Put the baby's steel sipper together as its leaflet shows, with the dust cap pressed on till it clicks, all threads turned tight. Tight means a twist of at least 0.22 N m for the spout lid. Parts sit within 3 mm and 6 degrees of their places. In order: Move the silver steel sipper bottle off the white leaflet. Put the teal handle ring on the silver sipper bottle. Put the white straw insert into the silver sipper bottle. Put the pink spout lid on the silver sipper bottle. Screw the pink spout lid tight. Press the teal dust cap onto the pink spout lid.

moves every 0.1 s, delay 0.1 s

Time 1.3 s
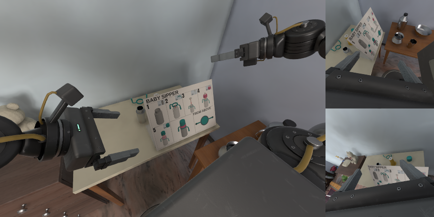C545 R550551368423543547561528574110e642542290 L474568296560563550553515417110e372525259

hold
B505500500
B517500500
B533500500
B546500500
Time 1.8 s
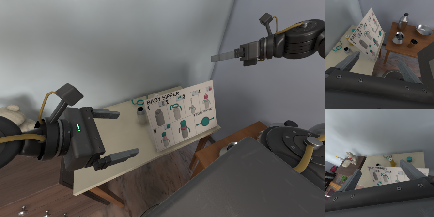C545 R549551368423543547561528574110e642542290 L474568297559563550553516417110e371525260

B553500500
B552500500
B544500500
B531500500
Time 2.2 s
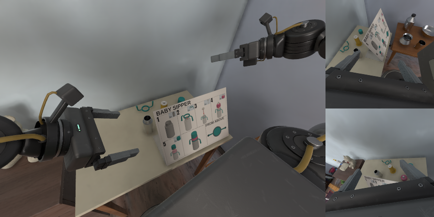C546 R550552368423544547561528574110e644542286 L475569296560563549553515417110e374525256

hold
hold
hold
hold
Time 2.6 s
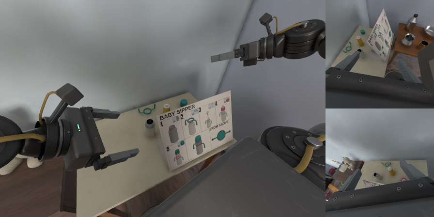C545 R550551368423543547561528574110e642542290 L474568296560563550553515417110e372525259

hold
hold
R493513505499501498496 L500510511498500501497
R487527508499502497489 L501520520497500502493
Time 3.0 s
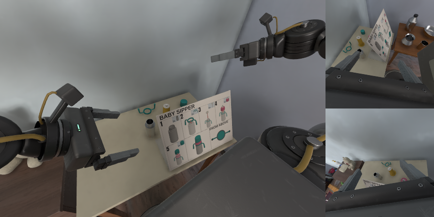C545 R550552368423543547561528574110e642542289 L474568296560563550553515417110e372525259

R479542514499503495500 L502531532495500503500
R475551521498503494494 L500538540494500504488
R472554522498503493500 L500541544493499504500
R471554522498504492492 L500542543493499504484
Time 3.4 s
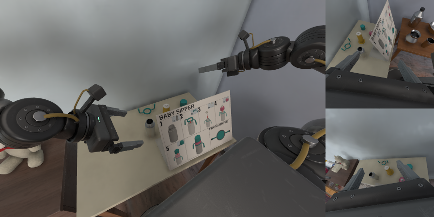C545 R541568374428550548565525571093e640543299 L475580309557569545553512416102e375535266

R470551521498504492500 L501541542494499505500
R469549522498504491491 L501540541494499505496
R467547524497505491500 L500540542494499505500
R464546526497505490491 L500541543494499504496
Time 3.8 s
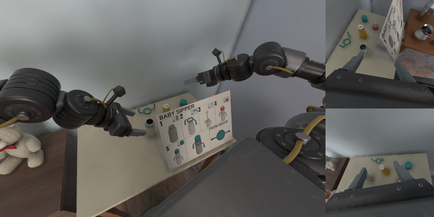C545 R530588383436559550571520567076e631548318 L475596326552576539553507415089e382546274

R461542528497505490500 L500541544494499504500
R460538529498506490489e445525553 L500541543494499505495
R458533530498506489500 L501540542494499505500
R457528531497506488491 L501540541494499505500
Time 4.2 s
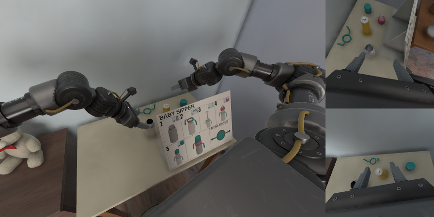C545 R515604394448568552578513562056e614558339 L476612342547582532553502415080e393553281

R457522531497506488500 L502539536495499504500
R459515529497506489496 L502537529497499503500
R469508522498505492500 L503529518
R479503514499503494500 L503519509500499501497
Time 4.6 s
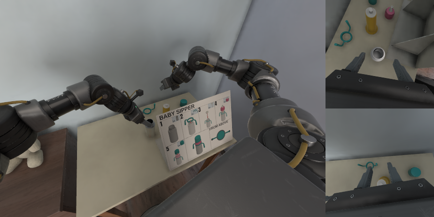C545 R501612404461576552582504556043e587564355 L476626354543586527553499415080e407557288

R490500508500502497500 L503510503
R494499504500501498500 L502505500
L501503500
hold
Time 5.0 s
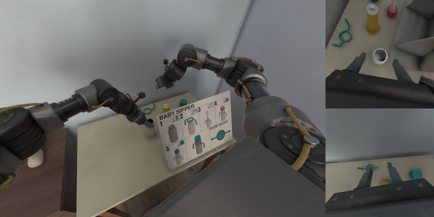C545 R494613409467579552584500554043e577563360 L477632357542587527554500416077e411560290

hold
hold
hold
hold
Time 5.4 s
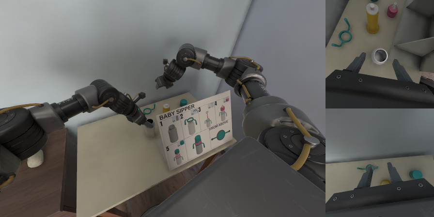C545 R495613409467579552584500554043e576563360 L477632357542587527554500416077e412561290

hold
L502511502
L505523504
L508530505
L508528505
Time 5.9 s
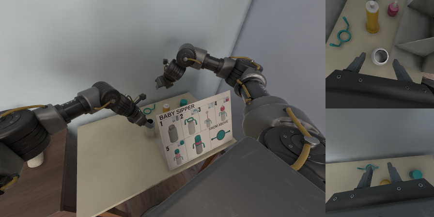C545 R495613409467579552584500554043e576563360 L478636357542587527554500416077e413563290

L506522504
L504515502500500500460
L501509501500500500460
L501505501500500500460
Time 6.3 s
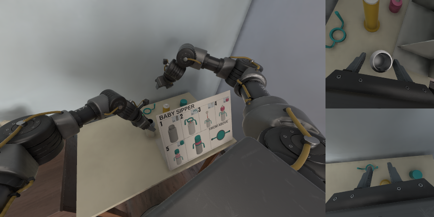C545 R495613409467579552584500554043e576563360 L481645359542587527554500416077e418568290

L501502500500500500460
L500501500500500500490
L500501500500500500490
L500501500500500500490
hold
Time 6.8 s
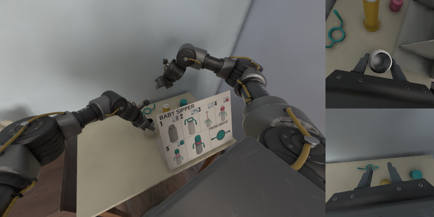C545 R495613409467579552584500554043e576563360 L481646359542587527554500416057e419569291

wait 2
R496486499e494487502 L496489497
R493470498499500500500e490471504 L490478494500498500500
R488453496498500499500 L475476485500494500500
R486446494e482446504 L459486476500491500500
R484441493498500499500e481438501 L450493471500490500500
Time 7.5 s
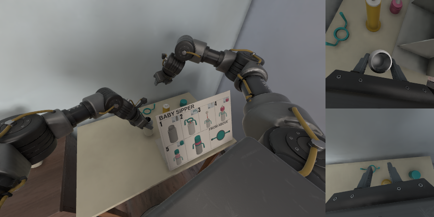C545 R492604408467580551584500554043e573555361 L477640356541587528557500418057e412566289

R483441494498500498500e479434497 L447498470500490499500
R478453491497500498500e471445496 L449500470500489500500
R471469490496500497500e464454495 L452503471500489500500
R467501489496500497500e464470496 L463508477500492500500
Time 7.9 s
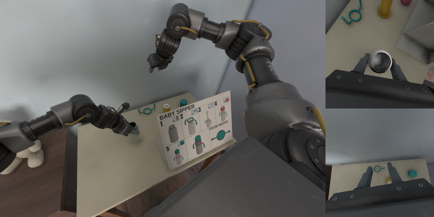C545 R487585406469581549584500554043e566532361 L460639347538586533566500425057e390567279

R468531490496500497500e466490500 L474514485499495500500
R473552492497500498500e472510504 L487517493
R478557493497500499500e474523507 L496515499500499500500
R481558493497500499500 L501512501
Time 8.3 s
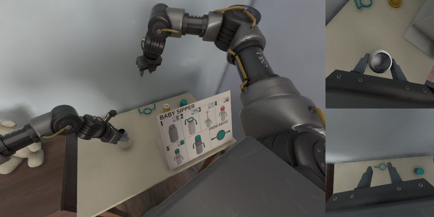C545 R474590402472585545584499554043e553526361 L447643339534587537573500432057e381570272

R480557492497500499500 L501506500
R480557492498500499500 L500502499
R481558493498500499500
R482558494498500499500
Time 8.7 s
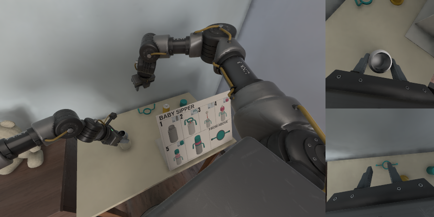C545 R466610399473587541584500554043e542538363 L446646339534586537574500432057e380573270

R484558496498500499500
R486555497499500499500
R488550500499500499500
R492537501
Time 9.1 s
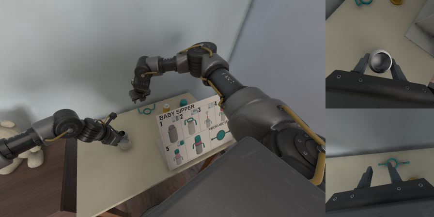C545 R460632397475589539584500553043e533552363 L446646339534587537574500432057e380572270

R496524502
R498512502
R500506502
R500503501
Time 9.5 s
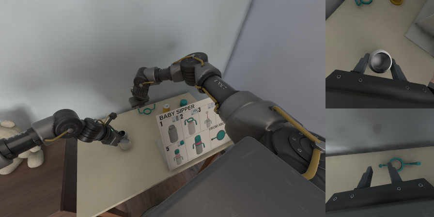C545 R457646398476589538585500553043e529560362 L446646339534586537574500432057e381572271

hold
hold
hold
L500500500
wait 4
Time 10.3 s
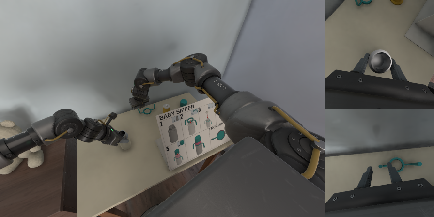C545 R457647398476589538585500553043e529560361 L446646339534586537574500432057e381572271

hold
hold
hold
L500500500500500500521
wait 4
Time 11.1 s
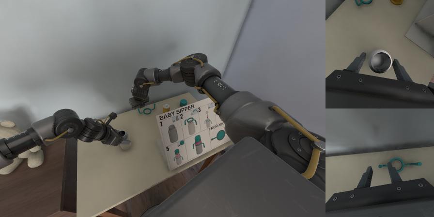C545 R457647398476589538585500553043e529560361 L446646339534586537574500432077e381572271

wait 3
R499510502 L500488500
R498520504 L500477500
R497527505 L499469500
R497524505 L500470499
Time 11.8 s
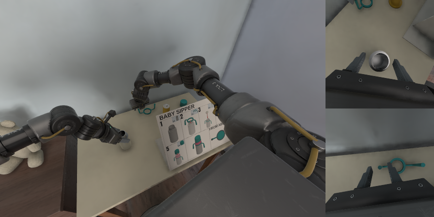C545 R457650399476589538585500553043e528562361 L446642339534586537574500432078e380570271

R497518504 L500475500
R499512503500500500460 L501483500
R499507501500500500460 L500490500
R499504500500500500460 L501494500
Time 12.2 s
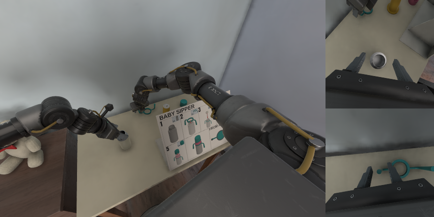C545 R456658401476589538585500553043e526568360 L446632339534586537574500432078e379564271

R499502500 L500497500
hold
R500500500500500500465
hold
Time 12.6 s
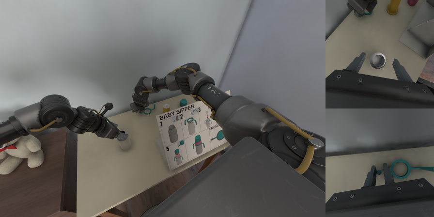C545 R455659401476589538585500553014e525568359 L446631339534586537574500432078e379563271

hold
hold
hold
hold
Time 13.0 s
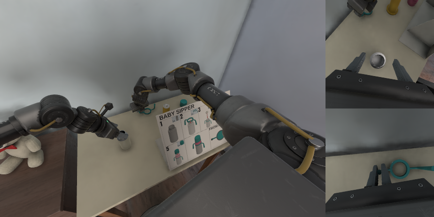C545 R455659401477589539585498553010e524568359 L446631339534586537574500432078e379563272

R499488500499500502500 L495493497502499496500
R497472499499500503500 L490485493505498492500
R494457495498501506500 L484476489507496487500
R489451485496502508500 L481472486509496484500
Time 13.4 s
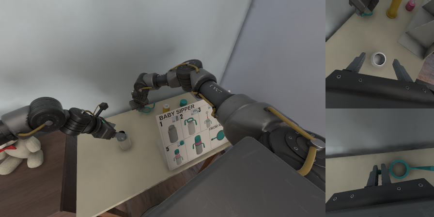C545 R455654401475589538585501553010e526565360 L444629338537584540575498433078e375563267

R485450478494504512500 L479469485509496483500
R481454472492505515500 L479469485509496482500
R480458469491505518500e521487504 L480468486509496482500
R480458468490505518500 L479469486509496482500
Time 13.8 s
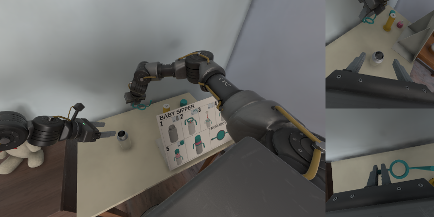C545 R450636394464587534586516549010e533558363 L437617333551569551577489437078e362568251

R480458468489505518500 L479468485509497482500
R479458467489505518500 L479468484509497481497
R479457467489504517500 L478467485509498481500
R479457467488504517500 L478467485509498481500
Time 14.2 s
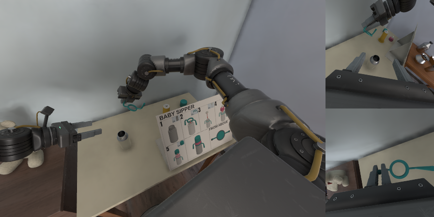C545 R442620381446580526582543539010e541555364 L429605327563549561576478439078e353573231

R480457468487503516500 L478468485509498481500
R480457468487503516500 L478468484509499481500
R480457468487502516500 L478468484508499481500
R481457467486502516500e504497500 L477467484508500481500
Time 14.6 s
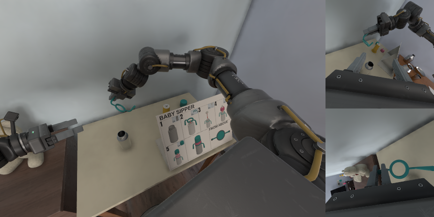C545 R433601367429568516570567524010e544554364 L419591320571522567570466437075e350577215

R481457467485502516500 L477467484508500481500e499507470
R481456468485502515500 L477468484508500481500e500506474
R481456468485501515500 L477467484508500481500
R481456467485501514500 L477469484508501481500
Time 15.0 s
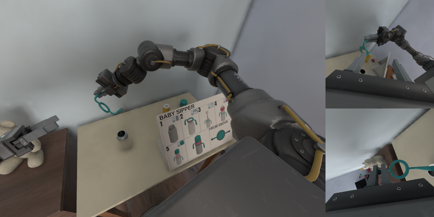C545 R426584355416554506555583507010e544552364 L410578314573497568560456433075e349579203

R481456467485500514500 L478470485508501482500
R481456467485500514500 L481474487507501484500
R481456468485499514500 L486481490505501488500
R482456468484499514500 L491488494503501492500
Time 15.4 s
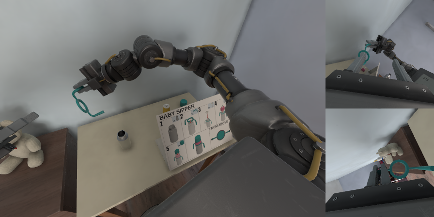C545 R418567342408538497538592490010e541553364 L402567308570475566549450428075e350583196

R484458470485498513500 L495493497502501496500
R486463474487498511500 L497496499
R490473480490498508500 L499498500501500499500
R493483487493499505500 L500499500
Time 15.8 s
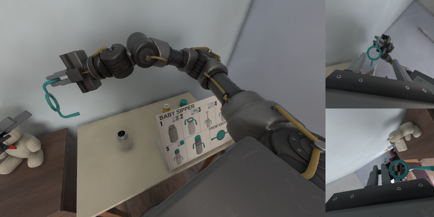C545 R412552331403522489524593473010e535555363 L400564307570470565546450427075e351584195

R496490493496500503500
R498494497498500502500
hold
hold
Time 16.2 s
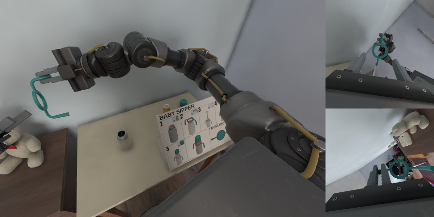C545 R410548328402518488521592468010e532556362 L400564307569469565546450427075e351584195

hold
L507495509499500502500
L515491519497500505500
L521488525497501505500
R501500500 L522491524
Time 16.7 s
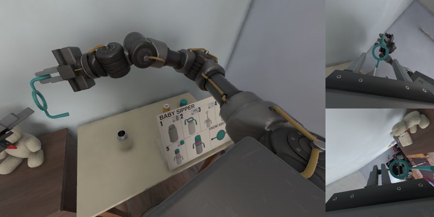C545 R410548328402517488521592468010e533556363 L403563311570471565547450427075e351584198

L518494518499500502500
R500499499 L513495511500499501478
L507497505
L504498503500500500500
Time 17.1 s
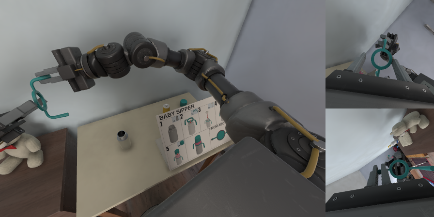C545 R410548328402517488521592468010e532556362 L409560318571475565548450428075e351583207

hold
hold
hold
L501499501500500500494
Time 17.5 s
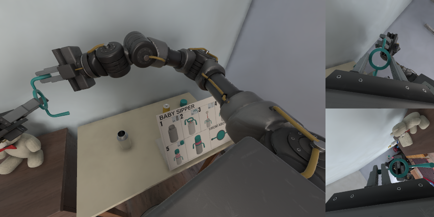C545 R411548329402517488520593468010e532555362 L410559318572475565548450428059e351583208

hold
hold
hold
R500501498499499500525
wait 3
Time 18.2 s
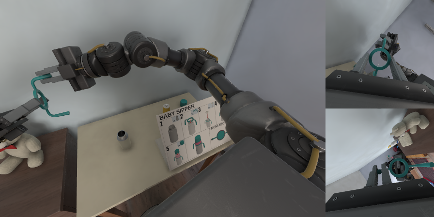C545 R411548328402518488521592468019e533555362 L411559319572475565548450428059e351583208

R500500499500500500500 L500500500
hold
hold
hold
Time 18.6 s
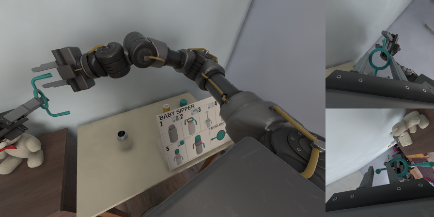C545 R411548328402518488521592468035e532556362 L411559319572475565548450428059e351583209

R514497502e515496504 L505507503497499504500
R529496505e530493505 L510514506494498509500
R543499510503500498500 L516521509492498514500
R547507514507500496500 L519524511490498516500
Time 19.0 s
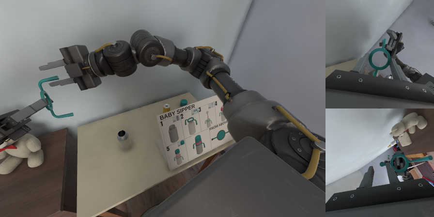C545 R417547329402518488521592468035e538554363 L413563320572483567553451431059e351582209

R544517520512500492500 L519527512489498518500
R537526523515499490500 L518528512488498518500
R532530524517499488500 L517528511488498518500
R532532525518499488500 L517528511488498518500
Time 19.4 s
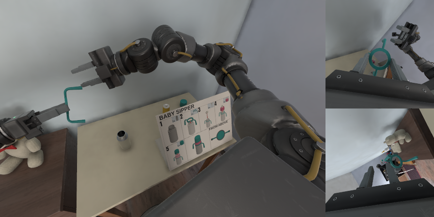C545 R433554337405529491530594483035e554552364 L420573325571509570565455439059e350576215

R534531526518499488500 L517527510489499518500e502478528
R535532526517498487500 L518528510489499519500e505476534
R535531525516497487500 L518527510488499519500e507475536
R534531525516497487500 L517527510488499518500
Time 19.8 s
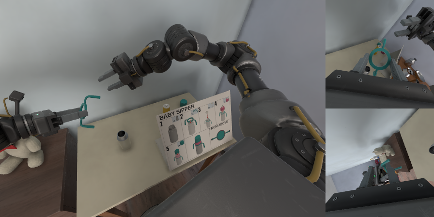C545 R446566347411546498546589506035e565550363 L427584329564536567576464446059e350568226

R534531525516496487500 L516527510488500518500
R534531525515495486500 L516527510488500518500
R535531526515495486500 L516526510488500518500
R535530526515495486500e515495495 L516526509488500517500
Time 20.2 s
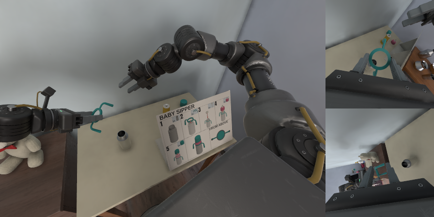C545 R458577355419559504558578524035e574549361 L432593332554558561583474451059e356559242

R535531525515495486500e515495495 L516526509488500517500
R534530525514494485500 L516526508488501518500
R535531525514494485500 L516526508487501518500
R535530526513493485500 L515525508487501517500
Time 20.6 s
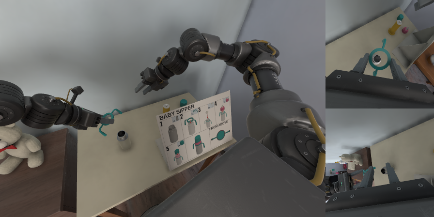C545 R473591366433573512569557544035e580548359 L439605336537579548588487454059e367551259

R536531526513493485500 L515525508488501516500
R536530526512493484500 L513525507489501514500
R535530525511492484500 L508522504493501510500
R535529525511492484500 L504518501497500505500
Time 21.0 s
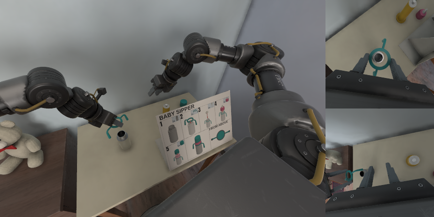C545 R485601375445581518573537557035e584549358 L444614339522591536589497454059e383545275

R535529524511492484500 L500513499
R534529524510492484500 L499508499500500500500
R528533522508493486500e500505500
R521536519507494489500e498507502 L500501500
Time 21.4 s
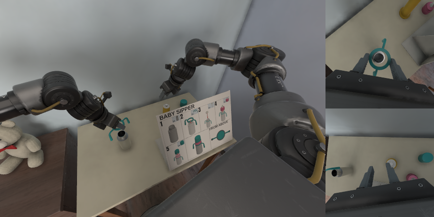C545 R500614386462589525570510570035e586551357 L445619340518593533589499453059e387547278

R511531513504497493500
R504522507
R499512503501500499500
R499507500
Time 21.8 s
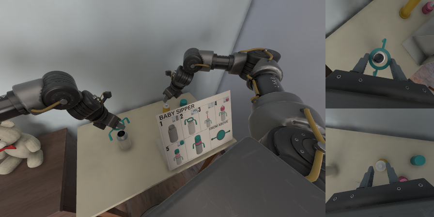C545 R504624390469591528568501573035e584553357 L445619339518593533588499453059e387547278

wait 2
R500500500
L500500500
hold
L500506499
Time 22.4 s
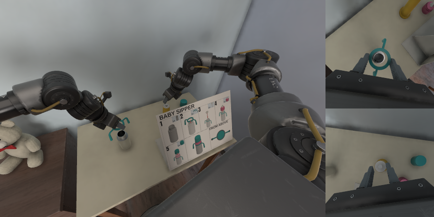C545 R504626390469591529568500573035e584554358 L445619339518593533588499453059e387547278

L501517496501501500500
L500527495502502501500
L500530497
L500526498
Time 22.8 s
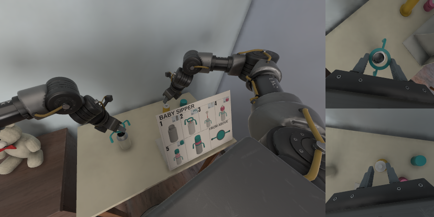C545 R504626390469591529568500573035e584554358 L445625339518593534588500452059e386551277

L501519499
L500512500
L500507500
L500503500
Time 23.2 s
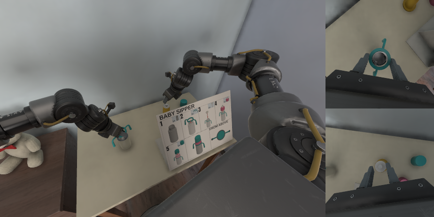C545 R504626390469591529568500573035e584554358 L445633338518592534588501452059e386557277

hold
hold
L500500500
L500502500
L500505500
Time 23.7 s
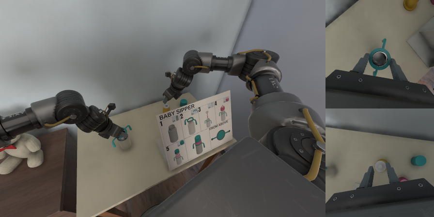C545 R504626390469591529568500573035e584554358 L445634338518592534588501452059e386557277

L500506499
L500506499
L500506499
L500507500
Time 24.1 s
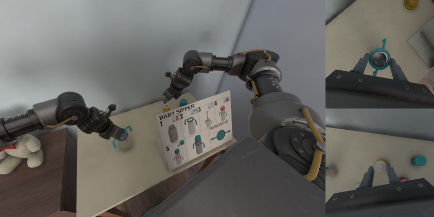C545 R504626390469591529568500573035e584554358 L445636338518592534588501452059e386559277

L500506500
L500506500
L500506500
L500506500
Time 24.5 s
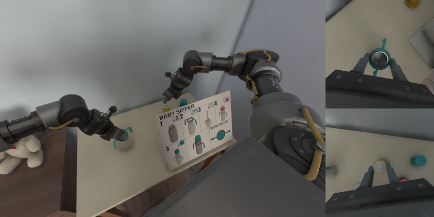C545 R504626390469591529568500573035e584554358 L445638338518592534588501452059e387561277

L500506500
L500505499
L500504499
hold
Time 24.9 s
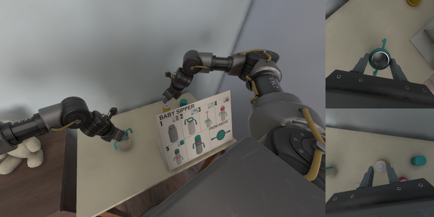C545 R504626390469591529568500573035e584554358 L445641338518592534588501452059e387562277

hold
L499500500500500500515
hold
hold
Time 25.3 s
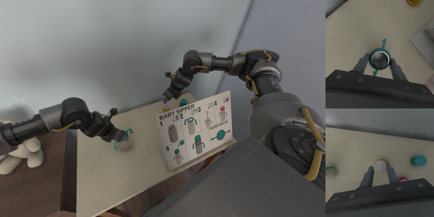C545 R504626391469591529568500573035e584554358 L445641338518592534588501452059e387563277

hold
hold
hold
R498511502 L500486498e498487500
R496521503 L498472497501500499500
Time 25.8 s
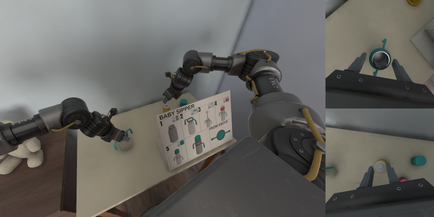C545 R504626390469591529568500573035e584554358 L445641338518592534588501452074e387563277

R495525503 L493461497505500497500
R496518502500500500465 L489461496509500495500
R497511501 L484467497513500493500
R498506500 L483475497516500491500
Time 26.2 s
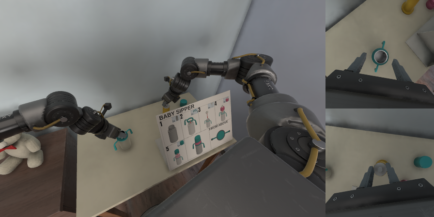C545 R502634391469591528568500573035e582558358 L443629337521590540588501452074e380556273

L486482496517500490500
L490486494518500490497
L497491492518499490497
L501495489518499490500
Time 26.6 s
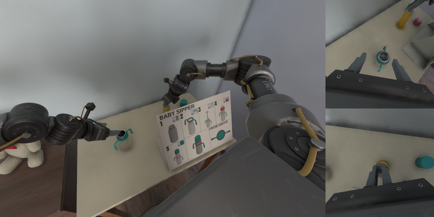C545 R502636392469591529568500573013e582559358 L438621336531576558588501452071e367561259

L504500487518500490500
L505504486518500490500
L504513485518500490500
L502522486518500489500
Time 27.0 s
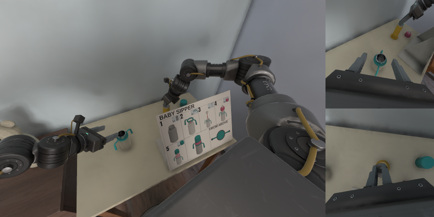C545 R502636392469591529568500573013e582559358 L438620332538559572588501453071e360577243

L499534487518500489500
L497542489518499490500e517560452
L496545490517499492500e521550462
L496543491515499493500e521540472
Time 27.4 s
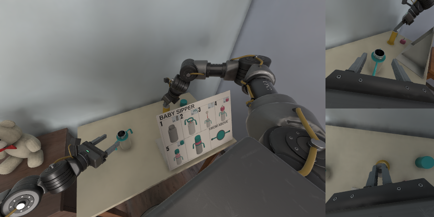C545 R502636392469591529568500573013e582559358 L439631326545532583588499453071e362600224

L498533493511500495500e517529482
L499521496507500496500
L500511498
L500507499
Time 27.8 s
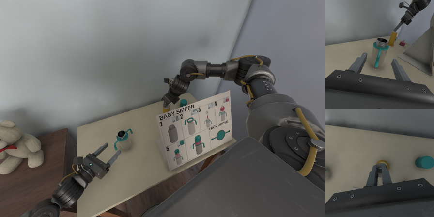C545 R502636392469591529568500573013e582559358 L437643324546517587588500453071e368612216

L500504500501499500500
L500502500
hold
hold
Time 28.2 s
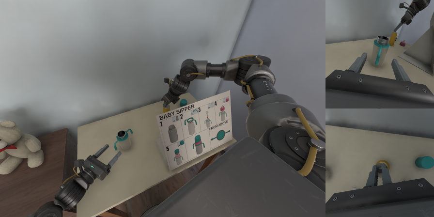C545 R502636392469591529568500573013e582559358 L437646323546514588589500454071e370614215

R500487501
R500472501
R499456501
R499449500
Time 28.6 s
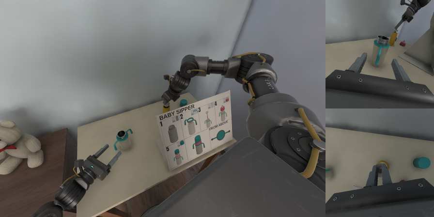C545 R502629392469591529568500573013e582557358 L437646323546514588589500454071e370614215

R497446500500499500500
R494449497500498500500e496469500
R483468486499492499500e486473503
R471488474499486498500e480482505
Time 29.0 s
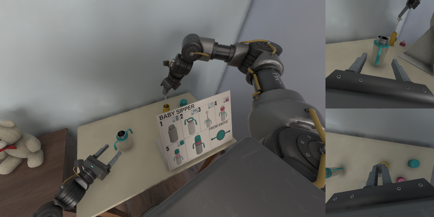C545 R501609392468590528566500575013e582547358 L437645323546514588589500454071e370614215

R461502465499481498500
R459506463499480499500
R459502463499480499500
R461498463499480500500
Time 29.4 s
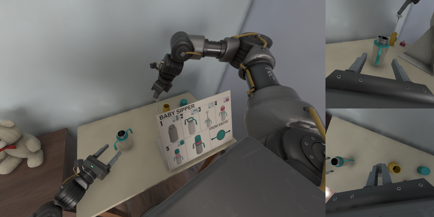C545 R487609379465592519547500588013e573542361 L437645323546514588589500454071e370614215

R460493463500480500500
R460489463500480501500
R460484463500480501500
R461480464500481501500e465485500
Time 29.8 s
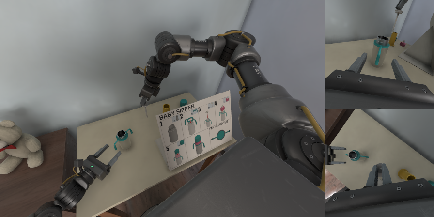C545 R473607366461592510525500597013e560541363 L437645323546514588589500454071e369614215

R464480466500482501500e467485499
R469484471500485502500e473488498
R480494481499490502500e484497499
R490504490499495501500e491503500
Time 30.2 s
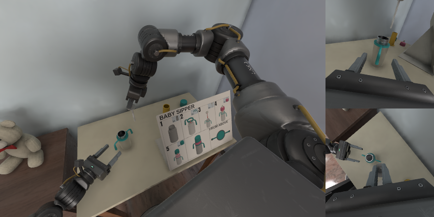C545 R459600353459591501501499600013e547537363 L437646323546514588589500454071e370614215

R497508497500498500500
R500507499500499500500
R500503500
hold
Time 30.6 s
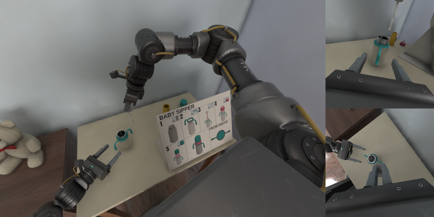C545 R456602351458591498496500600013e545538363 L437646323546514588589500454071e370614215

hold
hold
R491501491
R481501481
R470503470
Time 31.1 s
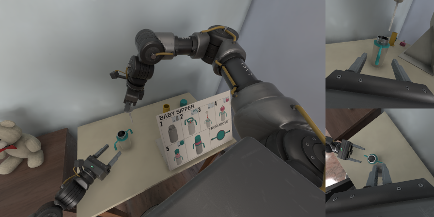C545 R455603350458591498496500600013e544538363 L437646323546514588589500454071e369614215

R467507468501499500500
R474521475
R487534487
R497544496
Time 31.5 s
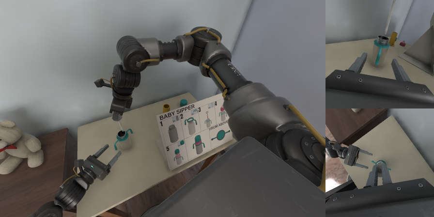C545 R444606339458591499495499600013e530539361 L437646323546514588589500454071e370614215

R501544500
R501542500
R500536500
R500526500
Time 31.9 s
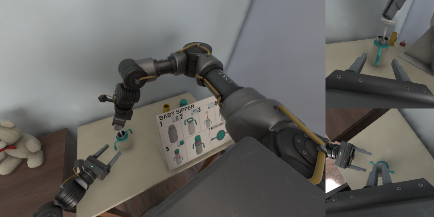C545 R443623338458591498495500600013e528551361 L437646323546514588589500454071e369614215

R500518500
R500512500
R500509499
R500506499
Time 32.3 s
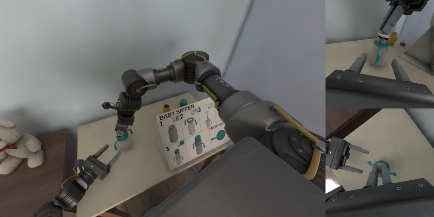C545 R443631338458591498495499600013e528557361 L437646323546514588589500454071e370614215

R500505500
hold
hold
hold
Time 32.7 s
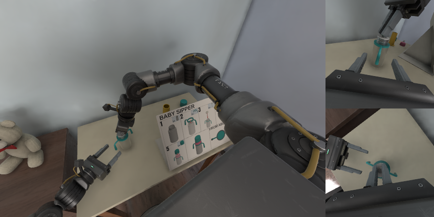C545 R443633338458591498495499600013e528559361 L437646323546514588589500454071e370614215

hold
R500500499500500500520
hold
hold
hold
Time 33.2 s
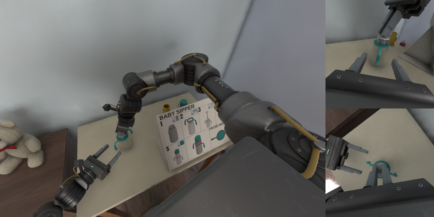C545 R443633338458591498495499600021e528559361 L437646323546514588589500454071e370614215

hold
hold
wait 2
R503485501 L505502509
R507471502500501500503e507476503 L511505520
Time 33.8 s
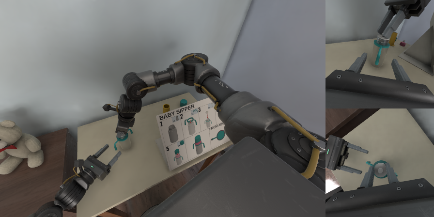C545 R443633338458591498495500600033e528559361 L437646323546514588589500454071e370614215

R518460508498504499500 L516507529
R530461514497508496507 L517508531
R540464520496511494500 L516508529
R546469523495513493505 L514506526
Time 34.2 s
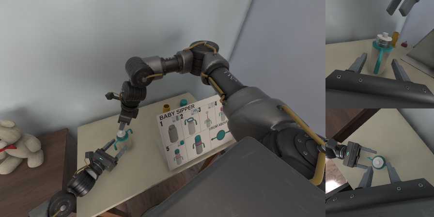C545 R451619342460592499502502600040e534549363 L443649334546514588589500454071e375617224

R550473525494515493500e543471501 L509505518
R551476526494516493505e543469498 L506503512500500500460
R554480527495516493500e542468494 L503502506499500500460
R555485528496516492506e542474493 L503501504500500500460
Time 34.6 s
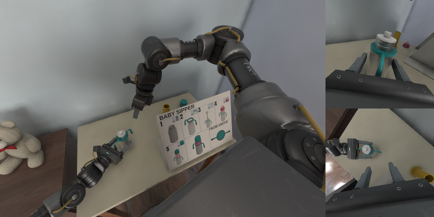C545 R470609351468595499522508597050e549538363 L447651341546514588589500454066e380619231

R556490529496517492500e540476491 L501500502500500500460
R556495529496518492505e538482491 L501500501500500500490
R556500529496518492500e536485490 L500500500500500500490
R556505529496517492505e532492491 L500500500500500500490
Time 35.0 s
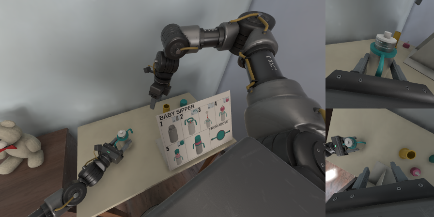C545 R492605362478598500544510589060e565529360 L447651342546514588589500454057e381619232

R554512528497517492500e529500493
R553519527498516493504e525509495
R550527525499515493500e522515497
R546533524499514494503e518518498
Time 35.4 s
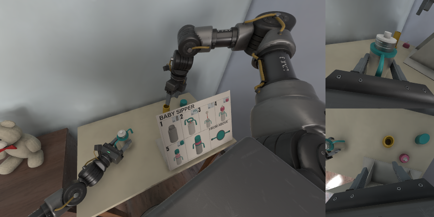C545 R513610373487599500564508577069e577529357 L447651342546514588589500454057e381619232

R542539522499514494500e515519499
R539543520499513494504
R538546519500512494500
R536546518500511495500
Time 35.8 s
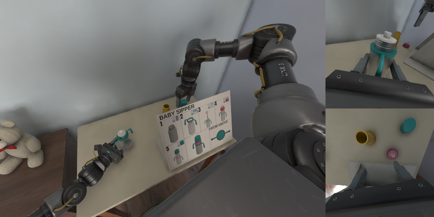C545 R529626381495600500577504564076e584536356 L447650341546514588589500454057e381619232

R530545515500509496500
R522544511500507497500
R512535506
R505524503501502500500
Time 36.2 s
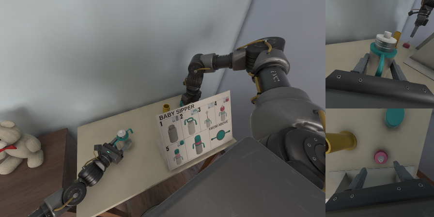C545 R539643387500600499584500554076e585545357 L447650341546514588589500454057e381619232

R501513501
R500507500
hold
hold
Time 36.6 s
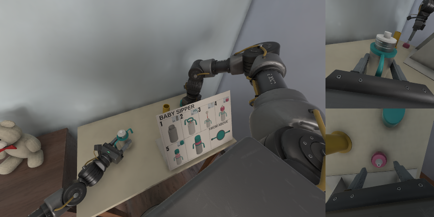C545 R540648387500600500584500554076e584549358 L447650342546514588589500454057e381619232

hold
R499512501
R498524502
R498532502e487514506
R499531502
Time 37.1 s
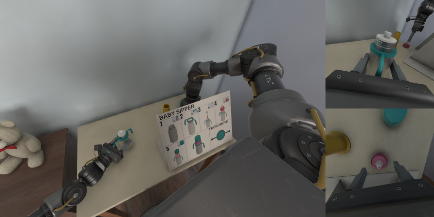C545 R540653388500600500584500554076e583551358 L447650342546514588589500454057e381619232

R500524500
R500517499500500500460
R500509500500500500460
R499505500500500500460
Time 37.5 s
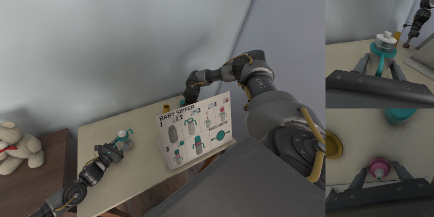C545 R540663388500600500584500554076e579557359 L447651342546514588589500454057e382620232

R499502500
hold
R500500500500500500460
R500499500500500500490
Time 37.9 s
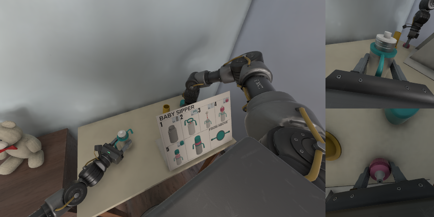C545 R539665388500600500584500554055e579558359 L447651342546514588589500454057e382620232

R500500500500500500490
R500500500500500500490
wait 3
R499485500
R497469500500499500500
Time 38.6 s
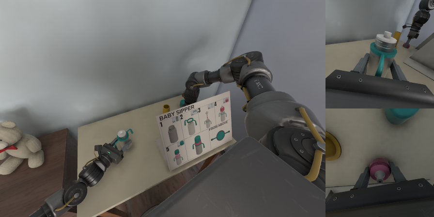C545 R540665388500600500584500554055e579558359 L447651342546514588589500454057e382620232

R491454499501497500500
R484450497500494500500
R474449495500491499500
R466451494499488499500e480470504
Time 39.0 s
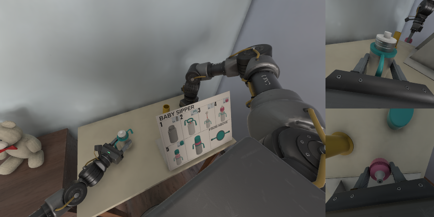C545 R536650388500600501582500557055e581550359 L447651342546514588589500454057e381620232

R462452493499487499500
R461452493499487500500
R458454492500486500500
R456460489500484500500
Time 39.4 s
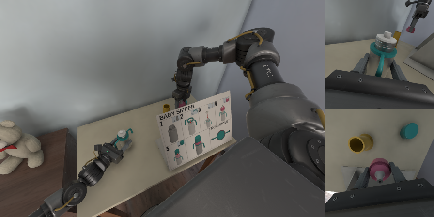C545 R523630385500600500572500569055e573538360 L447651341546514588589500454057e381619232

R451470485500481500500
R447480481500480500500
R445494478500479500500e452490501
R446505476500479500500
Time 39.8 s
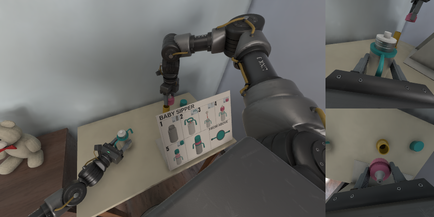C545 R504618380500600501553499585055e559530361 L447651342546514588589500454057e381619232

R448516475500480500500
R449521473500480500500
R450521471500480500500
R450516468500479501500
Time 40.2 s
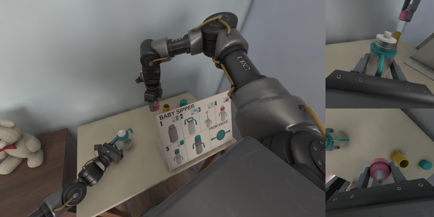C545 R486621372501600501532499595055e540531361 L447650342546514588589500454057e381619232

R451510465500479501500
R452505462500479500500e452500486
R454499460500480500500e453496483
R456494459500480500500e455492480
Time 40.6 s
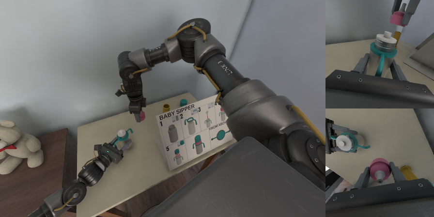C545 R467627359500600501504499600055e521533357 L447650342546514588589500454057e381619232

R460492460499481500500
R465495463499483500500
R475502474500489500500
R487509486500494501500
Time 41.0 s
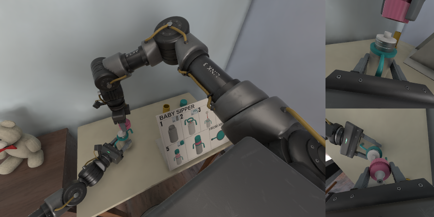C545 R449625342501600500475500597055e504531350 L447651342546514588589500454057e381619232

R496511496
R500508500
R500503501
hold
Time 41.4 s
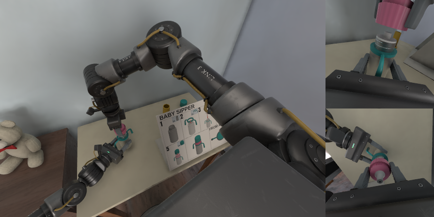C545 R446628338500600500470500595055e501534348 L447651341546514588589500454057e381619232

hold
hold
hold
R500501500
R498503500500500499500
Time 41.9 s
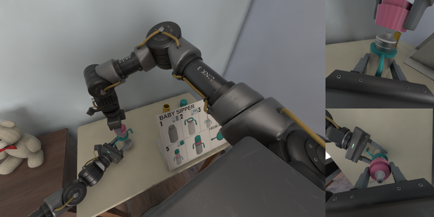C545 R445629339500600500470500595055e501534348 L447651342546514588589500454057e381619232

R498505500
R498506500
R500506500
R500506500
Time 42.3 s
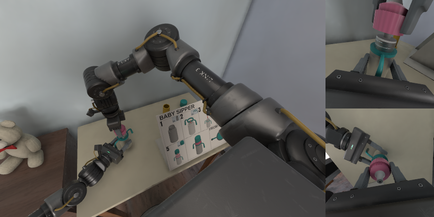C545 R445630339501600500470500595055e499535348 L447651342546514588589500454057e381619232

R500505500
R500505500
R500505499
R501506499
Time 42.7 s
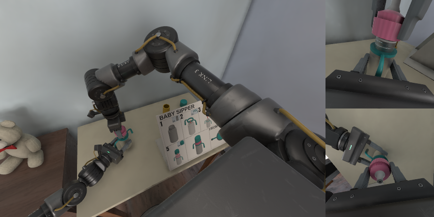C545 R445632339501600500470500595055e499537348 L447651342546514588589500454057e381619232

R500506500
R500506500
R500506500
R500506500
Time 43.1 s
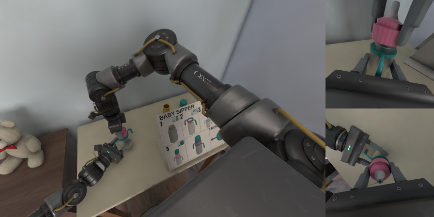C545 R445635339501600500470500595055e498538348 L447651342546514588589499454057e381619232

R500505500
R499502500
R500500500 L500500500
hold
hold
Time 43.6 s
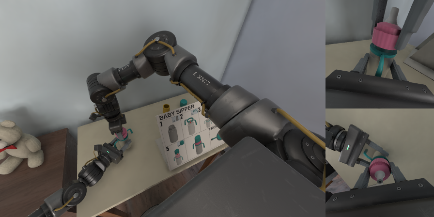C545 R445636339501600500470500595055e498539348 L447651342546514588589500454057e381619232

hold
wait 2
R499500500500522500500
R499500500500543500500
R499500500500557500500
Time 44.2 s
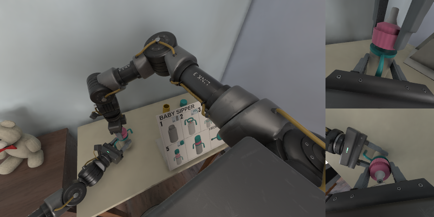C545 R445636339501600500477500597055e499540348 L447651342546514588589499454057e381619232

R500500500500559500500e502505502
R500500499500559501500
R500500499500558501500e502499501
R500500499500559500500e501502501
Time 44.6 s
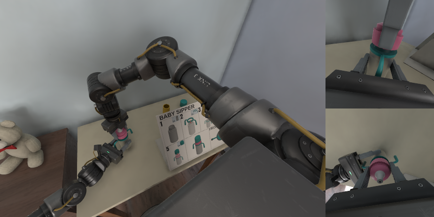C545 R445636339501600500560499580055e499543349 L447651341546514588589500454057e381619232

R499500499499559500500e500498500
R499500499499559500500e500500500
R499500498499558501500
R499500498500558501500e503501502
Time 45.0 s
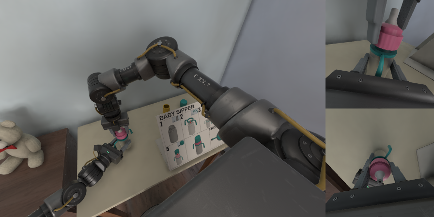C545 R445637339501600500599499514055e499543349 L447651341546514588589499454057e381619232

R499500498499559501500e503500502
R498500499499559501500e499497499
R498500499499558501500
R498500499500558501500e500500500
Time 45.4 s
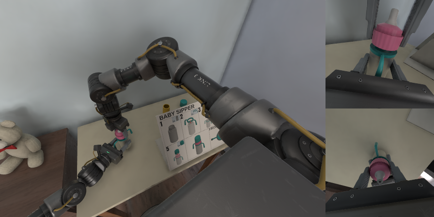C545 R445637339501600500586500448055e500543349 L447651341546514588589499454057e381619232

R498500499500559501500e501503501
R498500499500558501500e499497499
R498500499500559501500
R498500500500559502500e502499501
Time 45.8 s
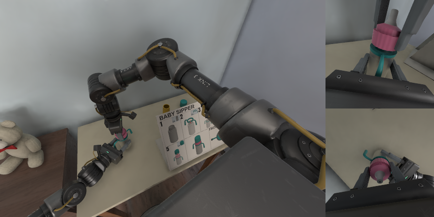C545 R445637339501600500515500401055e500544349 L446651342546514588589499454057e381619232

R498500500500558502500e502499501
R498500500500549501500
R498500500500539501500
R498500500500525501500
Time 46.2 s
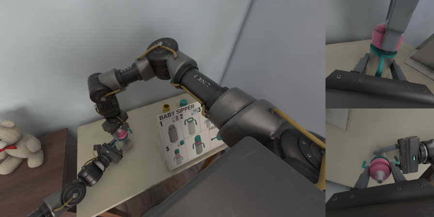C545 R445637338501600500447501415055e500544349 L446651342546514588589499454057e381619232

R499500500500513501513
R499500500500505501500
hold
hold
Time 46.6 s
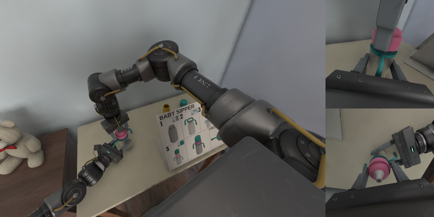C545 R445637338500600500433500426063e500546350 L447651342546514588589499454057e381619232

hold
hold
hold
R500500500500477500500
R500500500500454500500e497488497
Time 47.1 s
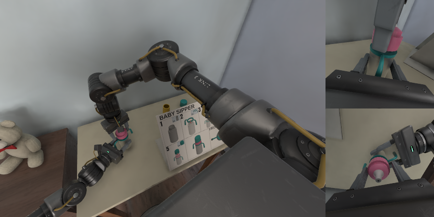C545 R445637338500600500434500425068e500546350 L447651342546514588589500454057e381619232

R500500500500440500500
R500499500500439500500
R500500500500439500500e497486496
R500500500500438500500
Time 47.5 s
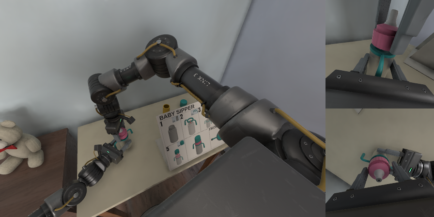C545 R445637338500600500495500400068e499542349 L447651342546514588589500454057e381619232

R500500500500437500500
R500499500500438500500e496484494
R501499500500439500500
R501499500500439500500
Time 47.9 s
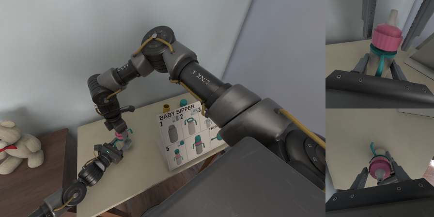C545 R445637338500600500570500429068e498536347 L447651342546514588589500454057e381619232

R500500500500438500500
R500500500500438500500e496492495
R500500500500438500500e499499499
R500500500500438500500
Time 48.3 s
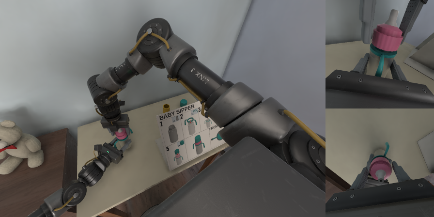C545 R445637338500600500599500514068e496531344 L447651342546514588589500454057e381619232

R500500501500438500500e500500500
R500499500500438500500e501501501
R500500500500438500500
R500500500500438500500e501501501
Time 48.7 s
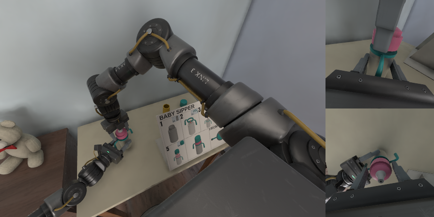C545 R445637339501600500556500583068e496532344 L447651342546514588589500454057e381619232

R500500500500438500500
R500500500500439500500e502502502
R500500500500438500500e501501501
R500500500500437500500e501501501
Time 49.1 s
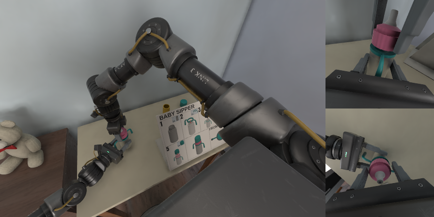C545 R445637339501600501488500599068e495531344 L447651342546514588589500454057e381619232

R500500500500438500500e501501501
R500500500500438500500e500499500
R500500500500438500500e501500501
R500499500500439500500
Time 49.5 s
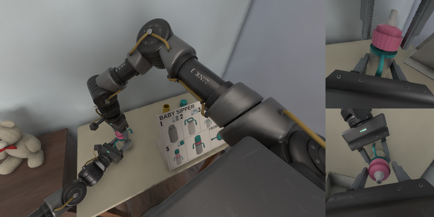C545 R445637339500600501413500550068e496532344 L447651342546514588589500454057e381619232

R500500500500448500500
R500500500500459500460
R500500499500475500460
R501500500500487500460
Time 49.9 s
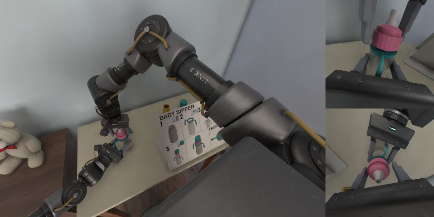C545 R445637339500600501401500487062e495530343 L447651342546514588589500454057e381619232

R499499500500495500460
R499499500500499500490
R499499500500501500490
R499499500500501501490
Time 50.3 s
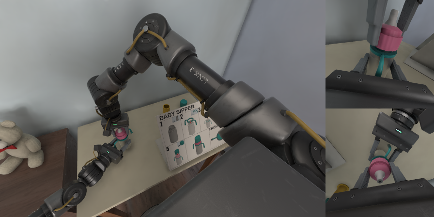C545 R445637339500600501402500480055e494529342 L447651342546514588589499454057e381619232

hold
hold
hold
hold
R499500500500523500500
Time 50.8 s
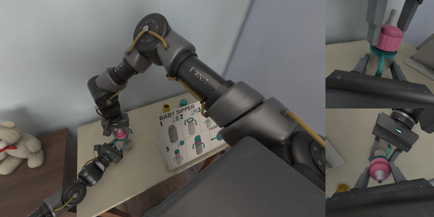C545 R445637339500600501402500480055e494529342 L447651342546514588589499454057e381619232

R499500500500546500500
R499500500500561501500
R499500500500563501500
R499500500500563501500
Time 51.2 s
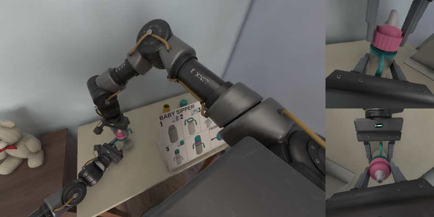C545 R445637339501600501404500527055e496532344 L447651342546514588589499454057e381619232

R499500500500563501500
R499500500500562501500
R499500500500562501500
R499500499500562501500
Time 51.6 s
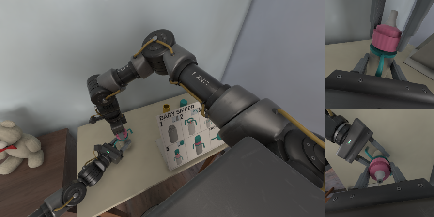C545 R445638339501600501464500593055e498538347 L447651342546514588589499454057e381619232

R499500499499563501500
R499500499499563501500e504514504
R499500499499563501500e504504503
R499500499500563501500
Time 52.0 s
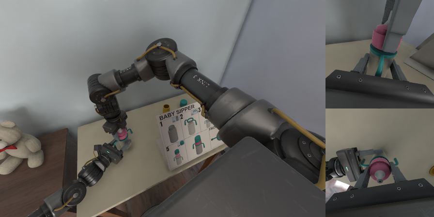C545 R445638339501600500545499589055e499544349 L447651341546514588589499454057e381619232

R499500499500562501500e502498501
R499500499500563501500
R499500499499563501500e502498501
R499500499499563501500
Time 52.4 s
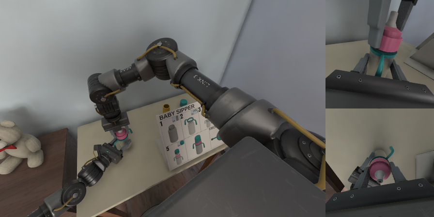C545 R445637339501600500596499527055e499544349 L447650341546514588589500454057e381619232

R498500499500563501500e500498500
R498500499500563501500e500501500
R498500499500563501500e500498500
R499500499500563501500e503501502
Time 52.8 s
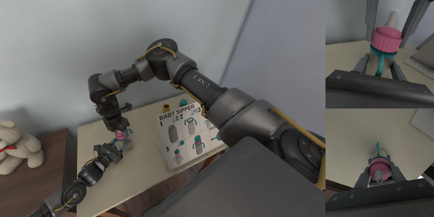C545 R445638339501600500585499448055e499544349 L447651342546514588589500454057e381619232

R499500500500563501500e502497501
R499500500500563501500
R498500500500563501500e500499500
R498500500500563501500 L502500500
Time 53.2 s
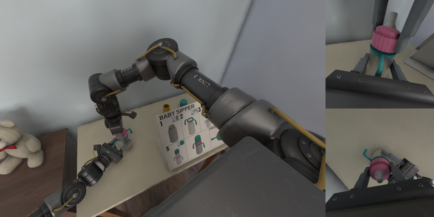C545 R445638339500600500519500402055e500544349 L447650342546514588589500454057e381619232

R499500500500561501500e499499499
R499500500500552501500e499499499
R499500500500541501500
R499500500500526501500
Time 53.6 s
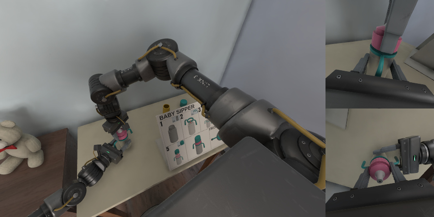C545 R445638339500600500447500415055e500545349 L447651342546514588589499454057e381619232

R499499500500514501513
hold
R499499500500502501500
hold
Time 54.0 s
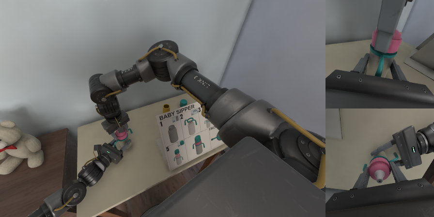C545 R445638339500600500433500426057e500546350 L447651342546514588589499454057e381619232

hold
hold
hold
R500500499
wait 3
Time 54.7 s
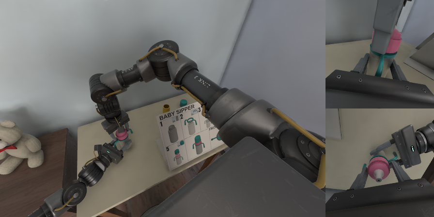C545 R445638339499600500432499426068e501546350 L447651342546514588589500454057e381619232

R500500500500478500500
R500500500500455500500e496487496
R500500500501441500500
R500499500501439500500
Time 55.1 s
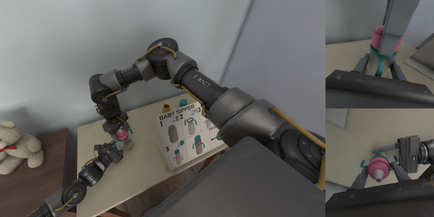C545 R445638338499600500454499411068e500544349 L447651341546514588589500454057e381619232

R500500500500439500500
R500500500500439500500
R500500500500440500500e494484493
R500499500500439500500
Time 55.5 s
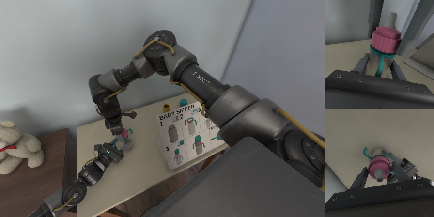C545 R445638338499600500542500409068e498539348 L447651342546514588589500454057e381619232

R501499500500439500500
R500500500500439500500
R500500500500439500500e497493496
R500500500500439500500e498498498
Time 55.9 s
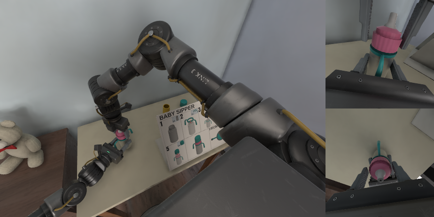C545 R445638339500600499591500459068e496533345 L447651342546514588589500454057e381619232

R500500500500439500500
R500500500500440500500e500500500
R500499500500440500500e501501501
R500500500500440500500e502502502
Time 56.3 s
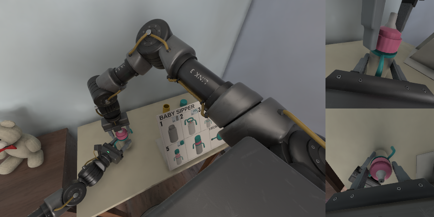C545 R445638339501600499588500547068e495532344 L447651342546514588589500454057e381619232

R500500500500439500500e501501501
R500500500500439500500
R500500500500439500500e501501501
R500500500500439500500
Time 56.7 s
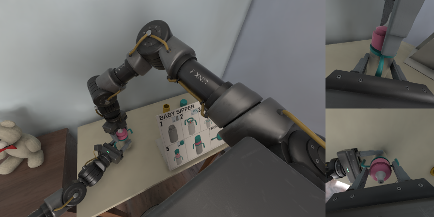C545 R445638339501600500526500596068e495532344 L447651342546514588589500454057e381619232

R501500500500439500500e501501501
R500500500500441500500
R500500500500449500500e502502502
R500499500500460500460
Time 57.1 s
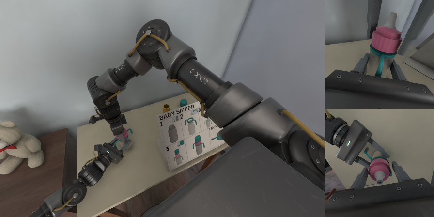C545 R445638339501600501449500586068e495532344 L447651342546514588589500454057e381619232

R500500500500475500460
R500500500500487500460
hold
R500499501500499500460
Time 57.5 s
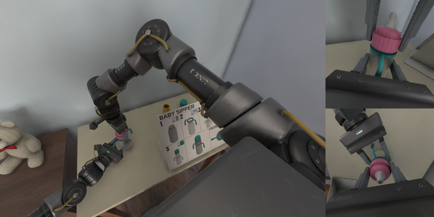C545 R445638338501600501425500567055e495532344 L447651342546514588589500454057e381619232

R500499501500500500490
R500499501500500501490
R500500500500500501490
hold
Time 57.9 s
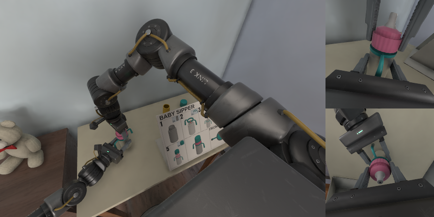C545 R445638338501600500425500566055e495532344 L447651342546514588589500454057e381619232

hold
hold
R499500500500521500500
R499500500500543500500
R500500501500556500500
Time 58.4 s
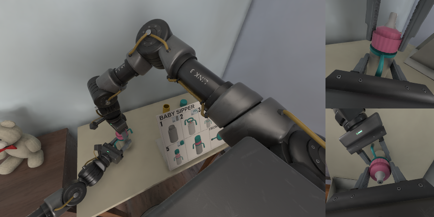C545 R445638338501600500430500572055e495532344 L447651342546514588589500454057e381619232

R500500501500558501500
R500500500500558501500
R500500499500557500500
R500500499500557500500
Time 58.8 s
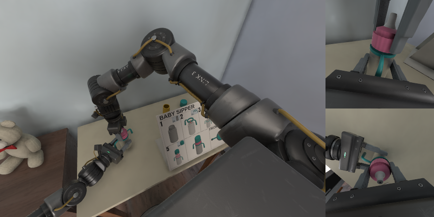C545 R445638339501600500498500600055e497538347 L447651342546514588589500454057e381619232

R499500499500557500500
R500500499500558501500
R500500499500557501500e505509504
R500500499500557501500e503502502
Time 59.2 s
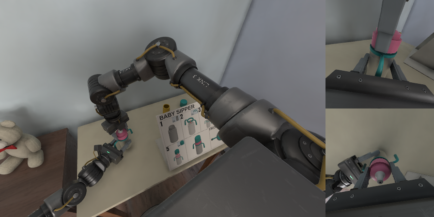C545 R445638339501600500569499573055e499544349 L447651341546514588589500454057e381619232

R499500498499557501500
R498500498500557500500e501499501
R498500498499556501500e500500500
R498500498500548501500
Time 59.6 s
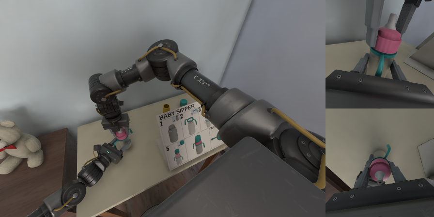C545 R445638339501600500600499505055e500545349 L447650341546514588589500454057e381619232

R498500498500539501500e500498500
R499500499499525501500
R498500499499513501500
R498500499
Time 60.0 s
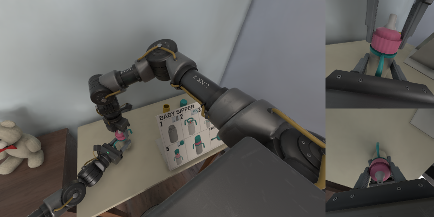C545 R445639339501600500589499454055e499545349 L447651341546514587588500453057e381619232

hold
hold
R500500500500500500500
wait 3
R500500500
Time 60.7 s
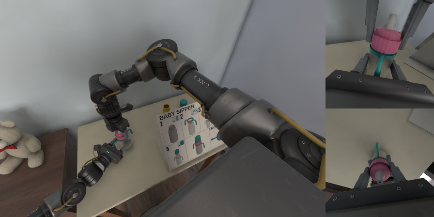C545 R445639339501600500587499450055e500545349 L447651341546514588588500453057e381619232

hold
hold
hold
R500500500500500500513
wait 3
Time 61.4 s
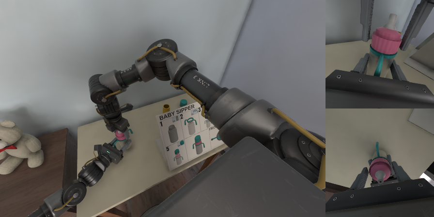C545 R445639339501600500587499451068e500545349 L447651342546514588589500454057e381619232

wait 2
R499485499500501501500
R499470500e504474499
R503458506e507461498
R509457515501499500500e513461500
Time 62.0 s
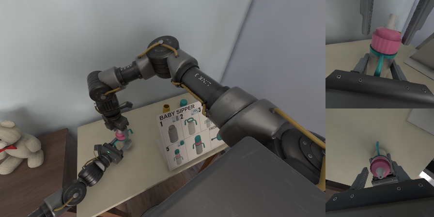C545 R445635339500600500586500450068e501541349 L447651341546514588589500454057e381619232

R519464530503498499500
R526474543504497499503
R532482550504496499500
R533484551504496499500
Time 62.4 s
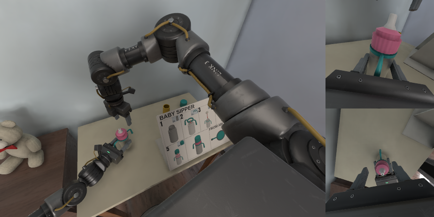C545 R451620349501600503588501452068e508529351 L447651342546514588589500454057e381619232

R536487550505496498500
R539489548505496498500e532488508
R544494544505496498500e535490508
R548497541506496498500
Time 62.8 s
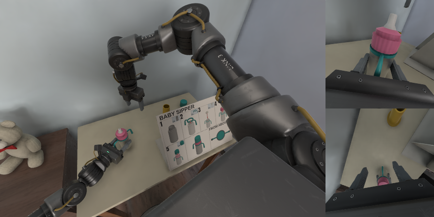C545 R465614368502600509590502457071e520524355 L447651342546514588589500454057e381619232

R551502535506495498500
R553505532505495498500
R554508529505495498503
R555510529506496498500e544502505
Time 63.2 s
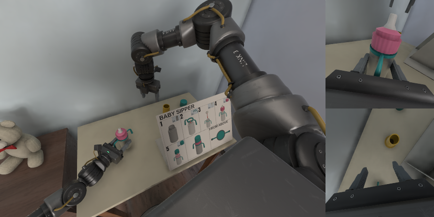C545 R484614382503599516593503463071e536523358 L447651342546514588589500454057e381619232

R554514529506496498500
R553517530505496497500
R550521530505496497500e539523505
R547524532505496498500e538530505
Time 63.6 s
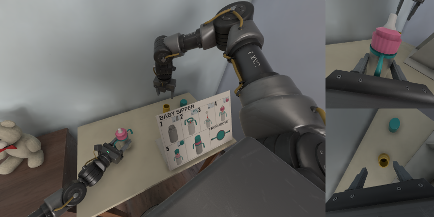C545 R502618392505597522595503467074e553525360 L447651342546514588589500454057e381619232

R544527533505496498500e537533503
R543530535505496498503e531535502
R542532535505496498500e527537501
R539533534505497498500
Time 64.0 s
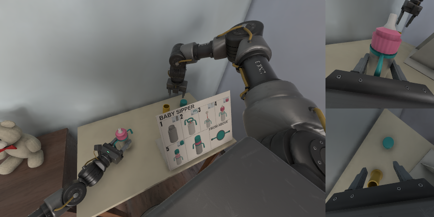C545 R520628405506596528596502473074e566537361 L447651341546514588589500454057e381619232

R533535530504497498500
R525536524503498499500
R514531516502498499500
R506523509
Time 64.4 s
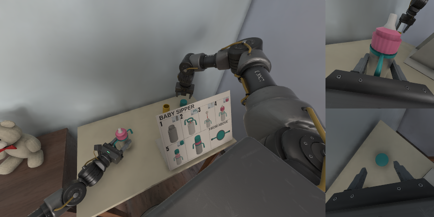C545 R534641417508594533597500477077e572548361 L447651341546514588589500454057e381619232

R500513504
R499507501
R499503500
hold
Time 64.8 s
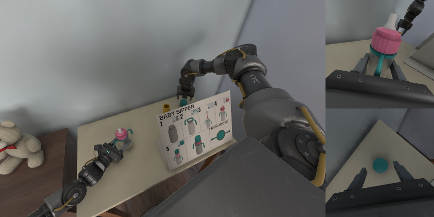C545 R537650420508593535598500479077e571552362 L447651342546514588589500454057e381619232

hold
hold
R500510501
R500520503
R501527503e495521500
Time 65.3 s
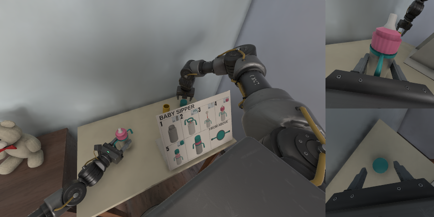C545 R537651421508593535598500479077e571553362 L447651342546514588589500454057e381619232

R500525503e495523500
R501520502e495516500
R500513502500500500460e495510500
R500507501500500500460e497505500
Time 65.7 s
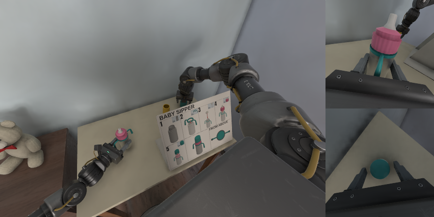C545 R537661422508593535598500479077e568561362 L447651341546514588589500454057e381619232

R500504501501500500460
hold
R500501500500500500460
R500500500500500500460
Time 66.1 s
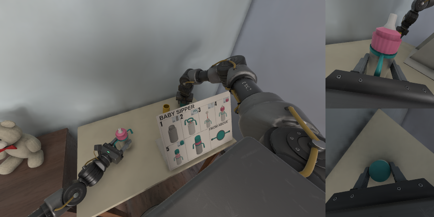C545 R538663422508593535598500478056e567563362 L447651342546514588589500454057e381619232

R500500499500500500490
R500500499500500500490
R500500500500500500490
R500500500500500500490
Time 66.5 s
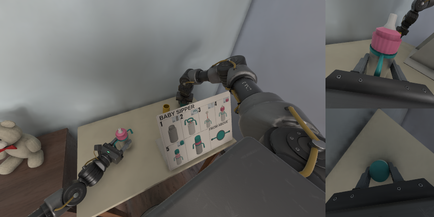C545 R538663422508593535598500478048e568563362 L447651342546514588589500454057e381619232

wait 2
R499485500
R496469499500499501500
R487455496499497501500
R478452491498494500500
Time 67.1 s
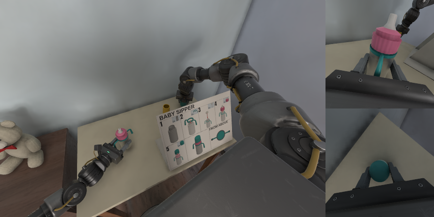C545 R537660422508593535598500479048e569559362 L447651341546514588589500454057e381619232

R466453488498490499500
R458457485498488499500
R453459483498486499500e481472502
R452460482498486500500
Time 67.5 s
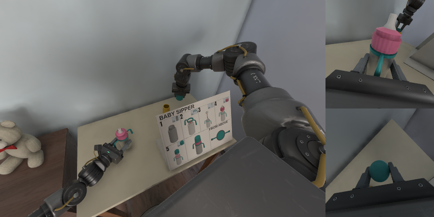C545 R526640418504594534600500490048e568549362 L447651342546514588589500454057e381619232

R452461480498485500500
R452464477498485500500
R453466475498484499500
R452468472498484500500
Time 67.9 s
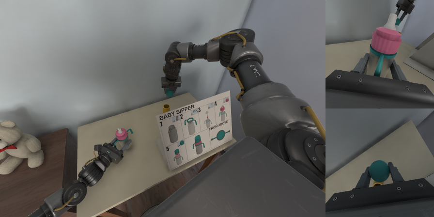C545 R510627412498595533600499507048e560540363 L447651342546514588589500454057e381619232

R452472468498483500500
R452475465499482500500e476479496
R452478463499481500500
R453480460499481501500
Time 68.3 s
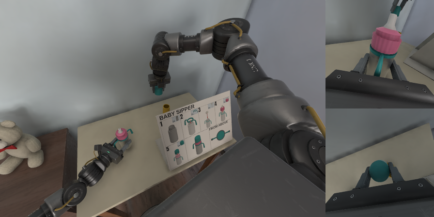C545 R489614399491595529595499532048e551532362 L447651342546514588589500454057e381619232

R454483458499481501500
R456486456500481501500
R457491453500481501500
R460497451501481501500
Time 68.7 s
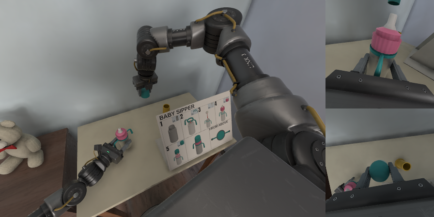C545 R471607383483595525583500555048e541527360 L447650342546514588589500454057e381619232

R463503448501481501500
R466508447501482502500e474499495
R469512445501482502500
R472516446501483502500
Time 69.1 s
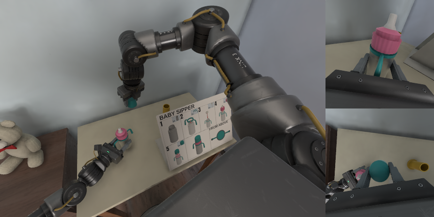C545 R456607363476595522567500574048e531526358 L447651342546514588589500454057e381619232

R474518448502483502500
R477519454502486502500
R485518468501490501500
R493517483
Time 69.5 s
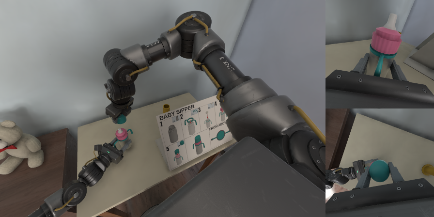C545 R446614343469593518549499587048e519529356 L447651342546514588589500454057e381619232

R498513495500498500500
R500509499
hold
R500501500
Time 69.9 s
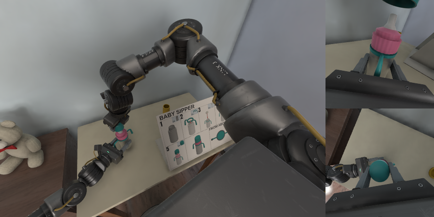C545 R444619339468593517545499589048e515533355 L447651341546514588589500454057e381619232

hold
hold
R500511500499501500500
R500521500
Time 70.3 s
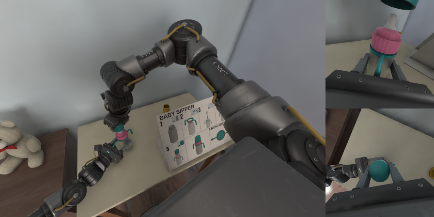C545 R444620339468593517545499589048e515533355 L447651342546514588589500454057e381619232

R500526500500501501500
R500521500
R500515499
R500510500
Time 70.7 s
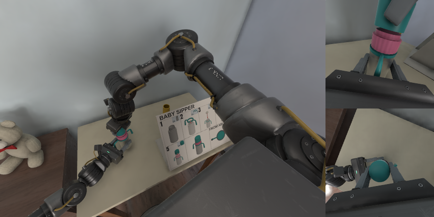C545 R444629339468593517546500589050e514540356 L447651341546514588589500454057e381619232

R500508500
R500508500
R500506500
R500507499e497503499
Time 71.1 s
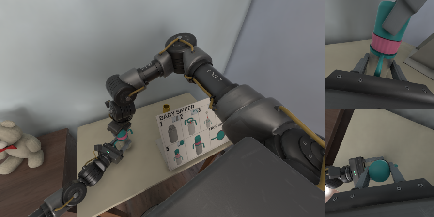C545 R444631339468593518546499589051e514542357 L447651342546514588589500454057e381619232

R499506499499500500500e498500499
Re500501500
hold
hold
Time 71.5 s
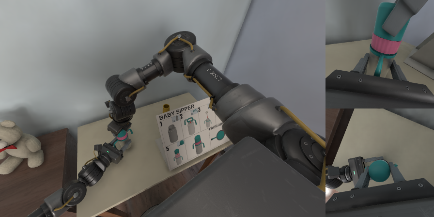C545 R444631339468593518546499589052e513541356 L447651342546514588589500454057e381619232

R499503500
R499501500
R499499499
R499498499
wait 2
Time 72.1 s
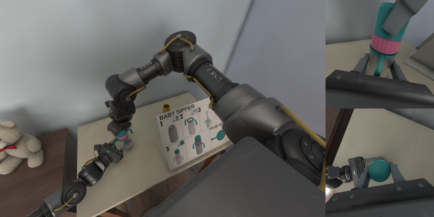C545 R444631339468593518546499589052e514541356 L447650341546514588589500454057e381619232

R499499499
R500501499499500500522
hold
hold
hold
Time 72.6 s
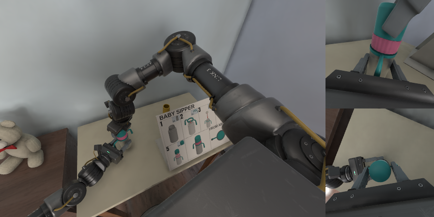C545 R444631339468593517546499589063e513541356 L447651341546514588589500454057e381619232

hold
R500500500
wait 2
L500500500500500500513
hold
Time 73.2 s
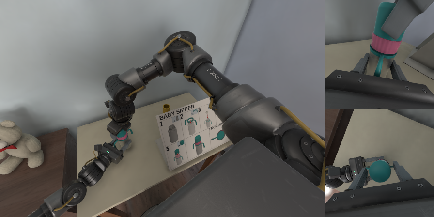C545 R444631339468593517546500589074e514541356 L447651342546514588589500454057e381619232

hold
hold
hold
hold
R502488500 L494496487
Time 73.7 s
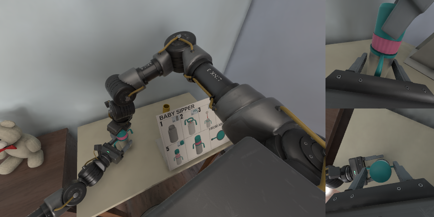C545 R444631339468593517546500589074e514541356 L447651342546514588589500454070e381619232

R504475499 L487493474
R507464495 L481490462
R512460490 L480487458
R520461486 L484482455
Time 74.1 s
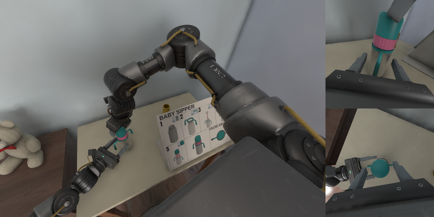C545 R445623338468593517546500589074e515536356 L443648333546514588589500454070e376617224

R528465483500500500500 L489477453
R529472482 L496473455
R525478484 L500472459
R518486488 L502477469
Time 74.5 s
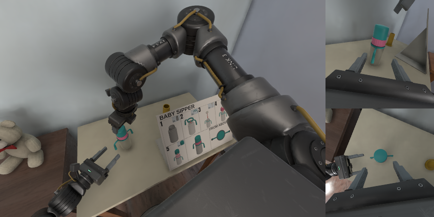C545 R453611333468593517546500589074e522524355 L438642318546514588589500454070e367612209

R511491493 L501485480
R506496497 L501492490
R503497499 L500496495
R502499499 L500498498
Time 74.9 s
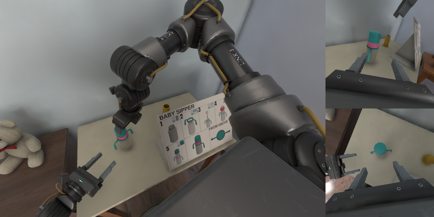C545 R459605329468593517546500589074e524520355 L438634307546514588589500454070e364609202

hold
hold
hold
L501500500
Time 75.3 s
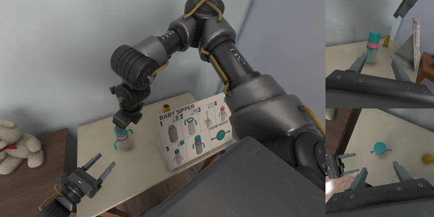C545 R460605329468593517546500589074e525520355 L438633306546514588589500454070e364608201

hold
hold
hold
hold
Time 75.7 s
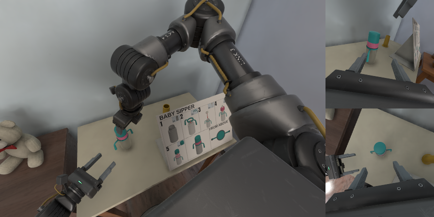C545 R460605329468593517546500589074e525520355 L438633306546514588589500454070e364608201

hold
hold
hold
hold
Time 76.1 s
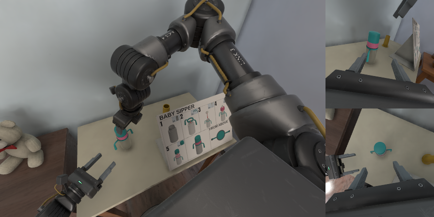C545 R460605329468593517546500589074e525520355 L438633306546514588589500454070e364608201

done
